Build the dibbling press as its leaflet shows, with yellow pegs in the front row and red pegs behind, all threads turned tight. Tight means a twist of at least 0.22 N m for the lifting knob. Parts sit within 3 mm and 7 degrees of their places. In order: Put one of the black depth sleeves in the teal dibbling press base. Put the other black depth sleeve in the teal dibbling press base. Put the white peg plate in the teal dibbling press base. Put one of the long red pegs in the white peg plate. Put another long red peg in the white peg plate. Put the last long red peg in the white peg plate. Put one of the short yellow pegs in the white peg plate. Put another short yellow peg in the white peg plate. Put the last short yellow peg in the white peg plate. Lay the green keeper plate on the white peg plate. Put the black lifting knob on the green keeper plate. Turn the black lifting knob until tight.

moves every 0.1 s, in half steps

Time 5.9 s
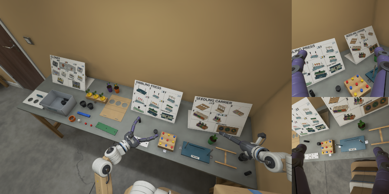C552 R604688320490579561580543458126t500426646i500574647e653606253 L496698347571508570569508428126t500575646i500426647e450715249

R502498497 L502496497
B500503500
B501511501
B503522501
B504532502
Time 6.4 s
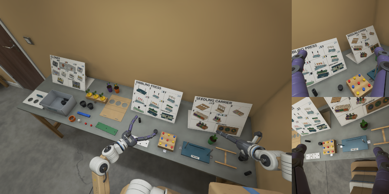C552 R599688323489578561580543458126t500426646i500574647e648606255 L491697349571508570569508429126t500575646i500426647e445715251

B504542502
B505549503
B506555503
B507561503
B507562504
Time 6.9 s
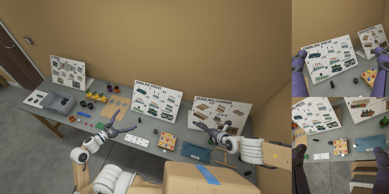C552 R571688337489579561580543459126t500426646i500574647e623606269 L462698362570508571570508429126t500575646i500426647e420715262

B507563504
B507561503
L503496495 B506558503
B505551503
B505543503
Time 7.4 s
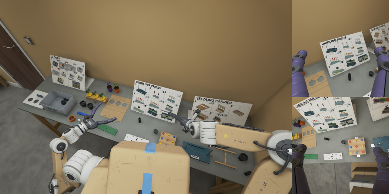C552 R540688351488579561581543460126t500426646i500574647e594606284 L431698375569508572571508430126t500575646i500426647e391715274

B504534502
B502525501
B501514501
hold
hold
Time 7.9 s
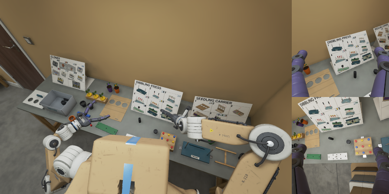C552 R533688355488579561581543460126t500426646i500574647e584606289 L423698378569508572571508430126t500575646i500426647e380715279

hold
hold
hold
hold
hold
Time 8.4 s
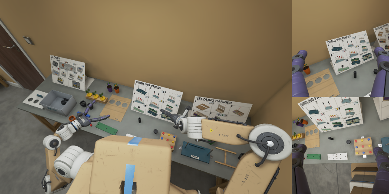C552 R532688355488579561581543460126t500426646i500574647e583606289 L423698378569508572571508430126t500575646i500426647e380715279

hold
hold
hold
R520510493501502498500t500510500i500490500
R541522488500502496500t500512500i500488500
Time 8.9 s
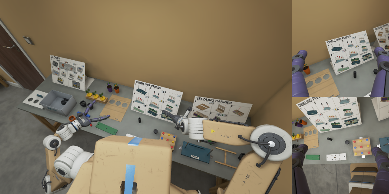C552 R535690355489579561581542460119t500432647i500568647e584606289 L423698378569508572571508430126t500575646i500426647e380715279

R563532485498504495500t500511500i500489500
R579542482499506493500t500508499i500490499
R584548480500504491500t500506500i500489500
R582546479500504491500t500505500i500489500e545528488
R584548480500506491500t500506500i500488500e548534488
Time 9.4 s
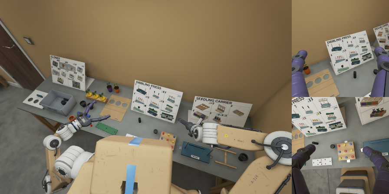C552 R557702350497579561582536457090t500444646i500551647e597613286 L423698378569508572571508430126t500575646i500426647e380715279

R584548480500506491500t500507500i500489500e561554486
R585548479499506490500t500508500i500489500e569570479
R587550479499506490500t500508500i500488500e567572471
R586550481500506491500t500508500i500488500e562572463
R584548480500506491500t500508500i500488500e554568457
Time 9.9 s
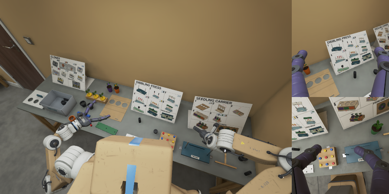C552 R580716346507580560583529452060t500456646i500533647e614631279 L423698378569508572571508430126t500575646i500426647e380715279

R585548479500506491500t500508500i500495500e550568447
R583548478500506491500t500511500i500494500e543566444
R583550475500506491500t500512500e536560440
R581548474500506491500t500505500i500498500e528556440
R578548470500506491500t500507498i500486496e523554437
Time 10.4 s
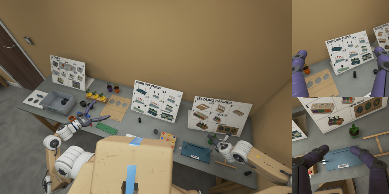C552 R604731340517579559582522447040t500470646i500526647e625649263 L423698378569508572571508430126t500575646i500426647e380715279

R576550466500506491500t500505500i500499500e518548439
R573550463500504491500t500509498i500489497e512536441
R573552458500504491500t500501501i500505502e507538438
R573550456500506491500i500505501
R570550456500506491500
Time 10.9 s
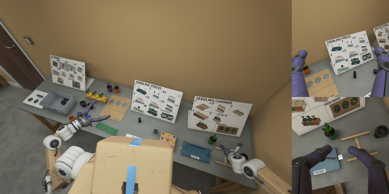C552 R625745329526578557581515443032t500475646i500523646e628659247 L424698378569508572571508430126t500575646i500426647e380716279

R570550456500504491500
R570552456502504492500
R571552455502506492500
R568550455501506489500
R569552454501504489500
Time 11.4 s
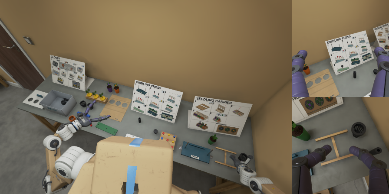C552 R645760317536575556579508439034t500475646i500525647e628664240 L424698378569508572571508430126t500575646i500426647e380716279

R569550458500504491500
R569552458500506491500
R566550459500506491500e493536512
R562548459500506491500e491540511
R558544461501504494500
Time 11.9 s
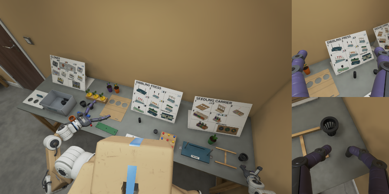C552 R664775306544572554576502435034t500475646i500525647e626673243 L424698378569508572571508430126t500575646i500426647e380715279

R541532475500504496500
R527522481500504496500
R512508491
hold
hold
hold
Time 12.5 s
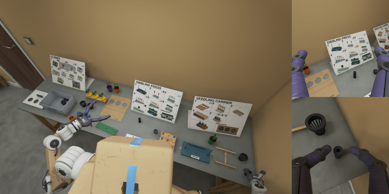C552 R670779302547571553575500434034t500475646i500525647e625678245 L424698378569508572571508430126t500575646i500426647e380715279

hold
R497496498
R497494498
hold
hold
hold
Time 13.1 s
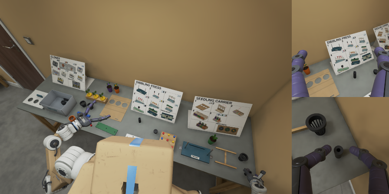C552 R670779302547571553575500434034t500475646i500525647e625678245 L424698378569508572571508430126t500575646i500426647e380715279

R497510501
R497526505
R499536506
R500536504
R499528502
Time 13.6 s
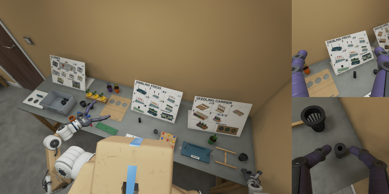C552 R670787304546571553575500434034t500475646i500525647e622685249 L424698378569508572571508430126t500575646i500426647e380715279

R497518501
R498508499
hold
hold
hold
Rt500506500i500495500
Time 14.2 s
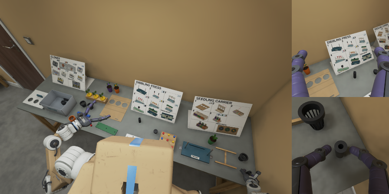C552 R670789304547571553575500434034t500475646i500525647e621688251 L424698378569508572571508430126t500575646i500426647e380715279

hold
Rt500506500i500495500
Rt500506500i500495500
Rt500506500i500495500
Rt500506500i500495500
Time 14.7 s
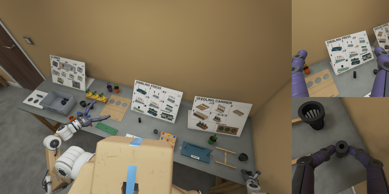C552 R670789304547571553575500434018t500484647i500519647e621688251 L424698378569508572571508430126t500575646i500426647e380715279

Rt500502499i500497499
Rt500505498i500492497
Rt500508496i500487495
Rt500509496i500487495
R498484499t500510496i500486495
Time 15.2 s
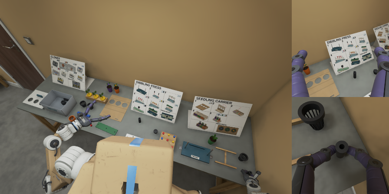C552 R670789304547571553575500434016t500485646i500517646e621688251 L424698378569508572571508430126t500575646i500426647e380715279

R498464499
R488446505500498500500
R467438518
R459446521506504506500
R465466517515518515500
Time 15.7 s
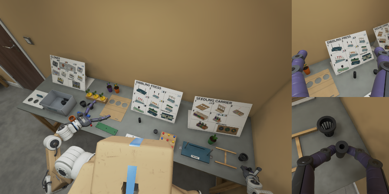C552 R664776307546571554573504432015t500485646i500517646e625676245 L424698378569508572571508430126t500575646i500426647e380715279

R473480515520528522500
R476486514523534529500
R477486512526538531500
R475486511528540532500
R476484514527540533500
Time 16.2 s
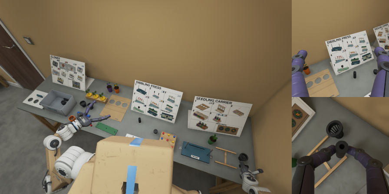C552 R657773311545571555540539417015t500485646i500517646e626675243 L424698378569508572571508430126t500575646i500426647e380715279

R476486514529542534500
R477486512531546535500
R475484511532548538500
R475486511531548540500
R474486513532550541500
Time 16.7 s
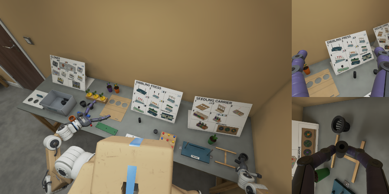C552 R651770315544571555484567427015t500485646i500517646e626675241 L424698378569508572571508430126t500575646i500426647e380715279

R477486512534554542500
R477486512535556544500
R476484514535554544500
R475486511535556544500e501496503
R475486511537556545500e501498507
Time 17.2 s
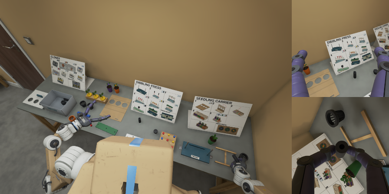C552 R645767319544571555428564475015t500485646i500517646e626675241 L424698378569508572571508430126t500575646i500426647e380715279

R477486512537556545500
R477486512537558545500
R475486511536560547500
R474484513537560548500
R476484514539560549500
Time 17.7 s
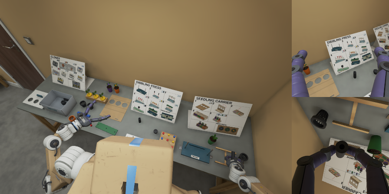C552 R639763323543571556411524539015t500485646i500517646e626676242 L424698378569508572571508430126t500575646i500426647e380715279

R484488509530546537500
R491494504514522519500
hold
R499496497
hold
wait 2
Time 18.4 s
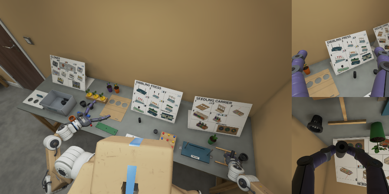C552 R637763324542571556416507554015t500485646i500517646e625676241 L424698378569508572571508430126t500575646i500426647e380715279

R499498497500502500500
hold
R499498497
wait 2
R491492504516524520500
R481486510532550541500
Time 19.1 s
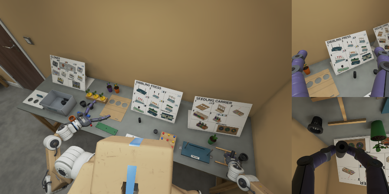C552 R636762324542571556421499561015t500485646i500517646e625676241 L424698378569508572571508430126t500575646i500426647e380715279

R475484511536558547500
R474484513537560548500
R476486514537560548500
R476486514535558549500
R475486511533556548500
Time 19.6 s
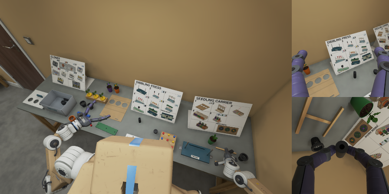C552 R630759328542571557475449582015t500485646i500517646e625679242 L424698378569508572571508430126t500575646i500426647e380715279

R475486511534556546500e499506511
R475486511533554543500
R477484512533554543500
R477486512531552542500
R477486512530550542500
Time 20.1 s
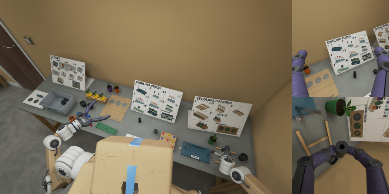C552 R624756332541571557540429559015t500485646i500517646e624681244 L424698378569508572571508430126t500575646i500426647e380715279

R477486512530548542500
R479488509529546539500
R481488510527546538500
R481488510525544537500
R479488509523540533500
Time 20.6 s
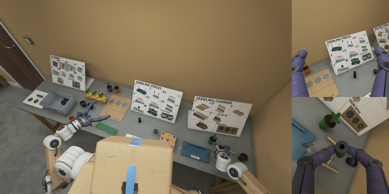C552 R618753335540571558581443514015t500485646i500517646e622686246 L424698378569508572571508430126t500575646i500426647e380715279

R478486511523538533500
R481488510524538531500
R484490507520536529500e482534499
R488492505520536529500e475544491
R491494504518534529500e471546486
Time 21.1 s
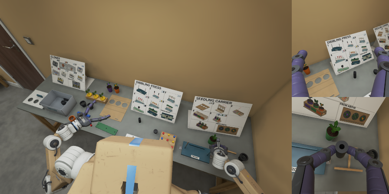C552 R614751338539571559592471473015t500485646i500517646e618693246 L423698378569508572571508430126t500575646i500426647e380715279

R491492504519532527500e464554482
R492492502517530523500e460556482
R492492502515528522500e458552486
R492492502514522517500e464540491
R496494500509514509500e480522496
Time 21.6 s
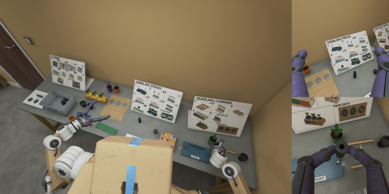C552 R612750339539571559585498447015t500485646i500517646e608707241 L423698378569508572571508430126t500575646i500426647e380715279

hold
hold
hold
R491500491499500497500
R485506482e500498488
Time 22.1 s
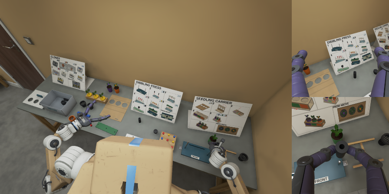C552 R611750339540571558583499444015t500485646i500517646e607708241 L424698378569508572571508430126t500575646i500426647e380715279

R486510481498500499500
R490512485498500499500
R495514493e506494497
R499520497e503498499
R499530497e500500500
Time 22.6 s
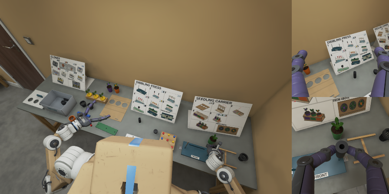C552 R608754336540571557583498444015t500485646i500517646e608707239 L423698378569508572571508430126t500575646i500426647e380715279

R499540497e496504500
R499554497e484516500
R499564497e470528500
R499568497
R499568497
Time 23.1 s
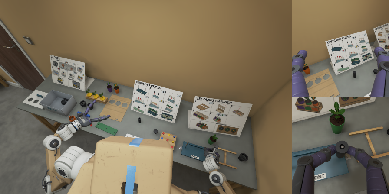C552 R609770336540571557583498444015t500485646i500517646e603712239 L423698378569508572571508430126t500575646i500426647e380715279

R499566497
R499560497
R499548497
R499532497
R499514497
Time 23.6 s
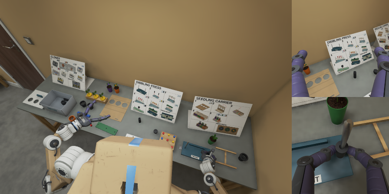C552 R609785336540571558583498444015t500485646i500517646e597716242 L423698378569508572571508430126t500575646i500426647e380715279

hold
hold
Rt500504499i500493498
R497494496t500499500i500499500
R490482485t500498500i500502500
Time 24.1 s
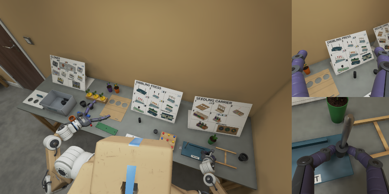C552 R608785336540571558583498444018t500484646i500519647e597716242 L423698378569508572571508430126t500575646i500426647e380715279

R482466471t500496500i500504500e517486477
R474454451t500492500i500507500e524478465
R470448435i500505500e524476456
R470454426
R474464426
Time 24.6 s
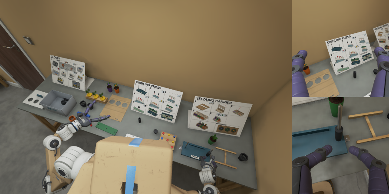C552 R601774320540571558583498445032t500476646i500524647e602711231 L423698378569508572571508430126t500575646i500426647e380715279

R483472440
R490482460
R496490479
hold
hold
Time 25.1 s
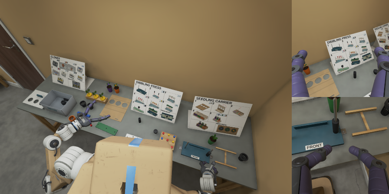C552 R598770313540571558583498444032t500476646i500524647e602709226 L423698378569508572571508430126t500575646i500426647e380715279

hold
hold
hold
B500502500
B501509500
B502518500
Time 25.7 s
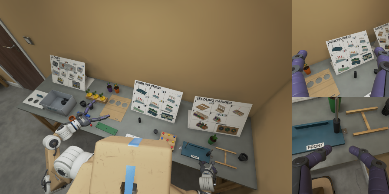C552 R597771314540571558583498444032t500476646i500524647e601709227 L422697379569508572571508430126t500575646i500426647e379715280

B503527500
B504535500
B505544500
B506551500
B506557500
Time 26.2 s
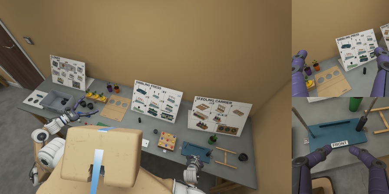C552 R575771324540571558583498444032t500476646i500524647e582710236 L400698389569508572571508430126t500575646i500426647e360715289

B507562500
B507564500
B507567500
B508567500
B508569500
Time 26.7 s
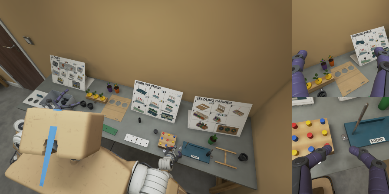C552 R542771339540571558583498444032t500476646i500524647e549709251 L367698404569508572571508430126t500575646i500426647e327715304

B507566500
B507562501
B506559501
B506553500
B505546500
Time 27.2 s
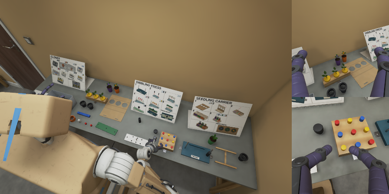C552 R512770353541571558583498444032t500476646i500524647e519709265 L337698418569508572571508430126t500575646i500426647e297715318

B504538500
B504531500
B503521500
B501511500
hold
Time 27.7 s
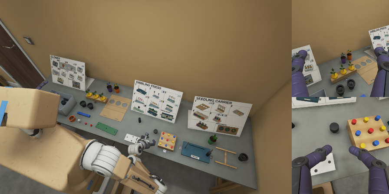C552 R501770358541571558583498444032t500476646i500524647e506709271 L326698423569508572571508430126t500575646i500426647e284716324

hold
R501498498
hold
hold
hold
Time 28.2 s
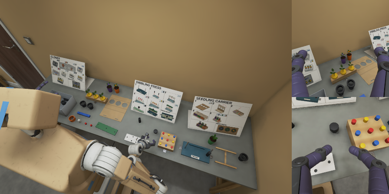C552 R502770358540571558583498444032t500476646i500524647e506709271 L327698423569508572572508431126t500575646i500426647e284715324

hold
hold
R491502520500496500500t500499500i500501500
R479506546499494502500
R467510568499490502500
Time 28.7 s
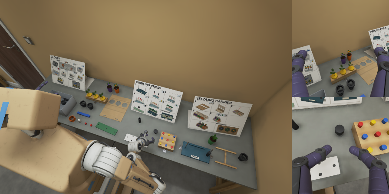C552 R499772365538571559585498447033t500475646i500525647e504712274 L327698423569508572572508431126t500575646i500426647e284715324

R461512583499488502500
R457512590498486503500
R456512592498486503500e470524566
R457512590498486503500e467520568
R457512590498484503500e460518567
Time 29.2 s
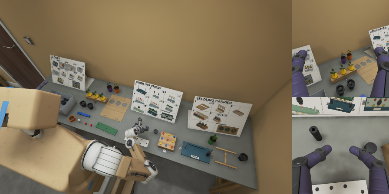C552 R487776391529573562591498458034t500475646i500525647e495720292 L327698423569508572572508431126t500575646i500426647e284715324

R457512590498484503500e457514570
R461512579500486504500e461508566
R470508563500490504500
R481504538499494502500
R490500517
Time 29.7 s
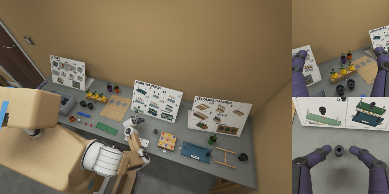C552 R478779409523574563594499467034t500475646i500525647e486721308 L326698423569508572572508431126t500575646i500426647e284715324

hold
hold
hold
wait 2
R504498497
hold
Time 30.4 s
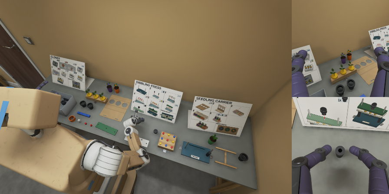C552 R478779409522574563594500467034t500475646i500525647e485721309 L327698423569508572572508431126t500575646i500426647e284715324

hold
hold
R503520499502498501500
R503542502
R502544501
R501536498
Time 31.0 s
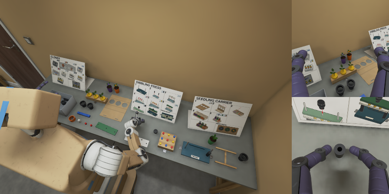C552 R479787410521574564595500468034t500475646i500525647e483722310 L327698423569508572572508431126t500575646i500426647e284715324

R502518497
hold
R499498497
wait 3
Rt500506500i500495500
hold
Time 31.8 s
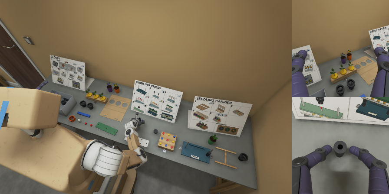C552 R479789410521574564595500468032t500476646i500524647e482722310 L327698423569508572572508431126t500575646i500426647e284715324

Rt500506500i500495500
Rt500506500i500495500
Rt500506500i500495500
Rt500506500i500494500
Rt500503498i500495498
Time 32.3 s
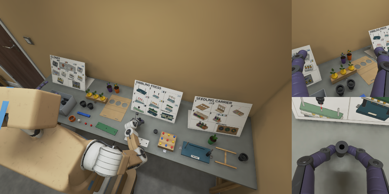C552 R479789410521574564595500468019t500484647i500519648e482722310 L327698423569508572572508431126t500575646i500426647e284715324

Rt500505497i500489496
Rt500508496i500485494
Ri500487495
R501486498t500509497i500486495
R501464498
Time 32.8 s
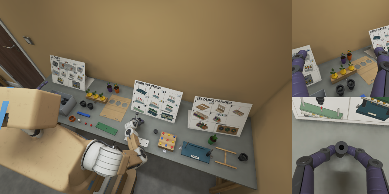C552 R479788410521574564595500468017t500484646i500518647e482722310 L327698423569508572572508431126t500575646i500426647e284715324

R515448490e532494483
R540442474
R562448461499500502500
R579460452
R584470448e549482445
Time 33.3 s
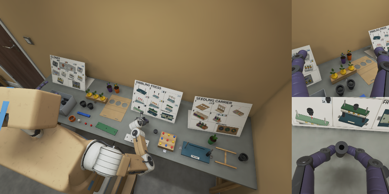C552 R491775402521574563595501468016t500485646i500518647e493720299 L327698423569508572571508430126t500575646i500426647e284716324

R584472448e550476447
R586470447e546472450
R586470447e543470451
R587470445e544464454
R586472447e544460458
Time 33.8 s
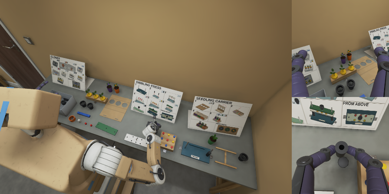C552 R514768388521574564595501468016t500485646i500518647e506712285 L327698423569508572571508430126t500575646i500426647e284715324

R584472448e543456460
R585470446e542452461
R584470448e537450466
R584470448e535448467
R584470448e531446469
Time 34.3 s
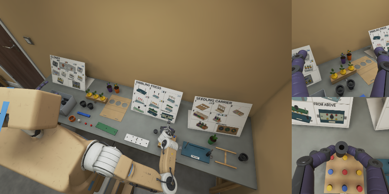C552 R537760374521574564595501468016t500485646i500518647e516699274 L327698423569508572571508430126t500575646i500426647e284716324

R585470446e527446472
R584470448e523448479
R585470449e517460482
R580472451498502499500e508476486
R575472450
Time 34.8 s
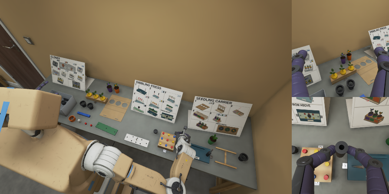C552 R561753360521575563595501468016t500485646i500518647e522687268 L327698423569508572571508431126t500575646i500426647e284716324

R561476460
R543482471
R525488484
R508494493
hold
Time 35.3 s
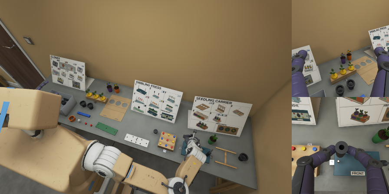C552 R571750354521575563595501467016t500485646i500518647e523683268 L327698423569508572571508431126t500575646i500426647e284715324

hold
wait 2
R497496498
R494496499
hold
hold
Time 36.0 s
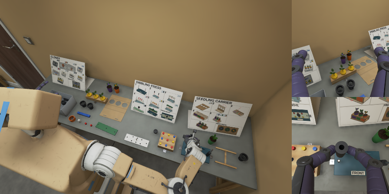C552 R571750354522575563594500467016t500485646i500518647e523683267 L327698423569508572571508431126t500575646i500426647e284715324

hold
R490500490501500498500
R486502481
R487506479502500497500e485516478
R488508484e484522484
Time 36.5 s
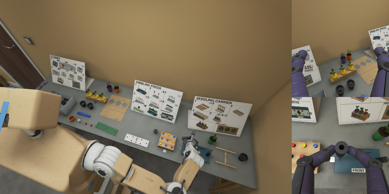C552 R569751350523574563594499467016t500485646i500518647e521684264 L327698423569508572571508431126t500575646i500426647e284715324

R491514491e490518494
R497518496498500499500e495514504
R498530499e495518509
R498542499
R498554499
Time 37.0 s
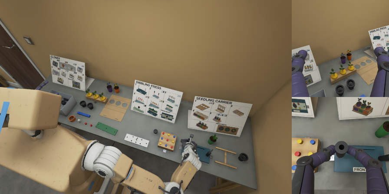C552 R568760350523574563594498467016t500485646i500518647e519690265 L327698423569508572571508431126t500575646i500426647e284716324

R497562498
R497566498
R497568498
R497566498
R497562498e491524536
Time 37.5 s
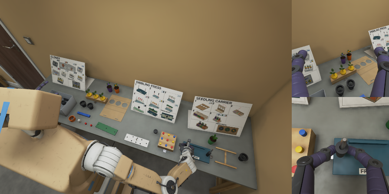C552 R568779350523574563595499467016t500485646i500518647e515699272 L327698423569508572571508431126t500575646i500426647e284716324

R497548498
R498530499
R497514498
R497502498
hold
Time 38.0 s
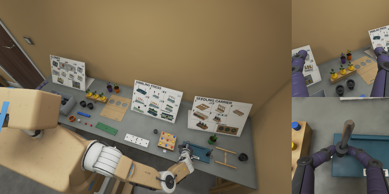C552 R568786350523574563594498467016t500485646i500518647e514702278 L327698423569508572571508431126t500575646i500426647e284715324

hold
Rt500506498i500489496
Rt500502499i500496499
R497494496t500499500i500501500
R494480483t500499500
R484464471t500499500
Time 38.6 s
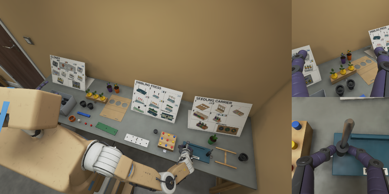C552 R568784348523574563594498467019t500484646i500520647e514702275 L327698423569508572571508431126t500575646i500426647e284715324

R461458467502502501500
R436462471500504500500t500498500i500498500
R415476485500504500500
R402490496501506503500
R397496500499508502500e461512455
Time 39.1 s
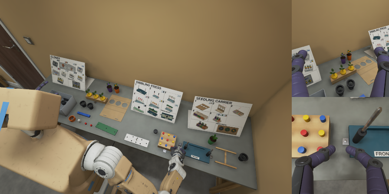C552 R550777343525575561593499464019t500482646i500518647e508699256 L327698423569508572572508431126t500575646i500426647e284715324

R395498499499508502500e459514463
R394498501499508502500e453520469
R400498504499506502500e449526476
R399500508499506502500e445532483
R397500516499508502500e439540494
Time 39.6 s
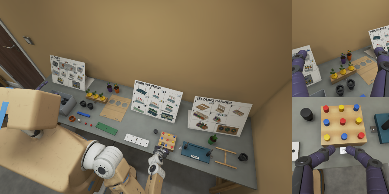C552 R522777343528576558590499457019t500482646i500518647e495705248 L327698423569508572572508431126t500575646i500426647e284715324

R401500525500508500500e433548506
R405500535500508500500
R405502543499508502500
R409502548499508502500
R414502548499508502500
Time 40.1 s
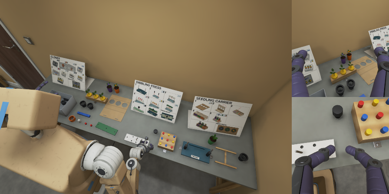C552 R496778354532577555586500450019t500482646i500518647e473720255 L327698423569508572572508431126t500575646i500426647e284715324

R414502548497508501500e418542566
R418502546498506499500
R425502541498506499500
R444500531498506499500
R464500519
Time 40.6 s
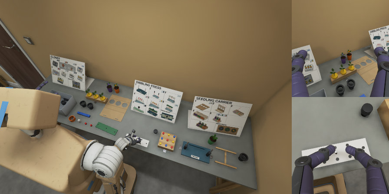C552 R474779365534578552583500445019t500482646i500518647e453727272 L326698423569508572572508431126t500575646i500426647e284715324

R486500508500502500500
R497500501
hold
hold
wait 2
R504498497
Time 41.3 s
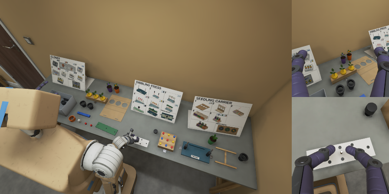C552 R472779367535578551583500444019t500482646i500518647e451728275 L326698423569508572572508431126t500575646i500426647e284715324

R506500497
hold
hold
hold
R502514497
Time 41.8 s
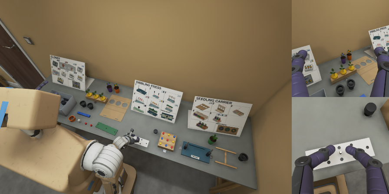C552 R473779367535578551583500444019t500482646i500518647e451728274 L327698423569508572572508431126t500575646i500426647e284715324

R502532497499502502500
R504544497
R504546497
R502536497
R500524496
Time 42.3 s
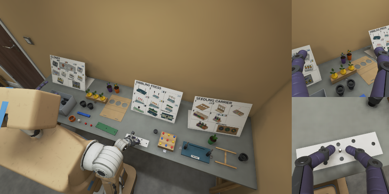C552 R473790366535579551582500443019t500482646i500518647e452728274 L327698423569508572572508431126t500575646i500426647e284715324

R501512498
R501502498
hold
hold
Rt500505500i500494500
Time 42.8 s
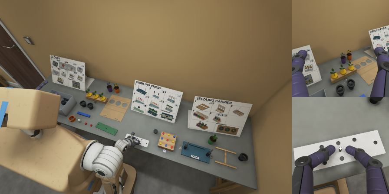C552 R473792366534579551582500443019t500482646i500517647e452728274 L327698423569508572572508431126t500575646i500426647e284715324

hold
Rt500505500i500494499
Rt500505500i500494499
Rt500505500i500494500
Rt500505500
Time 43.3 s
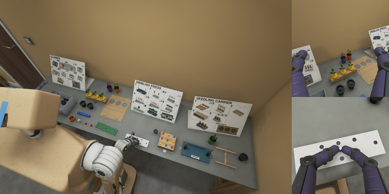C552 R473792366534579551583500444003t500490646i500509647e452728274 L326698423569508572572508431126t500575646i500426647e284715324

Rt500502499i500498499
Rt500505497i500492495
Rt500509495i500486492
Rt500510495i500485492
R501494498e506500501
R501474498e505500498
R506452497i500486494e502500497
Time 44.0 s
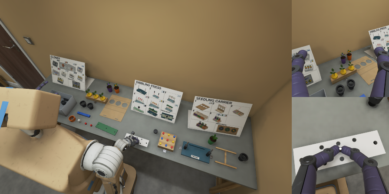C552 R473788366534579551583500444000t500491645i500508646e453728274 L327698423569508572572508431126t500575646i500426647e284715324

R526440489e513498489
R549434481e529496482
R571438475e544494474
R585446470e556490465
R589448467e563484457
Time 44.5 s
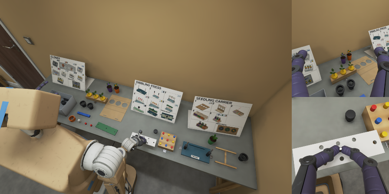C552 R490773360534579551583501444000t500491645i500508646e462726267 L327698423569508572571508430126t500575646i500426647e284716324

R585450470e559478455
R574458474e550476459
R563462478e538478468
R557464479e520488484
R556466478e516498504
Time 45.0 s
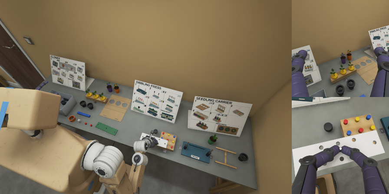C552 R509762354535579551582500443000t500491645i500508646e474721259 L327698423569508572571508431126t500575646i500426647e284715324

R556470478e532498516
R559470476e558490516
R570470473e582474509
R584470469
R592472466
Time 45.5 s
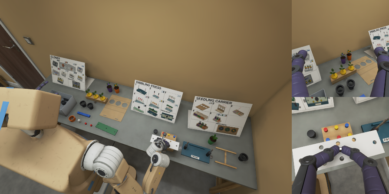C552 R529753347535579551582500443000t500491645i500508646e490716260 L327698423569508572571508430126t500575646i500426647e284715324

R595478465
R595486465
R595492465
R596496464498500499500
R597496465
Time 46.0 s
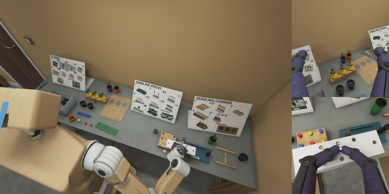C552 R555751337534579551583501444000t500491645i500508646e501707258 L327698423569508572571508430126t500575646i500426647e284715324

R595496465
R596496464
R589496467
R582496468
R562496475
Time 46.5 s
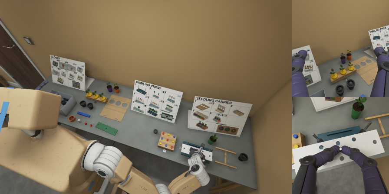C552 R580751328534579551583501444000t500491645i500508646e512698261 L327698423569508572571508430126t500575646i500426647e284715324

R541496484
R518494492
hold
R497496498
R497496498501500498500
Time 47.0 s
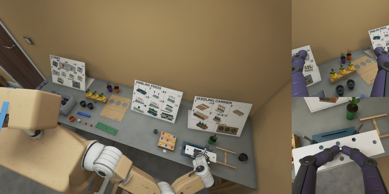C552 R584751327534579551583500444000t500491645i500508646e515695263 L327698423569508572571508431126t500575646i500426647e284715324

hold
hold
hold
hold
R496496500
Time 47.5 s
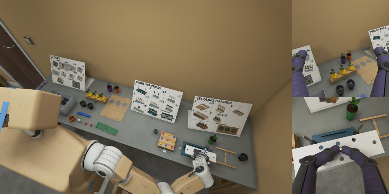C552 R584751327535579551583500444000t500491645i500508646e514696263 L327698423569508572571508431126t500575646i500426647e284715324

R493494501
hold
hold
hold
R505500519
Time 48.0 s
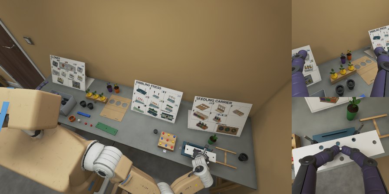C552 R584751327534579551583500444000t500491645i500508646e514696262 L327698423569508572571508431126t500575646i500426647e284715324

R512502541498500499500
R517502555497502496500
R517504555i500485493
R513506546499502497500
R508508534499502497500
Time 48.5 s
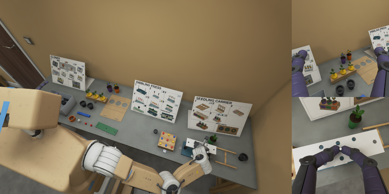C552 R588754341536579549582498443000t500491645i500508646e518695274 L327698423569508572571508431126t500575646i500426647e284715324

R502512517
R499516502
R498522499
R497528498
R497536498
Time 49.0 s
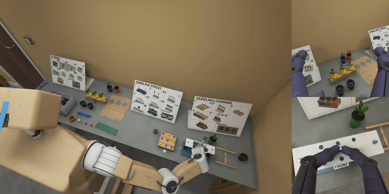C552 R589761343537579549582497443000t500491645i500508646e518698278 L327698423569508572572508431126t500575646i500426647e284715324

R498540499
R498542499
R497540498
R497532498
R497522498
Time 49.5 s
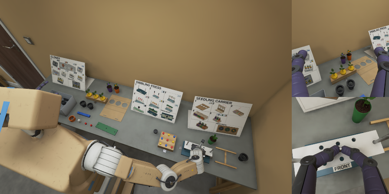C552 R589773343537579549582497443000t500491645i500508646e517700283 L327698423569508572571508431126t500575646i500426647e284715324

hold
R498498499
hold
hold
Rt500507497i500488495
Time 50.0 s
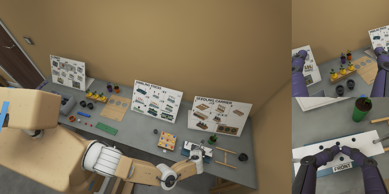C552 R589774343537579549582497443000t500491645i500508646e517701284 L327698423569508572571508431126t500575646i500426647e284715324

R497492498t500502499i500496498
R491474495t500499500i500501500
R479458493t500497500i500503500
R445470483503504499500t500495500i500504500e471518429
R413494472503508499500t500490500i500510500
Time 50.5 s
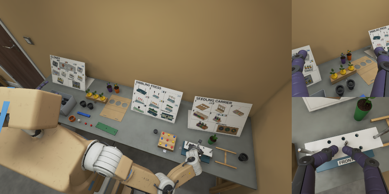C552 R581768340538579548581497441009t500487646i500512646e513703274 L327698423569508572571508431126t500575646i500426647e284715324

R396504472504508500500
R393510479504508500500
R394518498503508502500
R400522520503508502500
R408526538503508499500e441536499
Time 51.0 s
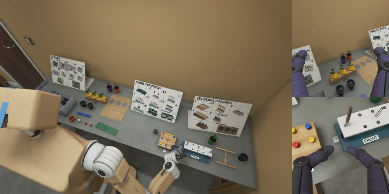C552 R553773340542577548576499435023t500480645i500520646e493713259 L327698423569508572572508431126t500575646i500426647e284715324

R421526548503506499500
R441518540502504501500
R459510528502502501500
R479506513
R494502503
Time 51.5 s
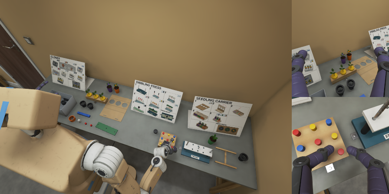C552 R541777348543577547574500432024t500480645i500520646e485719262 L327698423569508572572508431126t500575646i500426647e284715324

hold
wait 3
R501498498
R504498497
hold
hold
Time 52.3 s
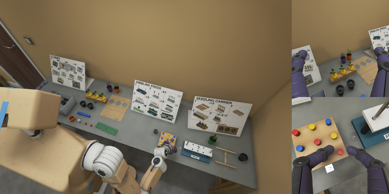C552 R542777348543577547574500433024t500480645i500520646e485719262 L327698423569508572572508431126t500575646i500426647e284715324

hold
R501518498501502498500
R502536497
R501536498
R501528498500502500500
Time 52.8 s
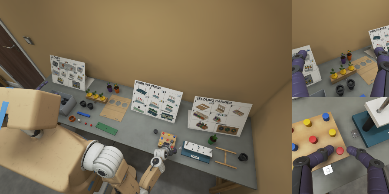C552 R542784348544577547573500432024t500480645i500520646e484720264 L327698423569508572572508431126t500575646i500426647e284715324

R499514497
hold
hold
R498500499500498500500
R498502499
hold
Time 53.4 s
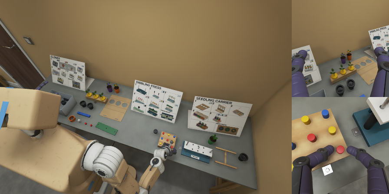C552 R542786348544577547573500432023t500480646i500520646e483721265 L327698423569508572572508431126t500575646i500426647e284715324

R501500498t500499501
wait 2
Rt500504500i500496500
hold
Rt500505500i500496500
Rt500505500i500496500
Ri500496500
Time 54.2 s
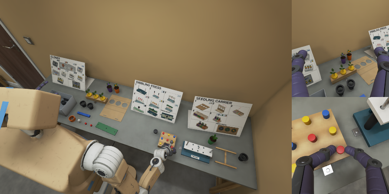C552 R542785348544576548573500432015t500484646i500516646e483721265 L327698423569508572572508431126t500575646i500426647e284715324

Rt500505500i500495500
Rt500502499i500497499
Rt500504498i500494497
R502492497
R499476497t500506498i500493498
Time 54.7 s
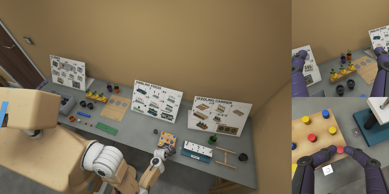C552 R542785348544577547573500432012t500485646i500514646e483721265 L327698423569508572572508431126t500575646i500426647e284715324

R501454498i500494499e510490485
R501434498t500505499i500495499e516488484
R515428490t500504499i500494498e519486486
R539434476e530480487
R563440464e543472488
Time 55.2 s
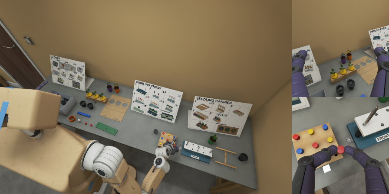C552 R546769345544576547573500432012t500486646i500514647e488717260 L327698423569508572571508431126t500575646i500426647e284715324

R578450459e550468491
R587460466e556466501
R593470485
R597478503
R594488520
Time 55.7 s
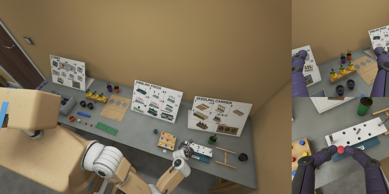C552 R570760340543577548574500432012t500486646i500514647e503708264 L327698423569508572571508431126t500575646i500426647e284715324

R592494528
R586498531
R566504525
R536514513i500492497
R512516502
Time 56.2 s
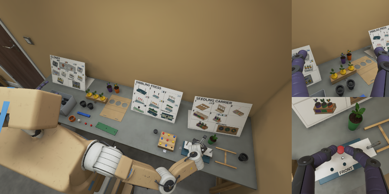C552 R590762347543577547574501432012t500486646i500514647e515702280 L327698423569508572571508430126t500575646i500426647e284715324

R500508500i500493497
Ri500494498
hold
hold
hold
hold
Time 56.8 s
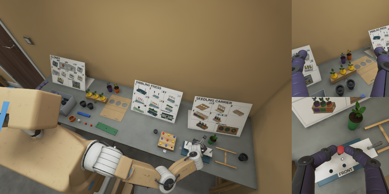C552 R590763347544577547573500432012t500486646i500514647e515702281 L327698423569508572572508431126t500575646i500426647e284715324

R497496498
hold
hold
hold
R496500500
R495504502
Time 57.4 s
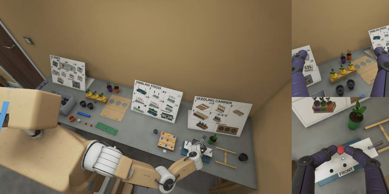C552 R590764347544577547573500432012t500486646i500514647e515702281 L327698423569508572571508431126t500575646i500426647e284715324

R496508500
R498512499
R498518499
R498522499
R498530499
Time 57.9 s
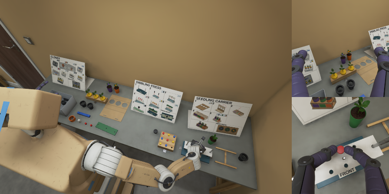C552 R590769347543577547573500432012t500486646i500514647e514703283 L327698423569508572571508431126t500575646i500426647e284715324

R498534499
R497528498
R497518498
R497508498
hold
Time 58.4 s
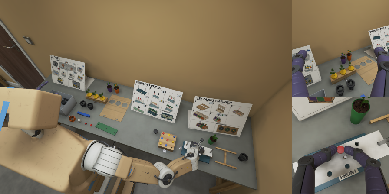C552 R590776347544577547573500432012t500486646i500514647e514704286 L327698423569508572571508431126t500575646i500426647e284715324

hold
hold
Rt500502500i500497499
Rt500499500i500499500
Rt500498500i500502500
Rt500496500i500504500
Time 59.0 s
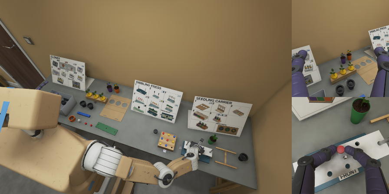C552 R590776347544577547573500432014t500485646i500516647e514704286 L327698423569508572571508431126t500575646i500426647e284715324

Rt500494500i500506500
Ri500504500
hold
hold
R498484499
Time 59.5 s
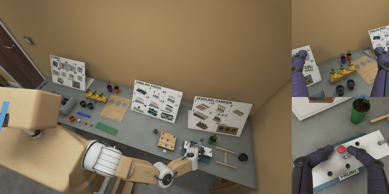C552 R589776347544577547573500432025t500479647i500520647e514704286 L327698423569508572571508431126t500575646i500426647e284715324

R497462501
R482448513500502500500
R456446535500506500500e486514476
R434452553500508500500i500499499e478522486
R424460559500508500500
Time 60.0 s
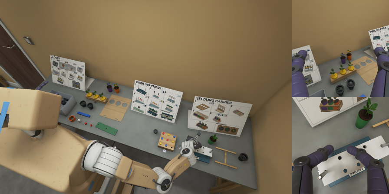C552 R581764354545577545571500429025t500479647i500520647e511707281 L327698423569508572572508431126t500575646i500426647e284716324

R419470556500508500500
R410484546500510500500
R406504530502510501500
R404526513502510501500e461526480
R409542500501510498500e469514469
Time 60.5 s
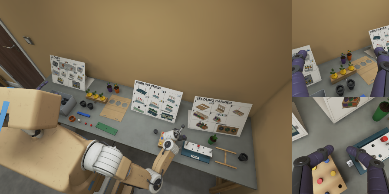C552 R557763365549577541564500423024t500479647i500519646e500716280 L327698423569508572572508431126t500575646i500426647e284716324

R408552493501508498500e476510469
R415552488500508500500e486506476
R427550487500508500500
R446550491
R470552492501502498500
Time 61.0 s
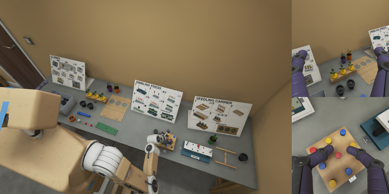C552 R536778363552577537558500419024t500479647i500519646e496718275 L327698423569508572572508431126t500575646i500426647e284716324

R490542497
R497530498
R498516499
R501506498
hold
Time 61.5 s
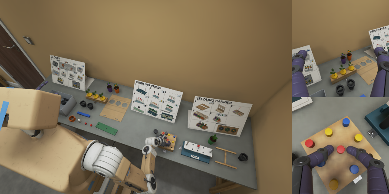C552 R534785363553576537558500418024t500479646i500519646e494719277 L327698423569508572571508431126t500575646i500426647e284715324

hold
Rt500506500i500496501
hold
Rt500506499i500495500
Rt500506500i500494500
Rt500506500i500494500
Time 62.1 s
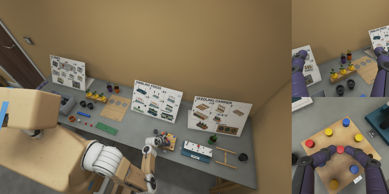C552 R534785363553576538558500418013t500485647i500515647e494719277 L327698423569508572572508431126t500575646i500426647e284716324

Rt500501499i500497499
Rt500504497i500492496
hold
R499496497t500506498
R499482497i500494498e508494498
R501464498e511490492
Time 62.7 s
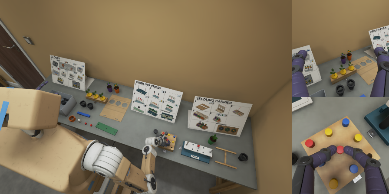C552 R534784362553576537558500418012t500485646i500513646e495719277 L327698423569508572571508431126t500575646i500426647e284715324

R501444498t500504499i500495499e511490488
R504428500499502502500i500494498e509492489
R529426505499506502500
R559430512500510500500
R577438518500514500500
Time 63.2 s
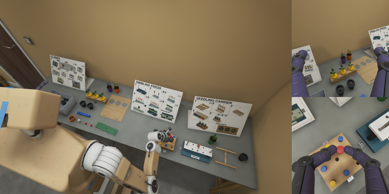C552 R541767364554577535555500416012t500485646i500514647e496718277 L327698423569508572572508431126t500575646i500426647e284715324

R587446516500518500500
R591454505500518500500
R594464488500518500500
R592480466500520500500e525486521
R585496449500520500500e526484503
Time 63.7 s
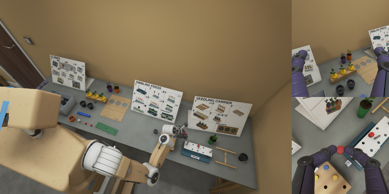C552 R566757363558577525539500408012t500485646i500514647e498718289 L327698423569508572572508431126t500575646i500426647e284715324

R577508440501518498500
R564516442501514498500t500505498i500493498
R541522459498510499500t500506498
R516524479
R504514493t500505499
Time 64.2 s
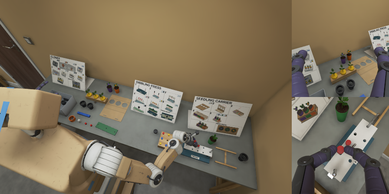C552 R581763351561577518529500404012t500486646i500514647e502715288 L327698423569508572571508431126t500575646i500426647e284715324

R499502497t500504499i500494498
hold
Ri500493498
R498498499
R498500499501500498500
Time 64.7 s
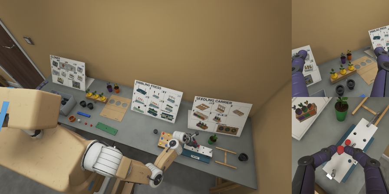C552 R581763351561577518529500404012t500486646i500514647e502715288 L327698423569508572571508431126t500575646i500426647e284715324

R498502499502500497500
R497508498
R498512499
R498518499
R498522499
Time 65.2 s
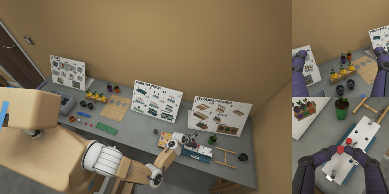C552 R580768351562576519529500404012t500486646i500514647e502715287 L327698423569508572572508431126t500575646i500426647e284715324

R499530497
R499534497
R498530499e503498504
R498520499
R499508497
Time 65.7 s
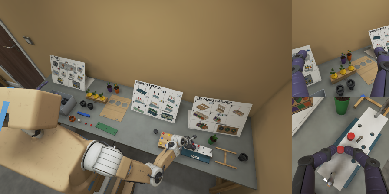C552 R581776351562576519529500404012t500486646i500514647e502715289 L327698423569508572572508431126t500575646i500426647e284716324

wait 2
Rt500502499i500497499
R498498499t500499500i500499500
Rt500498500i500502500
Rt500496500i500504500
Rt500494499i500507499
Ri500505499
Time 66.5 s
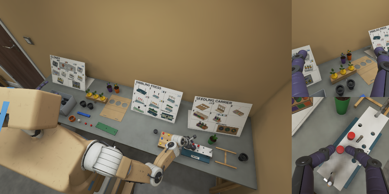C552 R580776351562576519529500404020t500481646i500518647e502716289 L327698423569508572571508431126t500575646i500426647e284715324

Rt500498500
hold
R498484499i500499500
R499460502i500499500
R495442518500496500500
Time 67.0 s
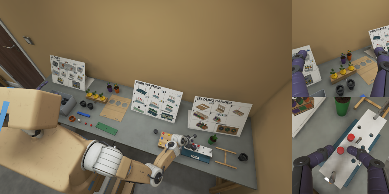C552 R580772351562576519529500404025t500479646i500520646e502716288 L327698423569508572571508431126t500575646i500426647e284715324

R486434547500492500500
R469442568500488500500
R447462571500486500500e498500524
R425488557500484500500e489508508
R410512539502484501500e480514491
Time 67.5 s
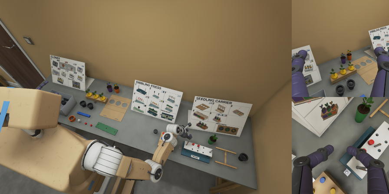C552 R569761367560576525540500408024t500479646i500520646e501716292 L327698423569508572572508431126t500575646i500426647e284715324

R404530525502486501500e478514481
R403536519500486500500e484512480
R405538518500486500500e488508484
R403540517501486503500e490506490
R408536518501486503500
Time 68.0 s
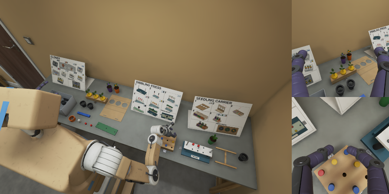C552 R542771374555576533551500414024t500479646i500520646e497719288 L327698423569508572572508431126t500575646i500426647e284715324

R414538514500486500500
R432542511500490500500
R462546506
R485542503
R494532499
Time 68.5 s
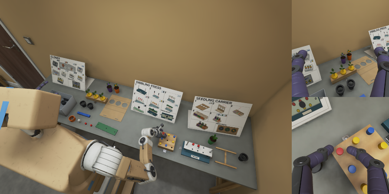C552 R528783377553576537557500418024t500479646i500520646e494720290 L327698423569508572572508431126t500575646i500426647e284715324

R499520497
R499506497500498500500
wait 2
R501498498
hold
R501498498
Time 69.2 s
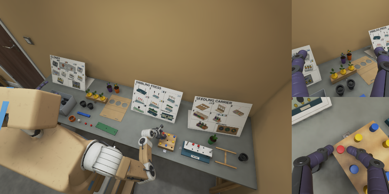C552 R527785377553576537558500418024t500479646i500520646e493721290 L327698423569508572572508431126t500575646i500426647e284715324

R504500497
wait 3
Ri500496500
hold
Ri500496500
Ri500495500
hold
Ri500495500
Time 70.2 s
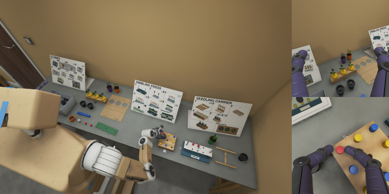C552 R528786377553576537558500418020t500478647i500515647e493721290 L327698423569508572572508431126t500575646i500426647e284715324

Ri500495500
Ri500495500
Ri500495500
Rt500504499i500497499
Rt500506498i500494497
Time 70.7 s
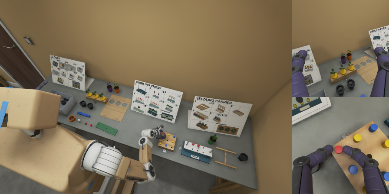C552 R528785377553576537558500418017t500478647i500511647e493721290 L327698423569508572572508431126t500575646i500426647e284715324

hold
R501490498t500506498e508496498
R502474497e513494493
R501452498t500503499e515492490
R499434497t500502500i500496499e516490488
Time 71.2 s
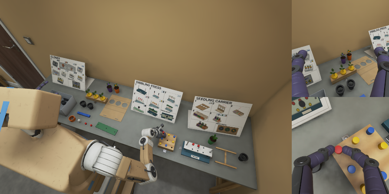C552 R528780377553576537558500418012t500481645i500510646e495720289 L327698423569508572571508431126t500575646i500426647e284715324

R516428491500502500500
R548436479500504500500
R572446469500506500500t500503499
R583452461500508500500
R592454457500510500500
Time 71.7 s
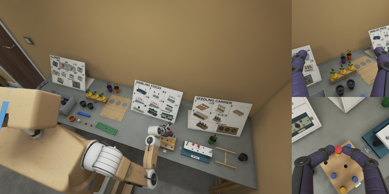C552 R542764371554577535555500416012t500481646i500510646e494720284 L327698423569508572571508431126t500575646i500426647e284715324

R593458456500510500500e493506505
R592464457500508500500e503500511
R593472456500508500500
R596484455500510500500
R599492454501510498500
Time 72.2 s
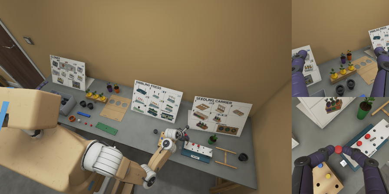C552 R568757358556577531547501412012t500481646i500510646e495720288 L327698423569508572571508431126t500575646i500426647e284715324

R596500455501508498500
R597504453498508499500e547468506
R594508454498508499500e552462506
R591510455501510498500e549460511
R572514465501508498500t500504499i500494498
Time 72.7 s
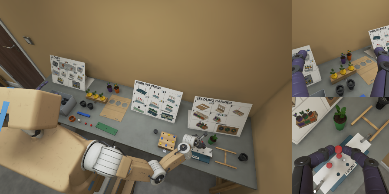C552 R594759347558577526541501409012t500481646i500510646e507711291 L327698423569508572571508430126t500575646i500426647e284715324

R539522478
R513520489
hold
Rt500503499i500496498
R498496499
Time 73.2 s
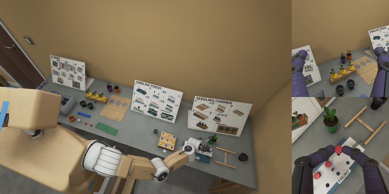C552 R600763344559577525539501408012t500482646i500510646e509709292 L327698423569508572571508431126t500575646i500426647e284715324

hold
R498498499
R497500498499500497500
R495504497
R497510498
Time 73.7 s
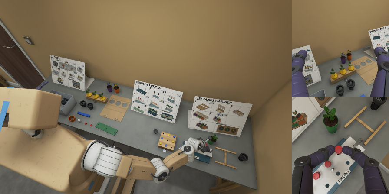C552 R599764344560576525539500408012t500482646i500510646e509709292 L327698423569508572571508431126t500575646i500426647e284715324

R498516499
R498520499
R498526499
R497534498
R497530496
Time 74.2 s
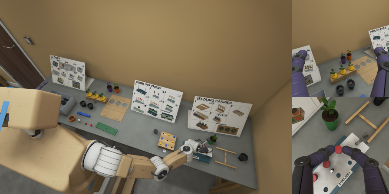C552 R599772344559576525539500408012t500482646i500510646e509709294 L327698423569508572571508431126t500575646i500426647e284715324

R499524497
R499514497
hold
hold
hold
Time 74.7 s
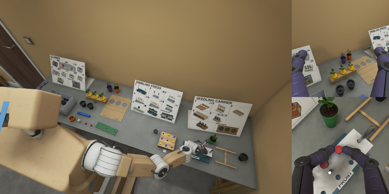C552 R599776344560576525539500408012t500482646i500510646e509709296 L327698423569508572571508431126t500575646i500426647e284715324

hold
hold
hold
R496494500
hold
hold
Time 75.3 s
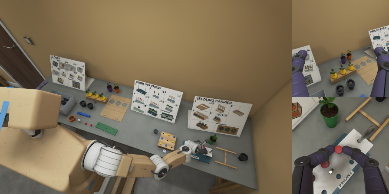C552 R599775344560576525539500408012t500482646i500510646e509709296 L327698423569508572571508431126t500575646i500426647e284715324

hold
Rt500501499i500498499
Rt500499500i500499500
Rt500498500i500502500
Rt500496500i500504500
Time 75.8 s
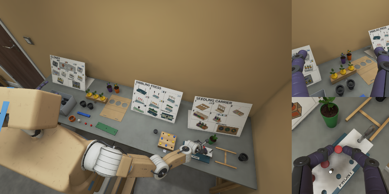C552 R599775344560576525539500408015t500480646i500512646e509709296 L327698423569508572571508431126t500575646i500426647e284715324

Ri500504500
Rt500499500i500507500
Rt500502500
hold
R498486499i500502500
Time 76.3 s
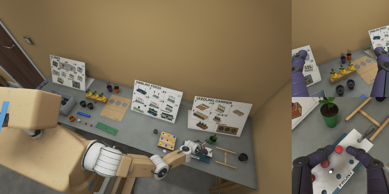C552 R599775344560576525539500408023t500479646i500519646e509709296 L327698423569508572571508431126t500575646i500426647e284715324

R498464499
R481448497i500501500
R453438494502496501500e474526447
R428436490502492501500
R421440486500492500500
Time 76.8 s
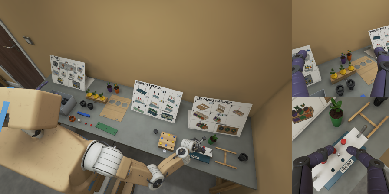C552 R588761342559576528542500409024t500480646i500520646e503714285 L327698423569508572572508431126t500575646i500426647e284715324

R415446489499492502500
R412456495499492502500
R411476503500492500500
R412502518500490500500e452520480
R419530531499490502500e472508468
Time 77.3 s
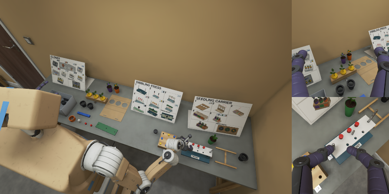C552 R564755344557576532550499413024t500480646i500520646e488723279 L327698423569508572572508431126t500575646i500426647e284715324

R429554541499490502500
R438566546502492501500
R445566542502492501500
R449564538500492500500
R454562534500492500500
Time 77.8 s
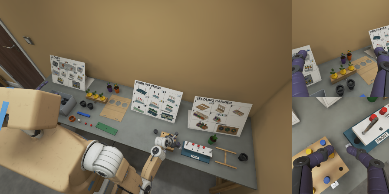C552 R548773356554577535556499417024t500480646i500520646e487722274 L327698423569508572572508431126t500575646i500426647e284715324

R466556525e500502512
R482550513e500502512
R494542503
R497532498
R499516497
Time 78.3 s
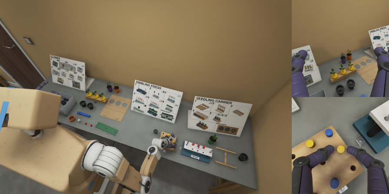C552 R545785359553577536557500418024t500480646i500520646e487723277 L327698423569508572571508431126t500575646i500426647e284715324

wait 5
R501498498
hold
hold
hold
Rt500504500i500496500
hold
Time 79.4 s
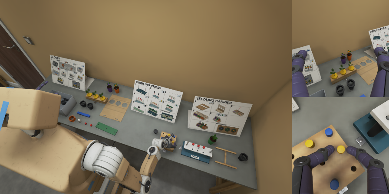C552 R545785359553577536557500418020t500482646i500518646e487723278 L327698423569508572572508431126t500575646i500426647e284715324

Rt500504500i500496500
Rt500504500i500496500
Rt500504500i500496500
Rt500504500i500495500
Rt500501499i500496498
Rt500503498i500493497
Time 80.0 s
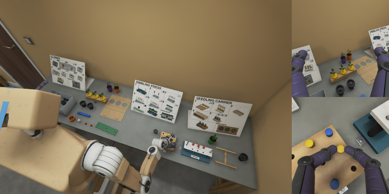C552 R545785359553577536557500418013t500486646i500515647e487723278 L327698423569508572572508431126t500575646i500426647e284715324

R501492498i500494497
R501482498t500506498i500494498
R499470497
R499456497t500505499
R510450483500496500500
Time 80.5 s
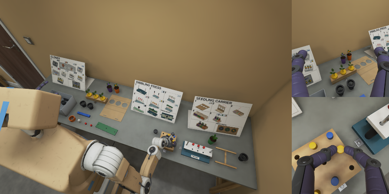C552 R545779359553577536557500418012t500486646i500514646e487723276 L327698423569508572572508431126t500575646i500426647e284715324

R527450455500492500500e504488459
R543454435500490500500e506484453
R553460424502486501500e508482456
R568466430502484501500e528476470
R584472451499484502500e553470491
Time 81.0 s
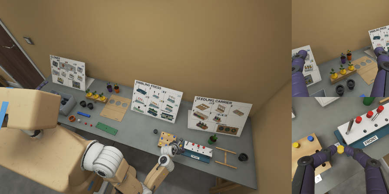C552 R557768343549576542566500425012t500486646i500514646e490718265 L327698423569508572571508431126t500575646i500426647e284715324

R590478477499484502500e568466513
R590484499500486500500e571462528
R571496507500490500500
R541510504
R514514499
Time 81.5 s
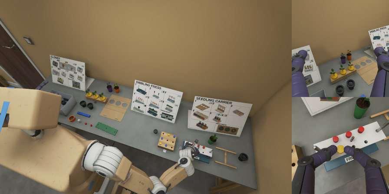C552 R578767342543577547574500432012t500486646i500514646e505710271 L327698423569508572571508430126t500575646i500426647e284715324

R502506497
hold
hold
hold
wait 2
R496496500
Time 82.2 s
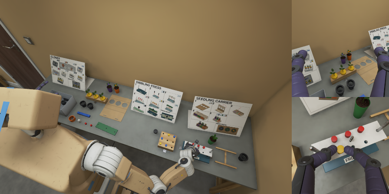C552 R578768341544577547573500432012t500486646i500514646e505710272 L327698423569508572571508431126t500575646i500426647e284715324

hold
hold
R498498499
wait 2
R499500497
R499504497
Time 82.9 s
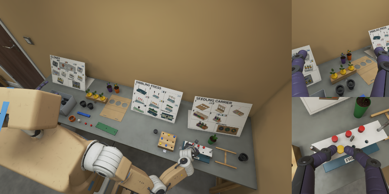C552 R578768342544577547573500432012t500486646i500514646e505711272 L327698423569508572571508431126t500575646i500426647e284715324

R498510499
R498514499
R498518499
R499520497
R497520496
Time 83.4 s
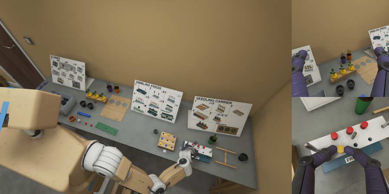C552 R578774342544577547573500432012t500486646i500514646e504711273 L327698423569508572571508431126t500575646i500426647e284715324

R498516499
R498506499
R498500499
hold
hold
Rt500504499i500495499
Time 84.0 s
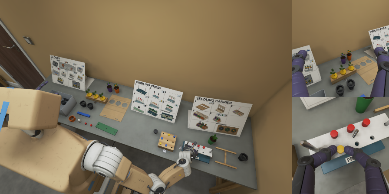C552 R578776342544577547573500432012t500486646i500514646e504712274 L327698423569508572571508431126t500575646i500426647e284715324

Rt500501500i500498500
Rt500499500i500501500
Rt500497500i500503500
Rt500495500i500505500
hold
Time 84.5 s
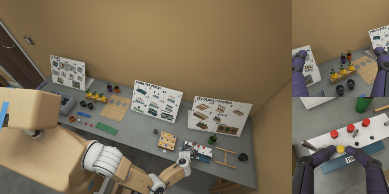C552 R578776342544577547573500432018t500483646i500517647e504712274 L327698423569508572571508431126t500575646i500426647e284715324

Rt500496500
hold
R499492497i500500499
R497474496
R488456493
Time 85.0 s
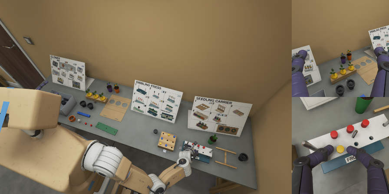C552 R578774342544577547573500432024t500479646i500519646e504712273 L327698423569508572571508431126t500575646i500426647e284715324

R459468484498498503500
R428490481494494506500
R420504513491494509500
R424510551491494509500e491514525
R431512576491494509500
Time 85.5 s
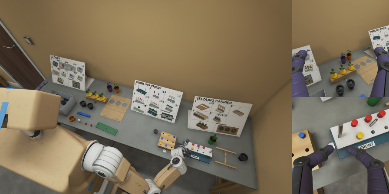C552 R561771344538581544576500435024t500479646i500520646e498715270 L327698422569508572572508431126t500575646i500426647e284715324

R433514584491494509500
R437512581492494507500
R437512581492494507500
R442512575493494508500
R448516565494496506500
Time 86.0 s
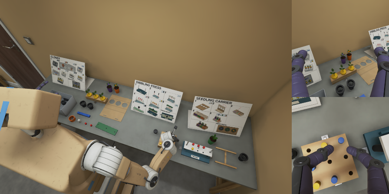C552 R544776367530587539579500439024t500479646i500520646e496719287 L327698423569508572572508431126t500575646i500426647e284715324

R465528542
R485538519499498502500
R495534504
R499524497e505498498
R500512496
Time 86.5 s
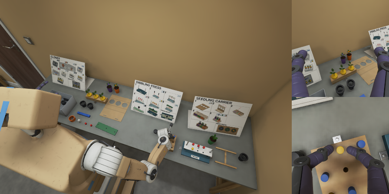C552 R539785373528588538580500440024t500479646i500520646e496719293 L327698423569508572572508431126t500575646i500426647e284715324

R499502497
hold
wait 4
R500500496
hold
hold
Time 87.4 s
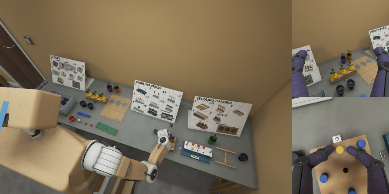C552 R539785373528588538580501440024t500479646i500520646e496719292 L327698423569508572572508431126t500575646i500426647e284715324

hold
Rt500505500i500496501
hold
Rt500506500i500496500
Rt500506500i500494500
Rt500505500
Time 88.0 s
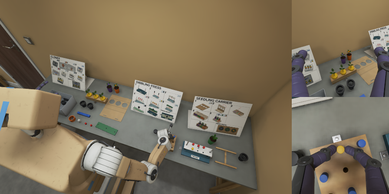C552 R539785373528588538580501440013t500485647i500515647e496719292 L327698423569508572572508431126t500575646i500426647e284715324

R501500498t500501500i500498500
Rt500504498i500495498
Rt500505498i500493497
R501494498t500506498i500492497
R501484498
R501468498i500494498
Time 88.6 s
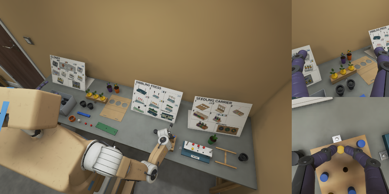C552 R539784373528588538580501440012t500486646i500514647e496719292 L327698423569508572571508431126t500575646i500426647e284715324

R499456497t500504498
R516446495500502500500
R544440490500508500500
R570440486500512500500e530478524
R584444485500512500500
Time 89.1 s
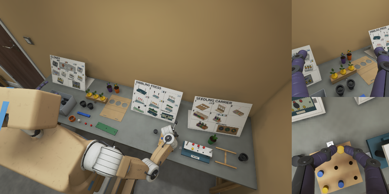C552 R548770371530588537577500436012t500486646i500514647e499717295 L327698423569508572572508431126t500575646i500426647e284715324

R590450477500514500500
R587460466500516500500
R583470452498516499500
R578482438498514499500
R571494425500514500500
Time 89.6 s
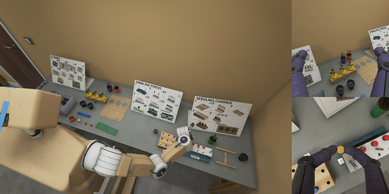C552 R572761360534588532568500426012t500486646i500514647e509709296 L327698423569508572571508430126t500575646i500426647e284715324

R561504419500514500500e525480463
R556510419498514499500e521480462
R555512421499514497500
R540516440499512497500
R522522464
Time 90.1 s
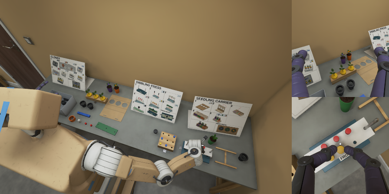C552 R587765340538588527558500419012t500486646i500514647e514704287 L327698423569508572571508431126t500575646i500426647e284715324

R505520487
R500508496
hold
hold
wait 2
R497496501
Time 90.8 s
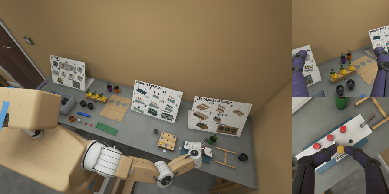C552 R588768338539588527558500418012t500486646i500514647e514704287 L327698423569508572571508431126t500575646i500426647e284715324

R496494500
hold
hold
hold
R496500503502500501500
R494504503503500502500
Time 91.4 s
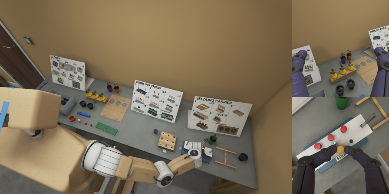C552 R588768339538588527558500418012t500486646i500514647e513705287 L327698423569508572571508431126t500575646i500426647e284715324

R495508502
R497514498
R498518499
R498520499
R498518499
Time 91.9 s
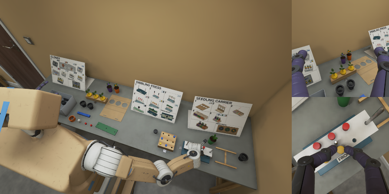C552 R587773339538588528558501418012t500486646i500514647e513705288 L327698423569508572571508431126t500575646i500426647e284715324

R498516499
hold
R497500498
hold
hold
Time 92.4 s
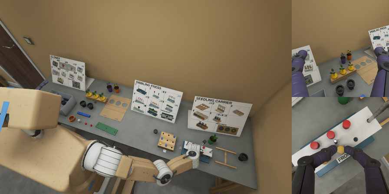C552 R587776339538588528558501418012t500486646i500514647e513706289 L327698423569508572571508431126t500575646i500426647e284715324

R498496499t500503499i500495498
Rt500501500i500498500
Rt500499500i500501500
Rt500497500i500503500
Rt500495500i500505500
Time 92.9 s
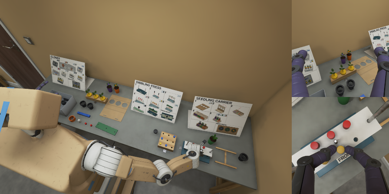C552 R587776339538588528558501418015t500484646i500516647e513706289 L327698423569508572571508431126t500575646i500426647e284715324

Rt500495500i500505500
Ri500503500
hold
R498492499
R494472499
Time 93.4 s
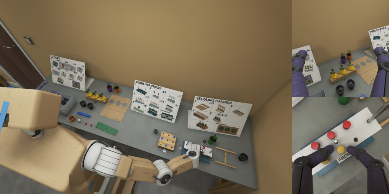C552 R587775339538588528558501418024t500479646i500520647e513706289 L327698423569508572571508431126t500575646i500426647e284715324

R486456497
R450464495502498497500
R412482490505496496500
R393498487506496494500e427550434
R388504488506496494500
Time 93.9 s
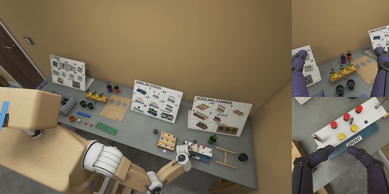C552 R568769337541586531560501420024t500479646i500520647e501714277 L327698423569508572572508431126t500575646i500426647e284715324

R386506496506496494500
R390510505506494494500
R391514520507494492500e428518453
R397516534507494492500e442508461
R403518547507496492500e462504474
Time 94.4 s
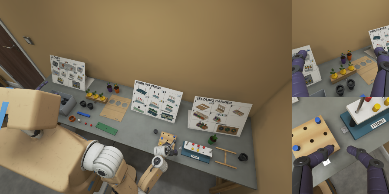C552 R539772343545581537563500423024t500479646i500520647e481721264 L327698423569508572572508431126t500575646i500426647e284715324

R405520555507496492500e479502488
R414520553506496494500e494502503
R424524547506496494500e498506515
R450534529e497510519
R477542512502500497500
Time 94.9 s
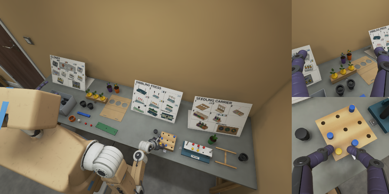C552 R520780355548577542566500424024t500479646i500520647e478723265 L327698423569508572572508431126t500575646i500426647e284716324

R493538505
R497526501
R499512497502500501500
hold
hold
R501498498
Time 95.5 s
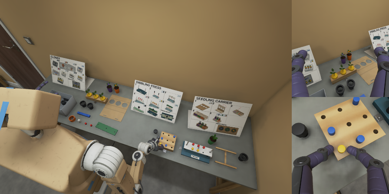C552 R520785356548577542565501424024t500479646i500520647e477724267 L327698423569508572572508431126t500575646i500426647e284716324

hold
R504500497
R505500498
hold
Ri500501500
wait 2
Rt500506500i500496500
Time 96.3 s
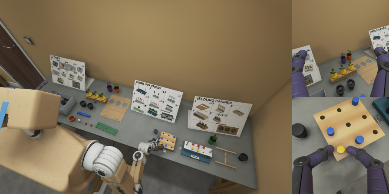C552 R520786355548577542565501424023t500479646i500519646e477724267 L327698423569508572572508431126t500575646i500426647e284716324

hold
Rt500506500i500496500
Rt500500499i500496500
Ri500496500
Ri500495500
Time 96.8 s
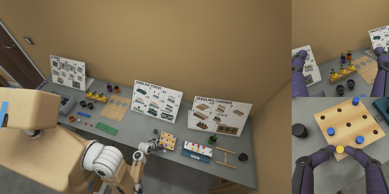C552 R520786356548577542565501424016t500482646i500514646e477724267 L327698423569508572572508431126t500575646i500426647e284716324

Rt500501500i500499500
Rt500505499i500496498
R501494498t500506498i500495497
R501484498i500495498
R501470498t500503499i500496499
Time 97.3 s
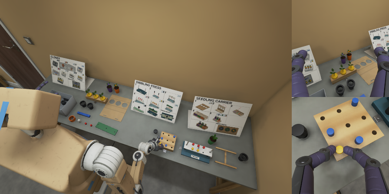C552 R520784355548577542565501424012t500484646i500512646e477724267 L327698423569508572572508431126t500575646i500426647e284716324

R501458498
R515452490
R542450473e518482471
R570454456e517480466
R585464446500498500500e514482471
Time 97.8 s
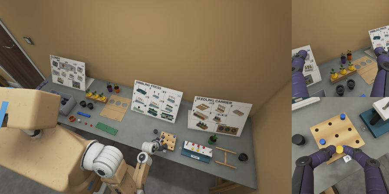C552 R529772350548577542565500424012t500484646i500513646e480721261 L327698423569508572571508431126t500575646i500426647e284715324

R589470442e520482477
R590474440e532480483
R592476450e545478493
R598478458e555474503
R602484472e563474514
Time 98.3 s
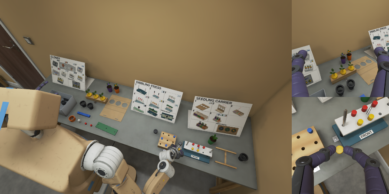C552 R554765336548577543566501425012t500484646i500513646e489715258 L327698423569508572571508431126t500575646i500426647e284715324

R606490486e567474528
R609492494e567472540
R605494501e565470547
R603496504e566466555
R598498504
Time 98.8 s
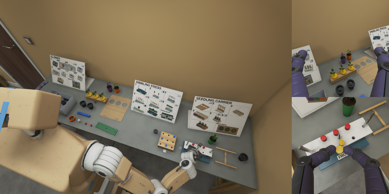C552 R584765335547577543566501425012t500484646i500513646e508706269 L327698423569508572571508431126t500575646i500426647e284716324

R581504502t500503499i500494498
R548516499t500504499
R520518497
R504508497
Rt500502499i500496498
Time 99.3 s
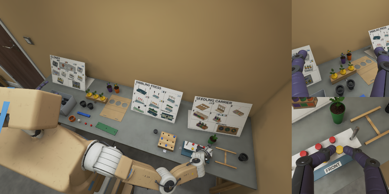C552 R597768335548577543566501425012t500484646i500512646e515701279 L327698423569508572571508431126t500575646i500426647e284715324

hold
R496498500498500499500
hold
R498496499
R498498499
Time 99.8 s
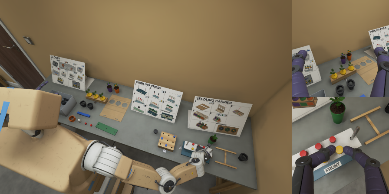C552 R597768335548577542566500425012t500483646i500512646e515702279 L327698423569508572571508431126t500575646i500426647e284715324

R498500499
R498506499
R498512499
R497516498
R497518498
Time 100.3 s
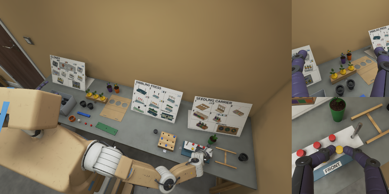C552 R596772335548577542566500425012t500483646i500512646e515702281 L327698423569508572571508431126t500575646i500426647e284715324

R498518499
R499518497
R498512499
R498504499
hold
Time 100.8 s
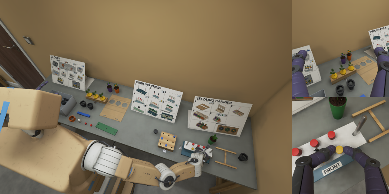C552 R596776335548577542566500425012t500483646i500512646e515702284 L327698423569508572571508431126t500575646i500426647e284715324

hold
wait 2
R497496498
hold
R497496498
hold
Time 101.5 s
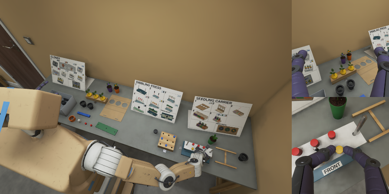C552 R596776335548577542566500425012t500483646i500512646e515703284 L327698423569508572571508431126t500575646i500426647e284715324

R497496498502500501500
Ri500497499
Rt500501500i500499500
Rt500499500i500501500
Rt500497500i500502500
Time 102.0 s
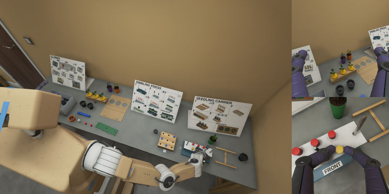C552 R596776335548577543566501425014t500482646i500513646e515703283 L327698423569508572571508431126t500575646i500426647e284715324

hold
Rt500499500
R498494499i500503500
R498482499i500503500
R498466499i500503500
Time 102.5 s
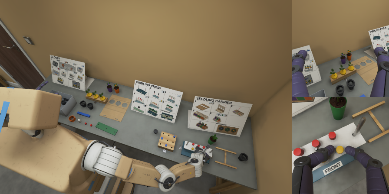C552 R596774335548577543566501425019t500481646i500517646e515703282 L327698423569508572571508431126t500575646i500426647e284715324

R498450499
R498442499
R498446499
R498456499
R498472499
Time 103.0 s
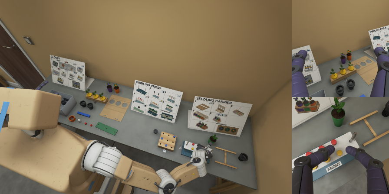C552 R596761336548577543566501425020t500481646i500518646e515701277 L327698423569508572572508431126t500575646i500426647e284716324

hold
hold
Ri500501501
Rt500493503i500507503
Rt500476505i500524505
Rt500459503i500542503
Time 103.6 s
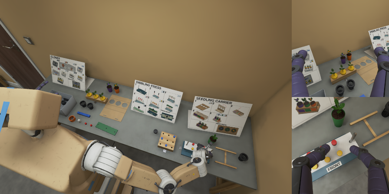C552 R596761335548577543566501425051t500465650i500533651e515701276 L327698423569508572571508431126t500575646i500426647e284715324

Rt500455498i500546498
Rt500470495i500534495
Rt500485495
hold
Ri500502499
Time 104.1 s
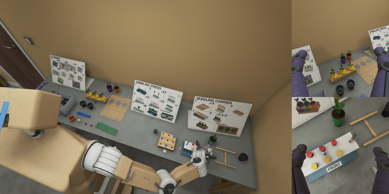C552 R596761335548577543566501425126t500426646i500574647e516701277 L327698423569508572571508431126t500575646i500426647e284715324

Rt500499500
R496496500t500504501i500495500
R479488504501494498500t500514501i500488500
R457480511498488499500i500489500e490502472
R436472517498480499500t500509499i500490499
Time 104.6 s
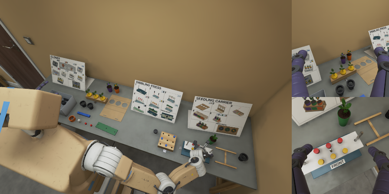C552 R590758337545577545571500429107t500439647i500562647e514701273 L327698423569508572571508431126t500575646i500426647e284715324

R418464523500474500500t500505499i500490499
R405464527499470502500t500505500i500489500
R402472528499470502500t500506500i500488500
R402482528500468500500t500507500i500488497
R399492529497468501500t500507500i500488493
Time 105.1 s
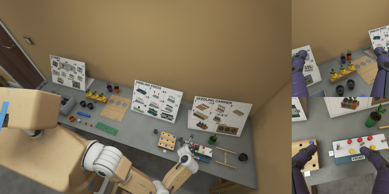C552 R564752345532577555587498451079t500448646i500544645e509704265 L327698423569508572572508431126t500575646i500426647e284715324

R398502531497468501500t500508500i500494495
R401512530499468502500t500508498i500496495
R404518529499470502500t500508495e483512493
R402520528499470502500t500505495i500499500
R402518528499468502500t500501502i500495499
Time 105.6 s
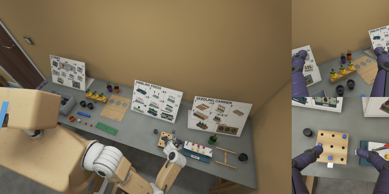C552 R537756354516579560597497478062t500459642i500538639e504708264 L327698423569508572572508431126t500575646i500426647e284715324

R403518531499470502500t500498501i500500499
R404520529500470500500t500502498i500501500
R402520528500470500500t500505498i500497500
R404518529499470502500t500505498i500495499
R403518531499470502500
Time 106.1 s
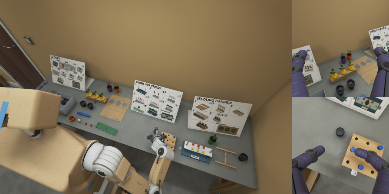C552 R510762363499579561600497506054t500463641i500533638e499713267 L327698423569508572572508431126t500575646i500426647e284715324

R404520529497470501500
R405520527498470499500t500498498i500505501
R402520528500470500500t500497498i500506501
R407518528499470502500
R404518529499470502500t500500499
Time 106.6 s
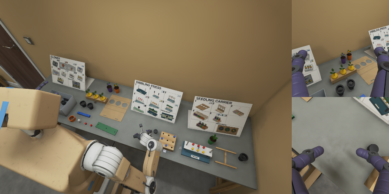C552 R483768371482580557594497533060t500461639i500537639e494719276 L327698423569508572572508431126t500575646i500426647e284715324

R404518529497470501500
R404518529497470501500
R404520529498470499500
R405518527500472500500
R407518528499472502500
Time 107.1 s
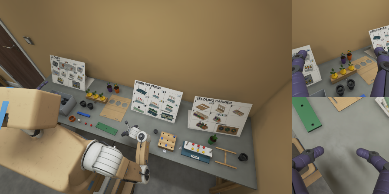C552 R456774379468581548582498558060t500462639i500538639e486724290 L327698423569508572572508431126t500575646i500426647e284715324

R404520529497470501500
R404518529498470499500
R407518528500472500500
R407518528497472501500
R406518530497470501500
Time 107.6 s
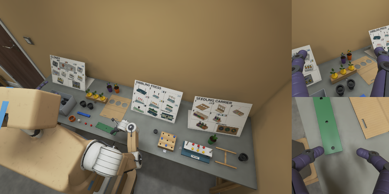C552 R429780388456582535562499579060t500462639i500538639e475725307 L327698423569508572572508431126t500575646i500426647e284715324

R407518528500472500500
R412516527500474500500
R417514525500474500500
R439510519498480499500
R459506512500488500500
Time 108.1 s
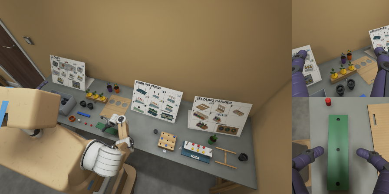C552 R407785395449583524542500591060t500462639i500538639e464719325 L326698423569508572572508431126t500575646i500426647e284715323

R479500504500494500500
hold
hold
R502498497
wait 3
R502498497
hold
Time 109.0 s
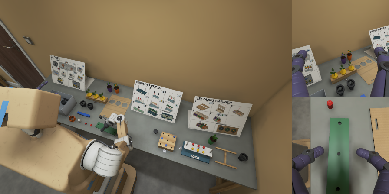C552 R406786395449583523541500591060t500462639i500538639e462718328 L327698423569508572572508431126t500575646i500426647e284715323

hold
R503518495
R504538493502500501500
R504546493
R504544493
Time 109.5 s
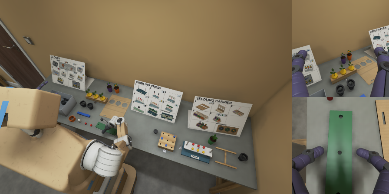C552 R406794395449583523541500591060t500462639i500538639e461718328 L327698423569508572572508431126t500575646i500426647e284715323

R504534493
R503518495
R502508497
hold
hold
hold
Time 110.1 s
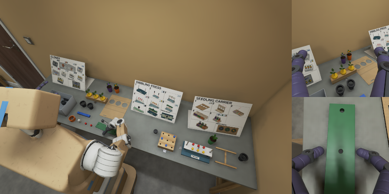C552 R406798394448582523541500591060t500462638i500538639e459717330 L327698423569508572572508431126t500575646i500426647e284715324

Rt500504495i500495493
Rt500505494
Ri500495494
Rt500502497i500495497
R501496498
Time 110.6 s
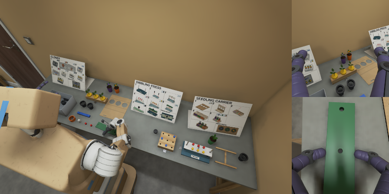C552 R407799394449583523541500591048t500466632i500531631e459717329 L327698423569508572572508431126t500575646i500426647e284715324

Rt500502498i500501500
Rt500501501i500498499
Rt500502502i500495498
hold
Rt500503499i500494498
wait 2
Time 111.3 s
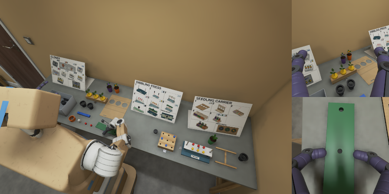C552 R407798394449583523541500591046t500467632i500530630e459717330 L327698423569508572572508431126t500575646i500426647e284715324

R501494498t500504498i500493498
R502488497t500505498i500492498
R499480497
R499472497t500506498i500490497
R499464497
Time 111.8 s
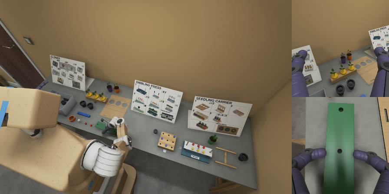C552 R406794394449583523541500591046t500467632i500530631e461718328 L327698423569508572571508430126t500575646i500426647e284715323

R501456498t500508497i500488496
R504464497
R502482497t500509496i500487495
hold
Rt500510496i500485494
hold
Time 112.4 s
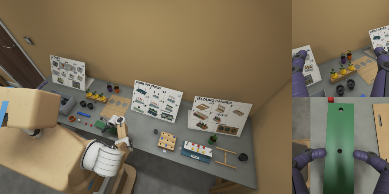C552 R407789394449583523541500591046t500467632i500530631e462719326 L327698423569508572572508431126t500575646i500426647e284715323

R501496498 B503500500
B512500500
B523500500
B529500499
B529500499
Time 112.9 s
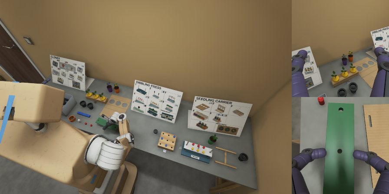C552 R409788402449583523541500591046t500467632i500530631e465719334 L329698431569508572571508430126t500575646i500426647e287715332

B523500500
B512500500
hold
hold
hold
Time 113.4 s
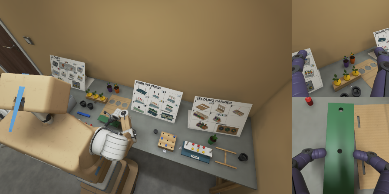C552 R411788407449583523541500591046t500467632i500530631e467720339 L331698436569507572571508430126t500575646i500426647e289715337

hold
hold
hold
hold
hold
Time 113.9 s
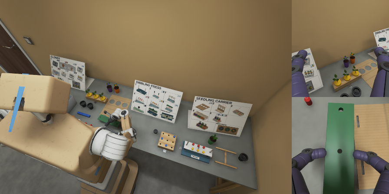C552 R411788408449583523541500591046t500467632i500530631e467719340 L331698437569508572571508430126t500575646i500426647e289715338

hold
R523490495500510500500
R549480490500524500500
R573474483500534500500
R589470480500542500500
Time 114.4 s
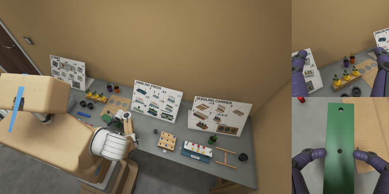C552 R421785407453583531555500583046t500467632i500530631e472723331 L332698437569508572571508430126t500575646i500426647e289715338

R596468480500546500500
R599466482502548501500
R598464484502548501500
R598466484500548500500
R598466484500546500500
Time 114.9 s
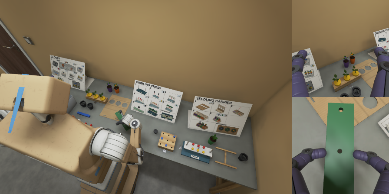C552 R448776402471583548586500552046t500467632i500530631e478727312 L331698437569508572571508430126t500575646i500426647e289715338

R598466484500548500500e518500460
R599466482500548500500
R598466484501546498500
R598466484499548497500
R598466484498548499500
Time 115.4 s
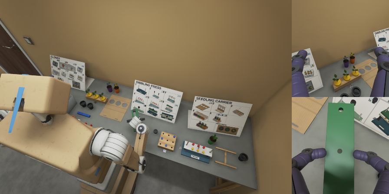C552 R475768398495583556600500510046t500467632i500530631e481727303 L332698437569508572571508430126t500575646i500426647e288715338

R598464484500548500500
R596466484500548500500
R597468483500548500500e499500511
R598470479501548498500e496500511
R597478474499548497500e498502503
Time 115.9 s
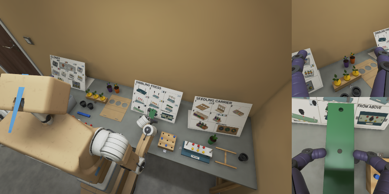C552 R503759393520582553594500465046t500467632i500530631e479728305 L332698437569508572571508430126t500575646i500426647e289715338

R595484468498550499500e515498494
R596488462500550500500e530492482
R598492458500548500500
R599496457498548499500
R596496459501548498500
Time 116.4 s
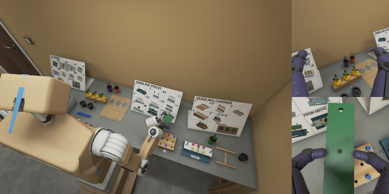C552 R530758383540583538568500427046t500467632i500530631e486726302 L332698437569508572571508430126t500575646i500426647e288715338

R597496458501548498500e551480482
R596496459498548499500e545480493
R597496458498548499500e549478502
R597498458499548497500e551476507
R596496459501548498500
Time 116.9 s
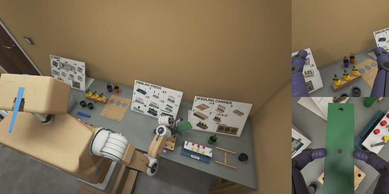C552 R557758372553583516529500404046t500467632i500530631e498721302 L332698437569508572571508430126t500575646i500426647e289715338

R594496458501548498500
R596496459499548497500
R598496458498548499500
R590496461500544500500
R585496462501542498500e535460552
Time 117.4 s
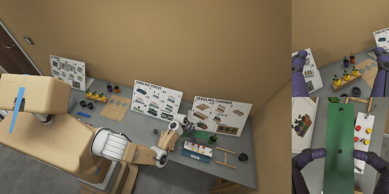C552 R584757360555583492485500401046t500467632i500530631e510712311 L332698437569508572571508430126t500575646i500426647e288715338

R564496471499532497500e525466550
R541494479498520499500
R517496489498510499500
R505496496
hold
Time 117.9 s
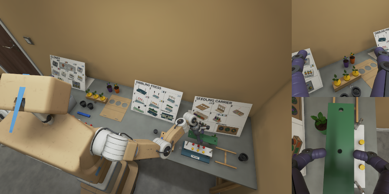C552 R594757356553583481467500405046t500467632i500530631e515706319 L332698437569508572571508430126t500575646i500426647e289715338

hold
hold
hold
R497498501
hold
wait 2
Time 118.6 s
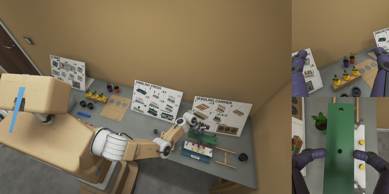C552 R594758356553583481468500405046t500467632i500530631e515706319 L332698437569508572571508430126t500575646i500426647e289715338

R491498484
R483502465
R481504453
R480506450
R482508458
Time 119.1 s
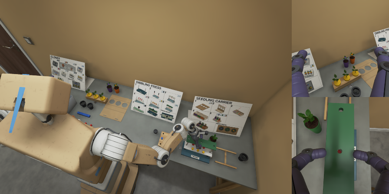C552 R590759346553583482468500405046t500467632i500530631e511711310 L332698437569508572571508430126t500575646i500426647e289715338

R486512472499500502500
R494514485
R498516495
R498522499
R498530499
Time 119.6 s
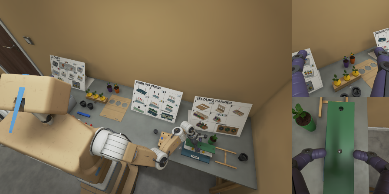C552 R589765343553583481468499405046t500467632i500530631e509713307 L332698437569508572571508430126t500575646i500426647e289715338

R496540500
R496540500
R494540499
R496526500
R496512500
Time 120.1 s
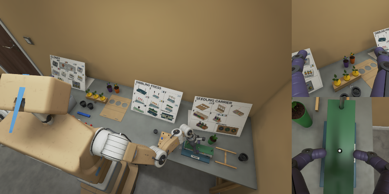C552 R589775343553583481468499405046t500467631i500530631e508714310 L332698437569508572571508430126t500575646i500426647e289715338

hold
Rt500511495i500485495
hold
Rt500508497i500488497
Rt500502499i500496499
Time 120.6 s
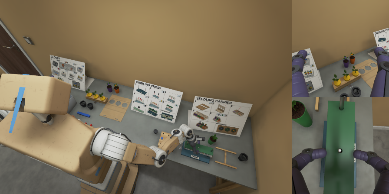C552 R589775343553583481468499405046t500468631i500530631e508714310 L332698437569508572571508430126t500575646i500426647e289715338

R497492501t500498502i500501500
R498472499t500496505i500503501
R498448499t500494507i500505504
R499424497t500498503i500506506
R499410497
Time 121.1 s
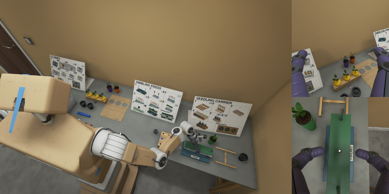C552 R589762343553583482468500405057t500463637i500536636e509713308 L332698437569508572571508430126t500575646i500426647e289715338

R499416497500500500500
R499436497t500500499
R501462498
Rt500499500
hold
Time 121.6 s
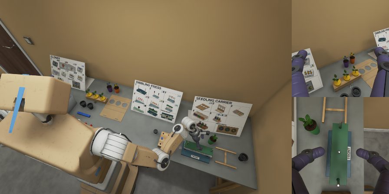C552 R589751343553583482468499405057t500463636i500537637e512711306 L332698437569508572571508430126t500575646i500426647e289715338

hold
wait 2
B500496500
B499485499
B498471499
B498461499
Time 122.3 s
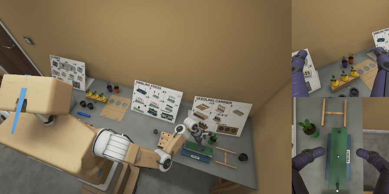C552 R594750341553583481468499405057t500463636i500537637e518711303 L337698435569508572571507430126t500575646i500426647e295715335

R507504495 B498457498
B498461498
B498471499
B499485500
hold
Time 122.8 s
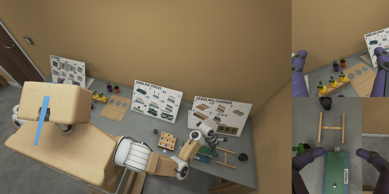C552 R612752333552583482468499405057t500463636i500537637e534711296 L356697428570508571571508430126t500575646i500426647e310715330

hold
hold
hold
hold
hold
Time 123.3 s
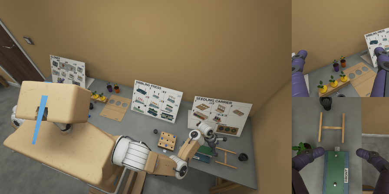C552 R611751333553583481468499405057t500463636i500537637e534711296 L355698428570508571571508430126t500575646i500426647e311715330

hold
hold
Rt500498501i500501501
Rt500490507i500509506
Rt500477510i500522510
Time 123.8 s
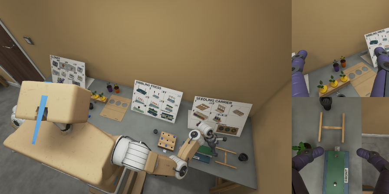C552 R611751334553583481468499405064t500459639i500540639e534711296 L355698428570508571571508430126t500575646i500426647e311715330

Rt500470508i500526508
Rt500476503i500522504
Rt500487500i500516500
Rt500494499
Rt500497499
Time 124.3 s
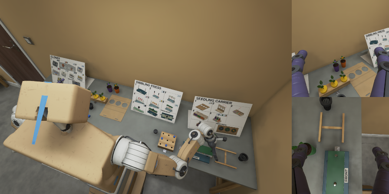C552 R611751334553583481468499405126t500427646i500573647e534711296 L355698428570508571571508430126t500575646i500426647e311715330

hold
R492500502497498501500t500511500i500489500
R476504510493496505500t500513500i500488500
R460508519484488509500t500512500i500489500
R443512528472472517500t500508499i500490499
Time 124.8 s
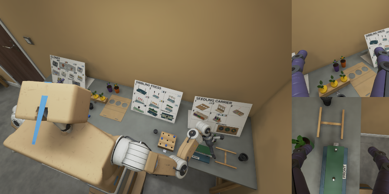C552 R606753336551583478472492404107t500438646i500562647e534711297 L355698428570508571571508430126t500575646i500426647e311715330

R433514534466458525500t500505500i500489500
R428516535463452530500t500505500i500489500
R427518537463446534500t500506500i500488500
R430518536464444537500t500507500i500489500
R431518535467440539500t500508500i500489500
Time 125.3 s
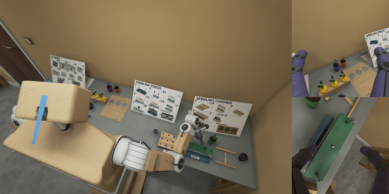C552 R587758346539587470524458412080t500448646i500545647e531712305 L354698429570508571571508430126t500575646i500426647e311715330

R428518535471436541500t500508500i500488500
R431516535475434541500t500508500i500489500
R428518535476430544500t500508500i500495500
R431518533479428543500t500507500i500496500
R431518535483426543500t500503500
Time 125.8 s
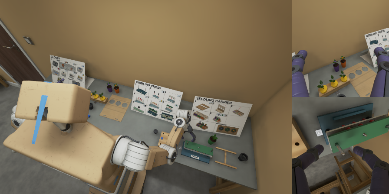C552 R567764356525591468585463461056t500460646i500533647e522716315 L354698429570508571571508430126t500575646i500426647e311715329

R431520533487424543500t500503499i500491498
R433522534491422541500t500503500i500499500
R431524533495422538500t500505500i500501500
R431524533499420538500t500505501
R431524533503420536500t500502500i500497500
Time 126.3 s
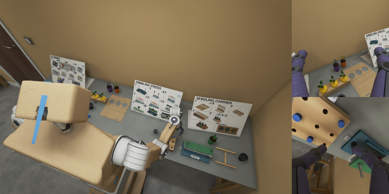C552 R548770366511596474594498534047t500466646i500530647e511719322 L354698429570508571571508430126t500575646i500426647e311715329

R431524533506420531500t500502500i500501500
R430524532508422527500e462502520
R432524531510424524500e465502517
R431526533512426520500
R432526531512432516500
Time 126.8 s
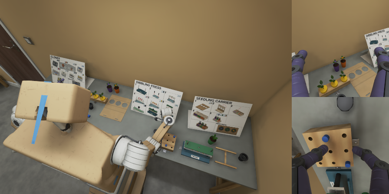C552 R528778376503599486543511589046t500468646i500531646e501720326 L354698429570508571571508430126t500575646i500426647e311715329

R435524530514436512500
R438522530516438509500
R446518523513444505500
R461514517510450503500
R479508509507464504500
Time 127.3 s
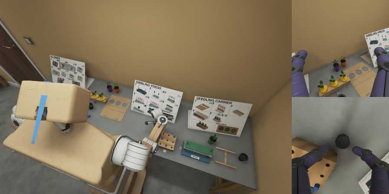C552 R513784384501600498488502599046t500468646i500531646e498721325 L354698429570508571571508430126t500575646i500426647e311715329

R492502502503484502500
hold
hold
hold
hold
R502496497
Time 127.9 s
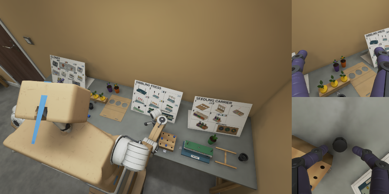C552 R511784385500600500481500598046t500468646i500531646e498721325 L354698429570508571571508430126t500575646i500426647e311715329

R505496496
hold
hold
hold
R505518498502498501500
R509538500
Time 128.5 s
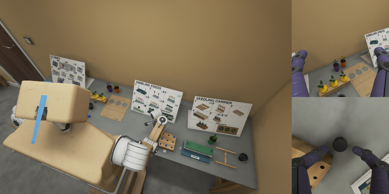C552 R512786385500600500480500598046t500468646i500531646e499721324 L354698429570508571571508430126t500575646i500426647e311715329

R508538498
R505530498
R503516499
R501504498
hold
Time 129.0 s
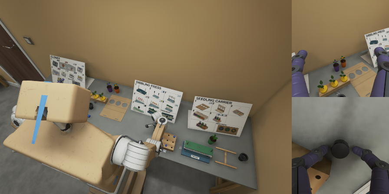C552 R513793385500600500480500598046t500468646i500531646e504720324 L354698429570508571571508430126t500575646i500426647e311715329

hold
Rt500505500i500495500
hold
Rt500505500i500495500
Rt500505500i500495500
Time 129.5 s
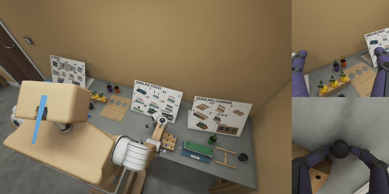C552 R513793385500600500480500598036t500474646i500526646e504720324 L354698429570508571571508430126t500575646i500426647e311715329

Rt500505500i500495500
Rt500505500i500495500
Rt500502499i500496499
Rt500505498i500491497
Rt500509497i500486496
Ri500487496
R501484498t500510497i500487496
R499460497
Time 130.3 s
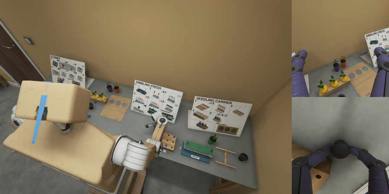C552 R513792385500600500480499598031t500476646i500523646e504720324 L354698429570508571571508430126t500575646i500426647e311715329

R510444494501492498500
R529440489504478493500
R547444485506472490500
R562452479508476486500
R569456479509478487500e494508485
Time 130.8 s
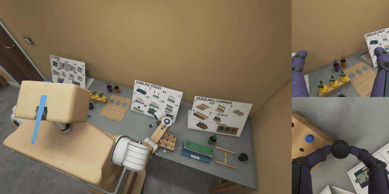C552 R523778383506600506464496593030t500477646i500523646e498722324 L354698429570508571571508430126t500575646i500426647e311715329

R572456478512476486500e494510483
R567458478512474486500e496508486
R569462474512472486500e497504489
R568464472509472489500e503500499
R569466470502468488500e507494508
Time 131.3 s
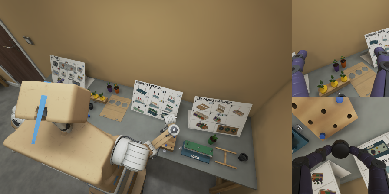C552 R542767377514597520441492580030t500476646i500523646e496723321 L354698429570508571571508430126t500575646i500426647e311715330

R567472471495462488500e516492513
R567474466491456488500e526488515
R565476465487450486500e533486511
R566476463486444483500e538488505
R567478462485440482500e541490500
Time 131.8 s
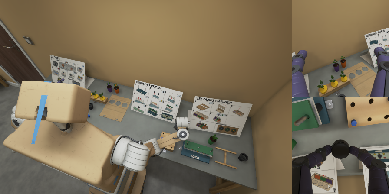C552 R561761368517597519412506547030t500477646i500523646e503720325 L354698429570508571571508430126t500575646i500426647e311715330

R564480462484438484500e541490495
R562480461482436483500e543488492
R555482462483436481500e539490487
R554486461483436489500e543486489
R552490460483442498500e553476495
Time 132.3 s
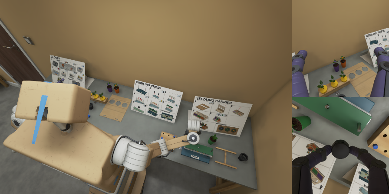C552 R577757358520597515403522487030t500477646i500523646e514716323 L354698428570508571571508430126t500575646i500426647e311715330

R551494457481444505500e561468493
R545498456479446513500e570460486
R538502457479446518500
R528504465480446516500
R520510472484448512500
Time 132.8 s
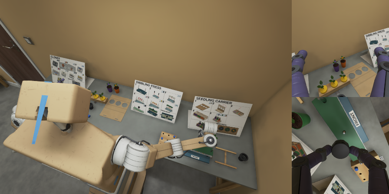C552 R588758347503600503422504437030t500477646i500523646e534705319 L355698428570508571571508430126t500575646i500426647e311715329

R512520479493452505500
R502518488500466500500
R498508495501484498500
hold
R498496499
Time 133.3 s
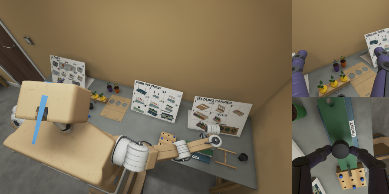C552 R590762344500600500441500419030t500477646i500523646e539701314 L355698428570508571571508430126t500575646i500426647e311715329

hold
hold
hold
R496496500
hold
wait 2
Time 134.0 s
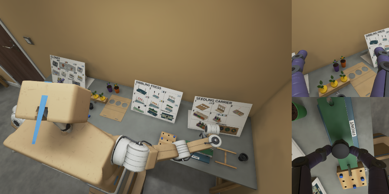C552 R590761344500600500441500419030t500477646i500523646e539702314 L355698428570508571571508430126t500575646i500426647e311715329

R495506497
R494514494501500503500
R496516495
R497514496500500500500
R499512497
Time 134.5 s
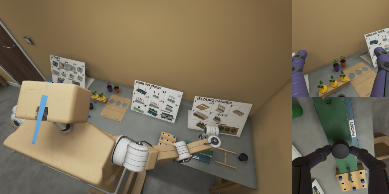C552 R589766344499600500441499419030t500477646i500523646e539702312 L355698428570508571571508430126t500575646i500426647e311715329

R498512499500502500500
R497506498500518500500
R497500498501538498500
R498498499501570498500
R498498499500598500500
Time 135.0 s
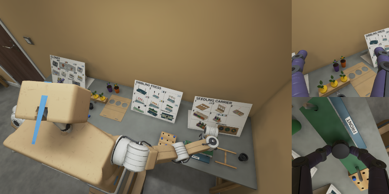C552 R589767344499600500414500449030t500477646i500524646e537704312 L355698428570508571571508430126t500575646i500426647e311715330

R497500498500610500500
R497500498500612500500
R497498498498614499500
R496500500498612499500
R496500500498612499500
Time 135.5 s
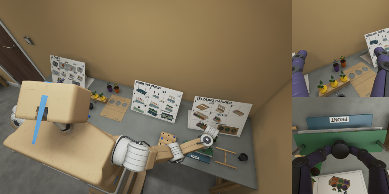C552 R589767344500600500413499550030t500476646i500523646e531709313 L355698428570508571571508430126t500575646i500426647e311715330

R497498498500610500500
R497500498501612498500
R496500500498612499500
R496498500500612500500
R498500499500612500500
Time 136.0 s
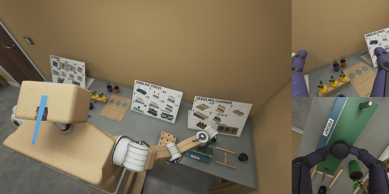C552 R589767344500600501501499600030t500476646i500523646e528712314 L355698428570508571571508430126t500575646i500426647e311715330

R497500498500614500500
R496498500500612500500
R497500501500610500500
R498500499498610499500
R497498498498612499500
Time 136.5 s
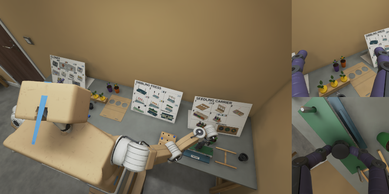C552 R589767344501600500588500548030t500476646i500523646e528711315 L354698428570508571571508430126t500575646i500426647e311715330

R498498499500612500500
R498500499500612500500
R498500499500612500500e511480525
R498500499500612500500
R498498499498612499500
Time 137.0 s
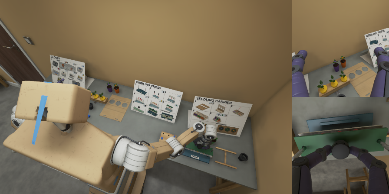C552 R589767344500600500584500446030t500477646i500524646e531707320 L354698428570508571571508430126t500575646i500426647e311715330

R498498499498610499500
R499500497500612500500
R499498497500612500500
R499498497498610499500
R501500498497610501500
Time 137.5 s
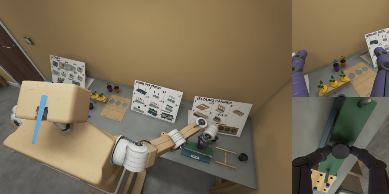C552 R589768344500600500493500400030t500477646i500524646e534699327 L354698429570508571571508430126t500575646i500426647e311715329

R499500497499604502500
R499498497500562500500
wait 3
Rt500504499i500493499
Rt500501500i500499500
Rt500498500i500502500
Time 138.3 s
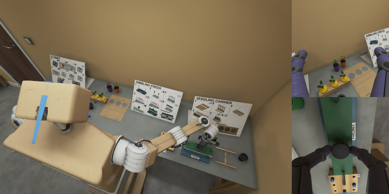C552 R589767344499600500456499410032t500476646i500524646e536695330 L354698428570508571571508430126t500575646i500426647e311715329

R499500497500496500500t500496500i500504500
R499500497500484500500t500496500i500504500
R498496499500468500500
R498496499500438500500t500498500
R499496497500408500500
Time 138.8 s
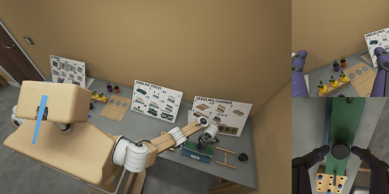C552 R589768344499600499491499400041t500471646i500529646e535696329 L355698428570508571571508430126t500575646i500426647e311715329

R499498497502394501500t500499500i500501500e489534475
R499498497502392501500
R497498496502390501500
R498496499503394499500
R498498499502392501500
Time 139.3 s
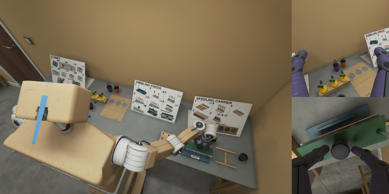C552 R589768344500600499581499441042t500470646i500529646e532705322 L355698428570508571571508430126t500575646i500426647e311715329

R498498499502390501500
R499498497502392501500
R497498496502392501500
R499498497502392501500
R498496499502394501500
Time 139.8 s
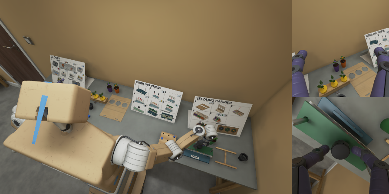C552 R589768343500600499592500540042t500470646i500529646e529710316 L354698428570508571571508430126t500575646i500426647e311715330

R498496499502394501500
R498498499502392501500
R499498497502390501500
R499498497503394499500
R499496497503392499500
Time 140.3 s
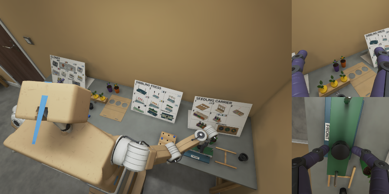C552 R589768343500600500513500599042t500470646i500529646e528712314 L355698428570508571571508430126t500575646i500426647e311715330

R498498499500390500500
R498498499500392500500
R499496497500394500500
R501496498500392500500
R501496498501390503500
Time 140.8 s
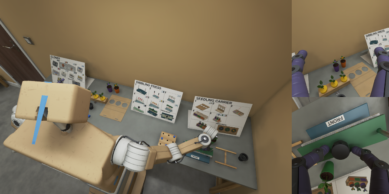C552 R589768344500600500421500561042t500470646i500529646e529711313 L354698428570508571571508430126t500575646i500426647e311715330

R498498499501394503500
R498498499500400500500
R498496499500440500500
R499496497502480501500
R499496497502498501500
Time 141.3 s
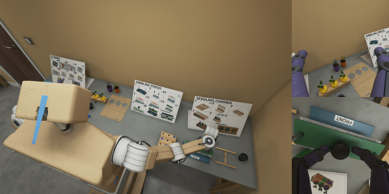C552 R589768344500600500400499507042t500470646i500529646e533708313 L355698428570508571571508430126t500575646i500426647e311715330

hold
Rt500505500i500495500
hold
Rt500505500i500495500
Rt500505500i500495500
Rt500501500i500499500
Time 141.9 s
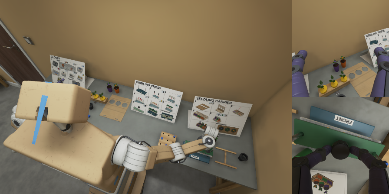C552 R589768344499600500400499508032t500476646i500524647e533708313 L355698428570508571571508430126t500575646i500426647e311715330

Rt500503499i500495499
Rt500507498i500490497
Rt500509497i500487496
R497498498500508500500
R497498498500546500500t500510497i500487496
R498498499500588500500
R498498499498608499500
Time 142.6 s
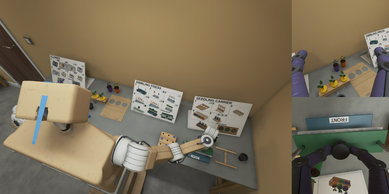C552 R589768344499600501414499550030t500477646i500523646e531709313 L355698428570508571571508430126t500575646i500426647e311715330

R497498498498610499500i500487496
R497498498501612498500
R498498499501612498500
R498498499498610499500
R498498499498610499500
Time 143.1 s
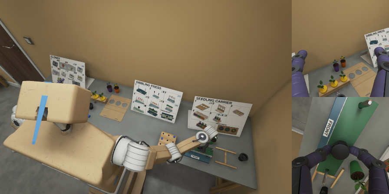C552 R589768344500600500502500600030t500476646i500523646e528712314 L355698428570508571571508430126t500575646i500426647e311715330

R498496499500608500500
R498498499500612500500
R498498499500610500500
R498496499501612498500
R499498497498608499500
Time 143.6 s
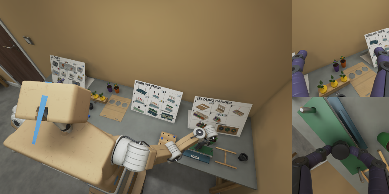C552 R589768344500600500588500547030t500477646i500523646e528711315 L355698428570508571571508430126t500575646i500426647e311715330

R499498497498610499500e511484517
R498498499500612500500
R498498499500612500500
R499498497498614499500
R499498497498610499500
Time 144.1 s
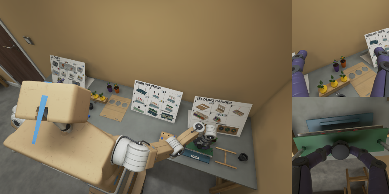C552 R589768343500600500584500446030t500477646i500523646e531707320 L354698428570508571571508430126t500575646i500426647e311715330

R499498497500610500500
R498498499500612500500
R498498499498612499500
R499498497498612499500
R499498497500612500500
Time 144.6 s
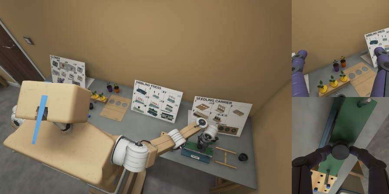C552 R589768343500600500492500400030t500477646i500523646e534699328 L354698429570508571571508430126t500575646i500426647e311715329

R498496499499602502500
R498496499497560501500
R499498497498520499500
hold
R498498499500500500500
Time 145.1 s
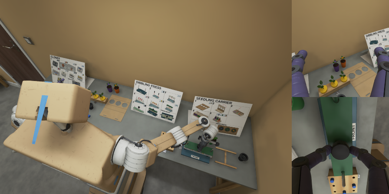C552 R589768343500600500456499410030t500477646i500523646e535695330 L354698428570508571571508430126t500575646i500426647e311715329

R498498499
hold
Rt500507498i500490497
Rt500502499i500497499
Rt500499500i500501500
R499498497500498500500t500497500i500503500
R499498497500496500500t500495500i500504500
R499496497500486500500
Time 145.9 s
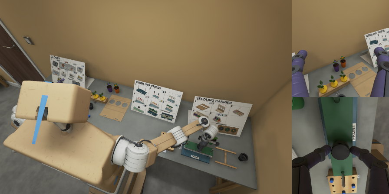C552 R589768344499600499457499410037t500473646i500527646e535695330 L354698428570508571571508430126t500575646i500426647e311715329

R498496499500470500500t500497500
R498496499500440500500
R497496496502410501500i500501500
R497498496502394501500e489534475
R499498497500390500500
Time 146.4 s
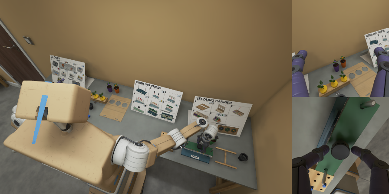C552 R589768344499600499521499402042t500470646i500529646e534699327 L354698428570508571571508430126t500575646i500426647e311715329

R498498499500392500500
R498498499502392501500
R497498496502392501500
R497496496502392501500
R498496499502390501500
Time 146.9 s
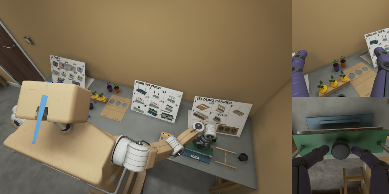C552 R589768343500600498595499469042t500470646i500529646e531707319 L354698428570508571571508430126t500575646i500426647e311715329

R498498499502392501500
R499498497502392501500
R499498497502394501500
R498498499502394501500
R498498499502394501500
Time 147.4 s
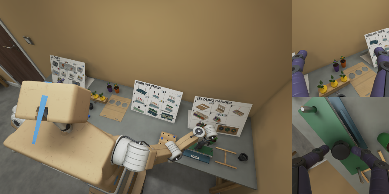C552 R589768344500600499576500565042t500470646i500529646e528711315 L354698428570508571571508430126t500575646i500426647e311715330

R499498497502390501500
R499496497502392501500
R499496497500392500500
R498498499500394500500
R500498500502394501500
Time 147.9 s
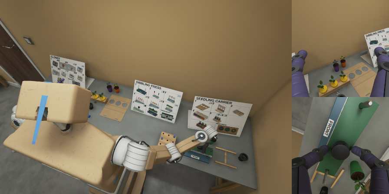C552 R589768343500600500482500598042t500470646i500529646e528712314 L354698428570508571571508430126t500575646i500426647e311715330

R501498498502392501500
R499496497500392500500
R498496499500392500500
R498496499502390501500
R499498497501400503500
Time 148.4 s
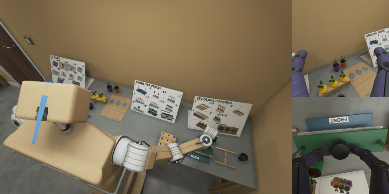C552 R589768344500600500406500535042t500470646i500529646e531710313 L355698428570508571571508430126t500575646i500426647e311715330

R499498497500436500500
R498496499
hold
hold
Rt500505500i500495500
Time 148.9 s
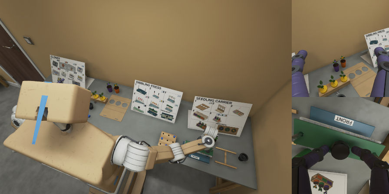C552 R589768344500600500400500508042t500470646i500529646e532709313 L354698428570508571571508430126t500575646i500426647e311715330

hold
Rt500505500
Rt500505500i500496500
Rt500499500i500495500
Rt500502499i500497499
Rt500505498i500493498
Rt500510497i500489496
R499498497500508500500i500488496
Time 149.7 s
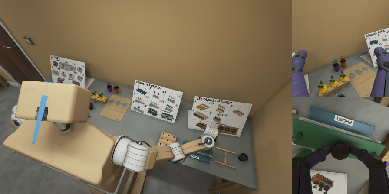C552 R589768344500600500400500508031t500476646i500523646e532709313 L355698428570508571571508430126t500575646i500426647e311715330

R499498497500546500500
R498496499500588500500
R498496499500608500500
R498498499500610500500
R498498499499610497500
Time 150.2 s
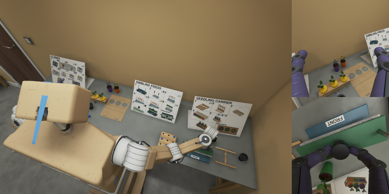C552 R589768343499600501434499575031t500476645i500523646e530711313 L355698428570508571571508430126t500575646i500426647e311715330

R498496499499612497500
R498496499500610500500
R498498499500608500500
R498498499500610500500
R498496499500610500500
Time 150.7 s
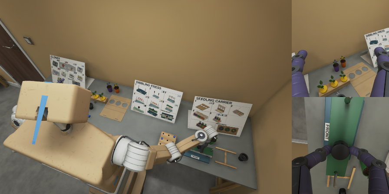C552 R589768343500600500533500594030t500476646i500523646e528712314 L355698428570508571571508430126t500575646i500426647e311715330

R498496499498612499500
R498498499498612499500
R498498499501610498500
R499496497501610498500e508486518
R498498499498610499500
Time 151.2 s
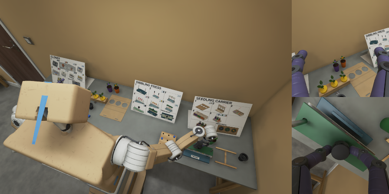C552 R589768343500600500598500517031t500476646i500523646e529710317 L354698428570508571571508430126t500575646i500426647e311715330

R498498499498612499500
R498496499500610500500
R499496497500612500500
R499498497500612500500
R498498499498612499500
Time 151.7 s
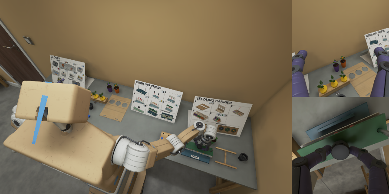C552 R589768343500600500563500422031t500476645i500523646e532704323 L354698428570508571571508430126t500575646i500426647e311715330

R498496499497612501500
R498496499499610502500
R498498499500612500500
R498498499498602499500
R498496499498564499500
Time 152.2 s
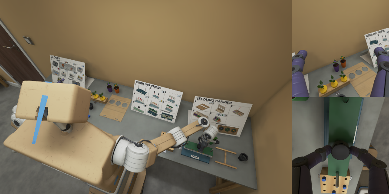C552 R589768343499600500464500407030t500476645i500523646e535695330 L354698428570508571571508430126t500575646i500426647e311715329

R498496499500520500500
hold
hold
Rt500504499i500494498
Rt500501500i500499500
R499498497500498500500t500498500i500502500
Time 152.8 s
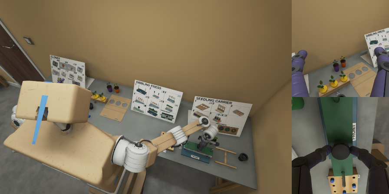C552 R589768344499600500456500410032t500476646i500525646e536694331 L355698428570508571571508430126t500575646i500426647e311715329

R499498497500496500500t500496500i500504500
R498496499500486500500t500496500
R498496499500470500500
R497498496500438500500t500498500
R497498496500408500500i500501500e489530483
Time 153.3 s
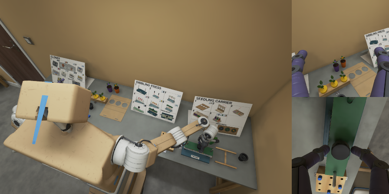C552 R589768344499600499490499400041t500471646i500528646e535695330 L355698429570508571571508430126t500575646i500426647e311715329

R499496497500394500500
R498496499502390501500t500499500i500501500
R498498499502392501500
R499498497502394501500
R499498497502392501500
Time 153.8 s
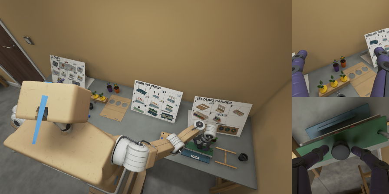C552 R589768344500600499581499441042t500470646i500529646e532704323 L354698428570508571571508430126t500575646i500426647e311715330

R499498497502392501500
R497498498502392501500
R498496499503392499500
R499496497502392501500
R499498497502394501500
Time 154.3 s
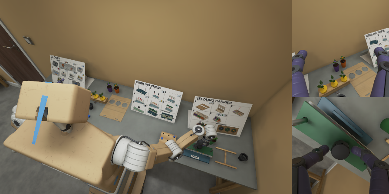C552 R589768343500600499592500540043t500470646i500529646e529710317 L354698428570508571571508430126t500575646i500426647e311715330

R498498499502394501500
R498498499502394501500
R499498497502390501500
R499498497502392501500
R498496499500394500500
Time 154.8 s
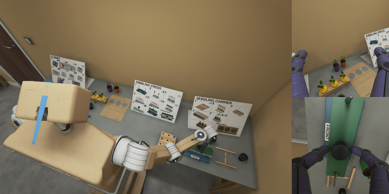C552 R589768343500600500512500599043t500470646i500529646e528712314 L354698428570508571571508430126t500575646i500426647e311715330

R498496499500394500500
R499498497502394501500
R501498498502396501500
R500496500500392500500
R498496499500394500500
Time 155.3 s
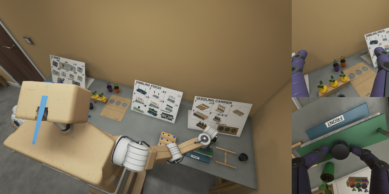C552 R589768344500600500422500562043t500470646i500529646e529711313 L355698428570508571571508430126t500575646i500426647e311715330

R499496497502392501500
R499498497502398501500
R498498499500440500500
R498496499500480500500
hold
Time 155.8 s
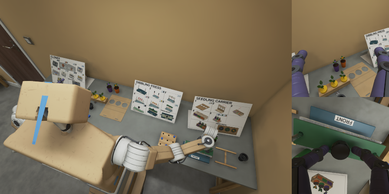C552 R589768344500600500400500508043t500470646i500529646e532709313 L355698428570508571571508430126t500575646i500426647e311715330

hold
Rt500504500i500496500
hold
Rt500504500i500496500
Rt500504500i500496500
Rt500504500i500496500
Rt500499500i500500501
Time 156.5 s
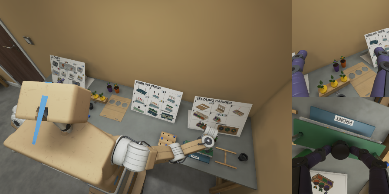C552 R589768343500600500400500508034t500475646i500525647e532709313 L355698428570508571571508430126t500575646i500426647e311715330

Rt500503499i500495499
Rt500506498i500490497
R498498499500508500500t500509498i500487496
R498498499500548500500t500508498
R499498497500588500500t500509498i500487497
R498498499500606500500i500487496
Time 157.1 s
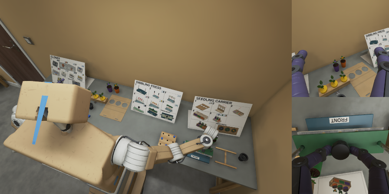C552 R589768343500600500414499552031t500476646i500523646e531710313 L355698428570508571571508430126t500575646i500426647e311715330

R498498499500610500500
R498498499499610497500
R497498498498612499500
R498498499500608500500
R498498499501612498500
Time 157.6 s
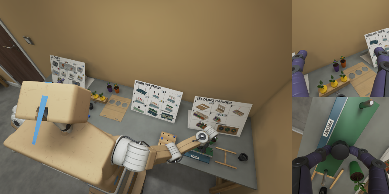C552 R589768344500600500503500600030t500476646i500523646e528712314 L355698428570508571571508430126t500575646i500426647e311715330

R498498499501612498500
R498498499500610500500
R498498499500610500500
R498498499498610499500
R498498499498610499500e507486516
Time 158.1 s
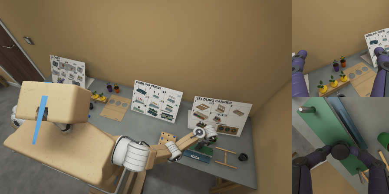C552 R589768343500600500589500546030t500476646i500523646e528711315 L355698428570508571571508430126t500575646i500426647e311715330

R498498499500612500500
R498498499500610500500
R498498499498608499500
R498498499498610499500
R498498499500612500500
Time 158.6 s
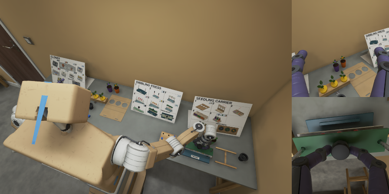C552 R589769344500600500583500445030t500476646i500523646e531707320 L354698428570508571571508430126t500575646i500426647e311715330

R499498497500610500500
R499498497498610499500
R499498497498608499500
R498498499498610499500
R498498499500612500500
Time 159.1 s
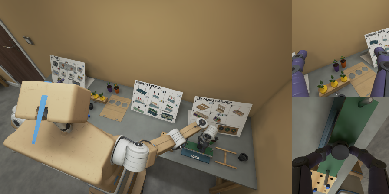C552 R589769344500600500494500400030t500476646i500523646e534699328 L354698429570508571571508430126t500575646i500426647e311715329

R499498497500604500500
R498498499497564501500
R498498499497522501500
hold
hold
Rt500506498i500490497
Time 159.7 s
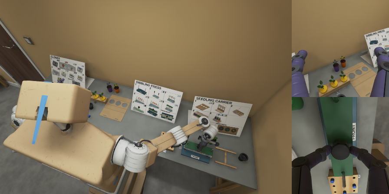C552 R589769344499600499456499410030t500476646i500523646e536694331 L354698428570508571571508430126t500575646i500426647e311715329

R499498497500498500500t500502499i500497499
Rt500499500i500501500
R499498497500496500500t500497500i500503500
R499496497500486500500t500495500i500504500
R499496497501470498500
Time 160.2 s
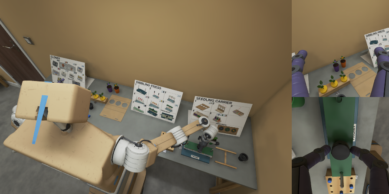C552 R589769343499600499463499407039t500472646i500527646e536694330 L355698428570508571571508430126t500575646i500426647e311715329

R499498497501438498500t500497500
R498498499500408500500
R497496498499394502500i500501500
R497496498502392501500e489532474
R498498499502392501500
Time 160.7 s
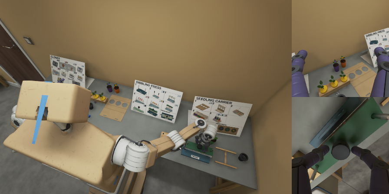C552 R589769344500600499550499413042t500470646i500529646e533701326 L355698428570508571571508430126t500575646i500426647e311715329

R499498497502392501500
R499498497502392501500
R499498497502394501500
R498498499502392501500
R498496499502392501500
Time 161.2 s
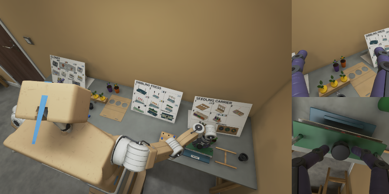C552 R589769344500600499600500499042t500470646i500529646e530708319 L354698428570508571571508430126t500575646i500426647e311715329

R499496497502394501500
R499498497502392501500
R498498499503392499500
R498498499503394499500
R499498497500394500500
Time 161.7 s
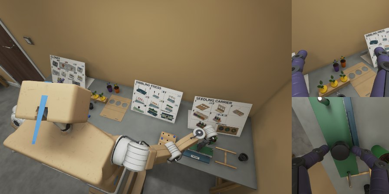C552 R589769343501600500553500585042t500470646i500529646e528712315 L354698428570508571571508430126t500575646i500426647e311715329

R499496497500394500500
R499496497502392501500
R498498499502394501500
R498498499500390500500
R501496498500394500500
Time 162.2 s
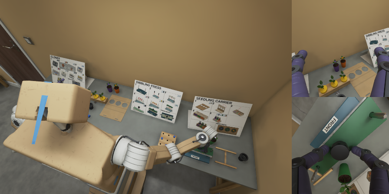C552 R589769343501600500454500589042t500470646i500529646e528712313 L354698428570508571571508430126t500575646i500426647e311715330

R501496498499392502500
R498498499501392503500
R498498499502392501500
R499496497502400501500
R499496497500440500500
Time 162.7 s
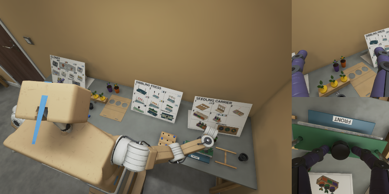C552 R589769343500600500401500513042t500470646i500529646e532709313 L355698428570508571571508430126t500575646i500426647e311715330

R498496499500478500500
hold
hold
R499498497t500504500i500495500
hold
Rt500504500
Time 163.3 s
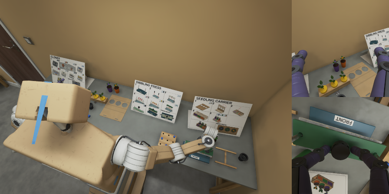C552 R589769343500600500400500509036t500473646i500526646e533708313 L355698428570508571571508430126t500575646i500426647e311715330

Rt500504500i500496500
Rt500504500i500500501
Rt500501500i500498500
Rt500503499i500493498
Rt500507498i500487496
R498496499500508500500t500508498i500486496
R498496499500550500500t500509497i500486496
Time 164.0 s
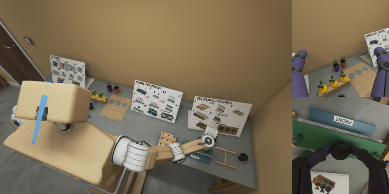C552 R589769344500600500401500517031t500476646i500523646e533708313 L355698428570508571571508430126t500575646i500426647e311715330

R498496499501594498500
R498496499501612498500
R497496498500616500500
R498498499500616500500
R498498499498616499500
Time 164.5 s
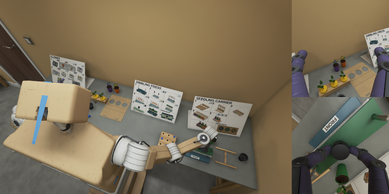C552 R589769344500600500468499595031t500476646i500523646e529711313 L355698428570508571571508430126t500575646i500426647e311715329

R498496499498616499500
R498496499501614498500
R498496499501616498500
R498496499498616499500
R498496499498614499500
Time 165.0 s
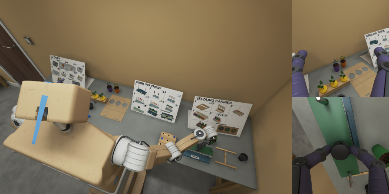C552 R589769344500600500571500571031t500476646i500523646e528712315 L355698428570508571571508430126t500575646i500426647e311715330

R498496499500616500500
R498496499500616500500e510484519
R498498499500618500500
R498498499498614499500
R498496499498616499500
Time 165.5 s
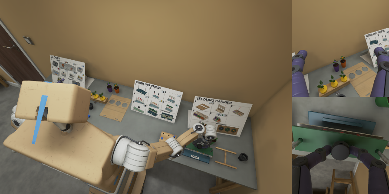C552 R589769344500600500595500468031t500476646i500523646e530708319 L354698428570508571571508430126t500575646i500426647e311715330

R499496497498616499500
R499496497500616500500
R498496499500616500500
R498498499498606499500
R498496499498566499500
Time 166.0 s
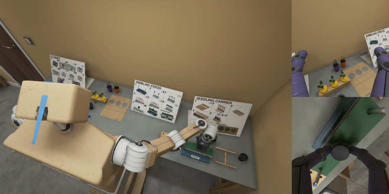C552 R589769343500600500522500402031t500476645i500523646e533700327 L355698428570508571571508430126t500575646i500426647e311715329

R497496498500524500500
R497496498500504500500
hold
Rt500511497i500484495
Rt500516495i500476491
R498496499500504500500t500517494i500474490
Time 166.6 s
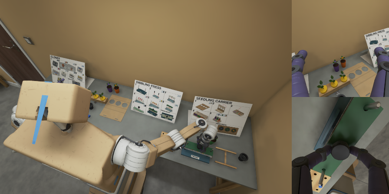C552 R589769343500600499517500401030t500477645i500523646e533699327 L355698428570508571571508430126t500575646i500426647e311715329

R498496499500522500500t500517494
R498496499500540500500
R498496499500550500500
R498496499500552500500
R498496499500550500500
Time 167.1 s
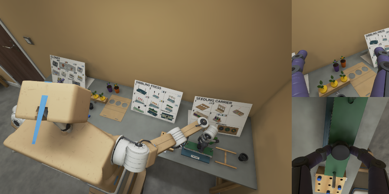C552 R589769344499600500478500402030t500477645i500523646e535696329 L355698428570508571571508430126t500575646i500426647e311715329

R499496497500546500500
R499496497500530500500
R498496499500512500500
hold
hold
Rt500509498i500486496
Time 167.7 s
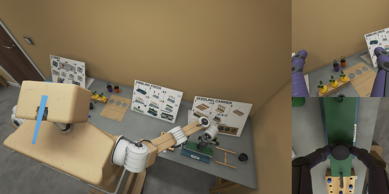C552 R589769344499600500461499408030t500477646i500523646e535694330 L355698428570508571571508430126t500575646i500426647e311715329

R497492498t500501500i500499500
R498476499t500498500i500502500
R502456497501504498500t500496500i500504500
R512440495504504489500t500490499i500510499e500532463
R514438503509500480500t500490500i500510500e494570424
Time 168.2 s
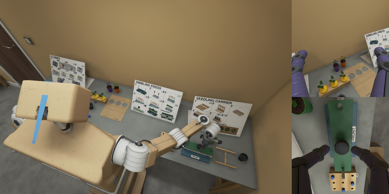C552 R592759344506600502459504409045t500469646i500531647e536696327 L355698429570508571571508430126t500575646i500426647e311715329

R508450514515496472500e486568422
R515456515522498464500i500503500e472556448
R522458514522498464500e464542482
R528460515516500470500e466524508
R531466517501500498500e512478523
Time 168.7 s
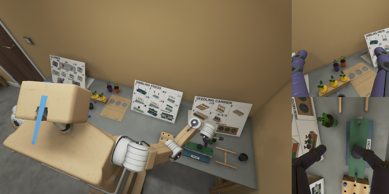C552 R598748349532593517465528411054t500465646i500535647e530710317 L354698428570508571571508430126t500575646i500426647e311715330

R538468519485500526500e556422540
R539470512479502538500
R535474508481502538500
R527478506484500530500e547376535
R510484506490500517500e534410509
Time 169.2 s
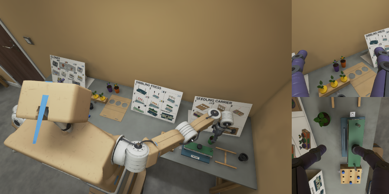C552 R607742352502600500460500408054t500464646i500535647e545680329 L355698429570508571571508430126t500575646i500426647e311715329

R503488504498500508500
hold
hold
hold
hold
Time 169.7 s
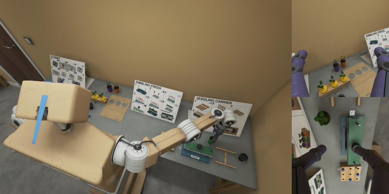C552 R607741353500600500460499408054t500464646i500535647e547674329 L355698428570508571571508430126t500575646i500426647e311715329

hold
hold
hold
hold
hold
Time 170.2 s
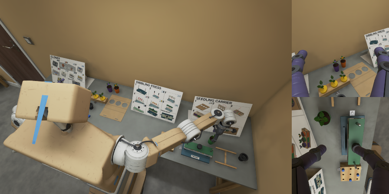C552 R607741353500600500460499408054t500464646i500535647e547674329 L355698428570508571571508430126t500575646i500426647e311715329

done
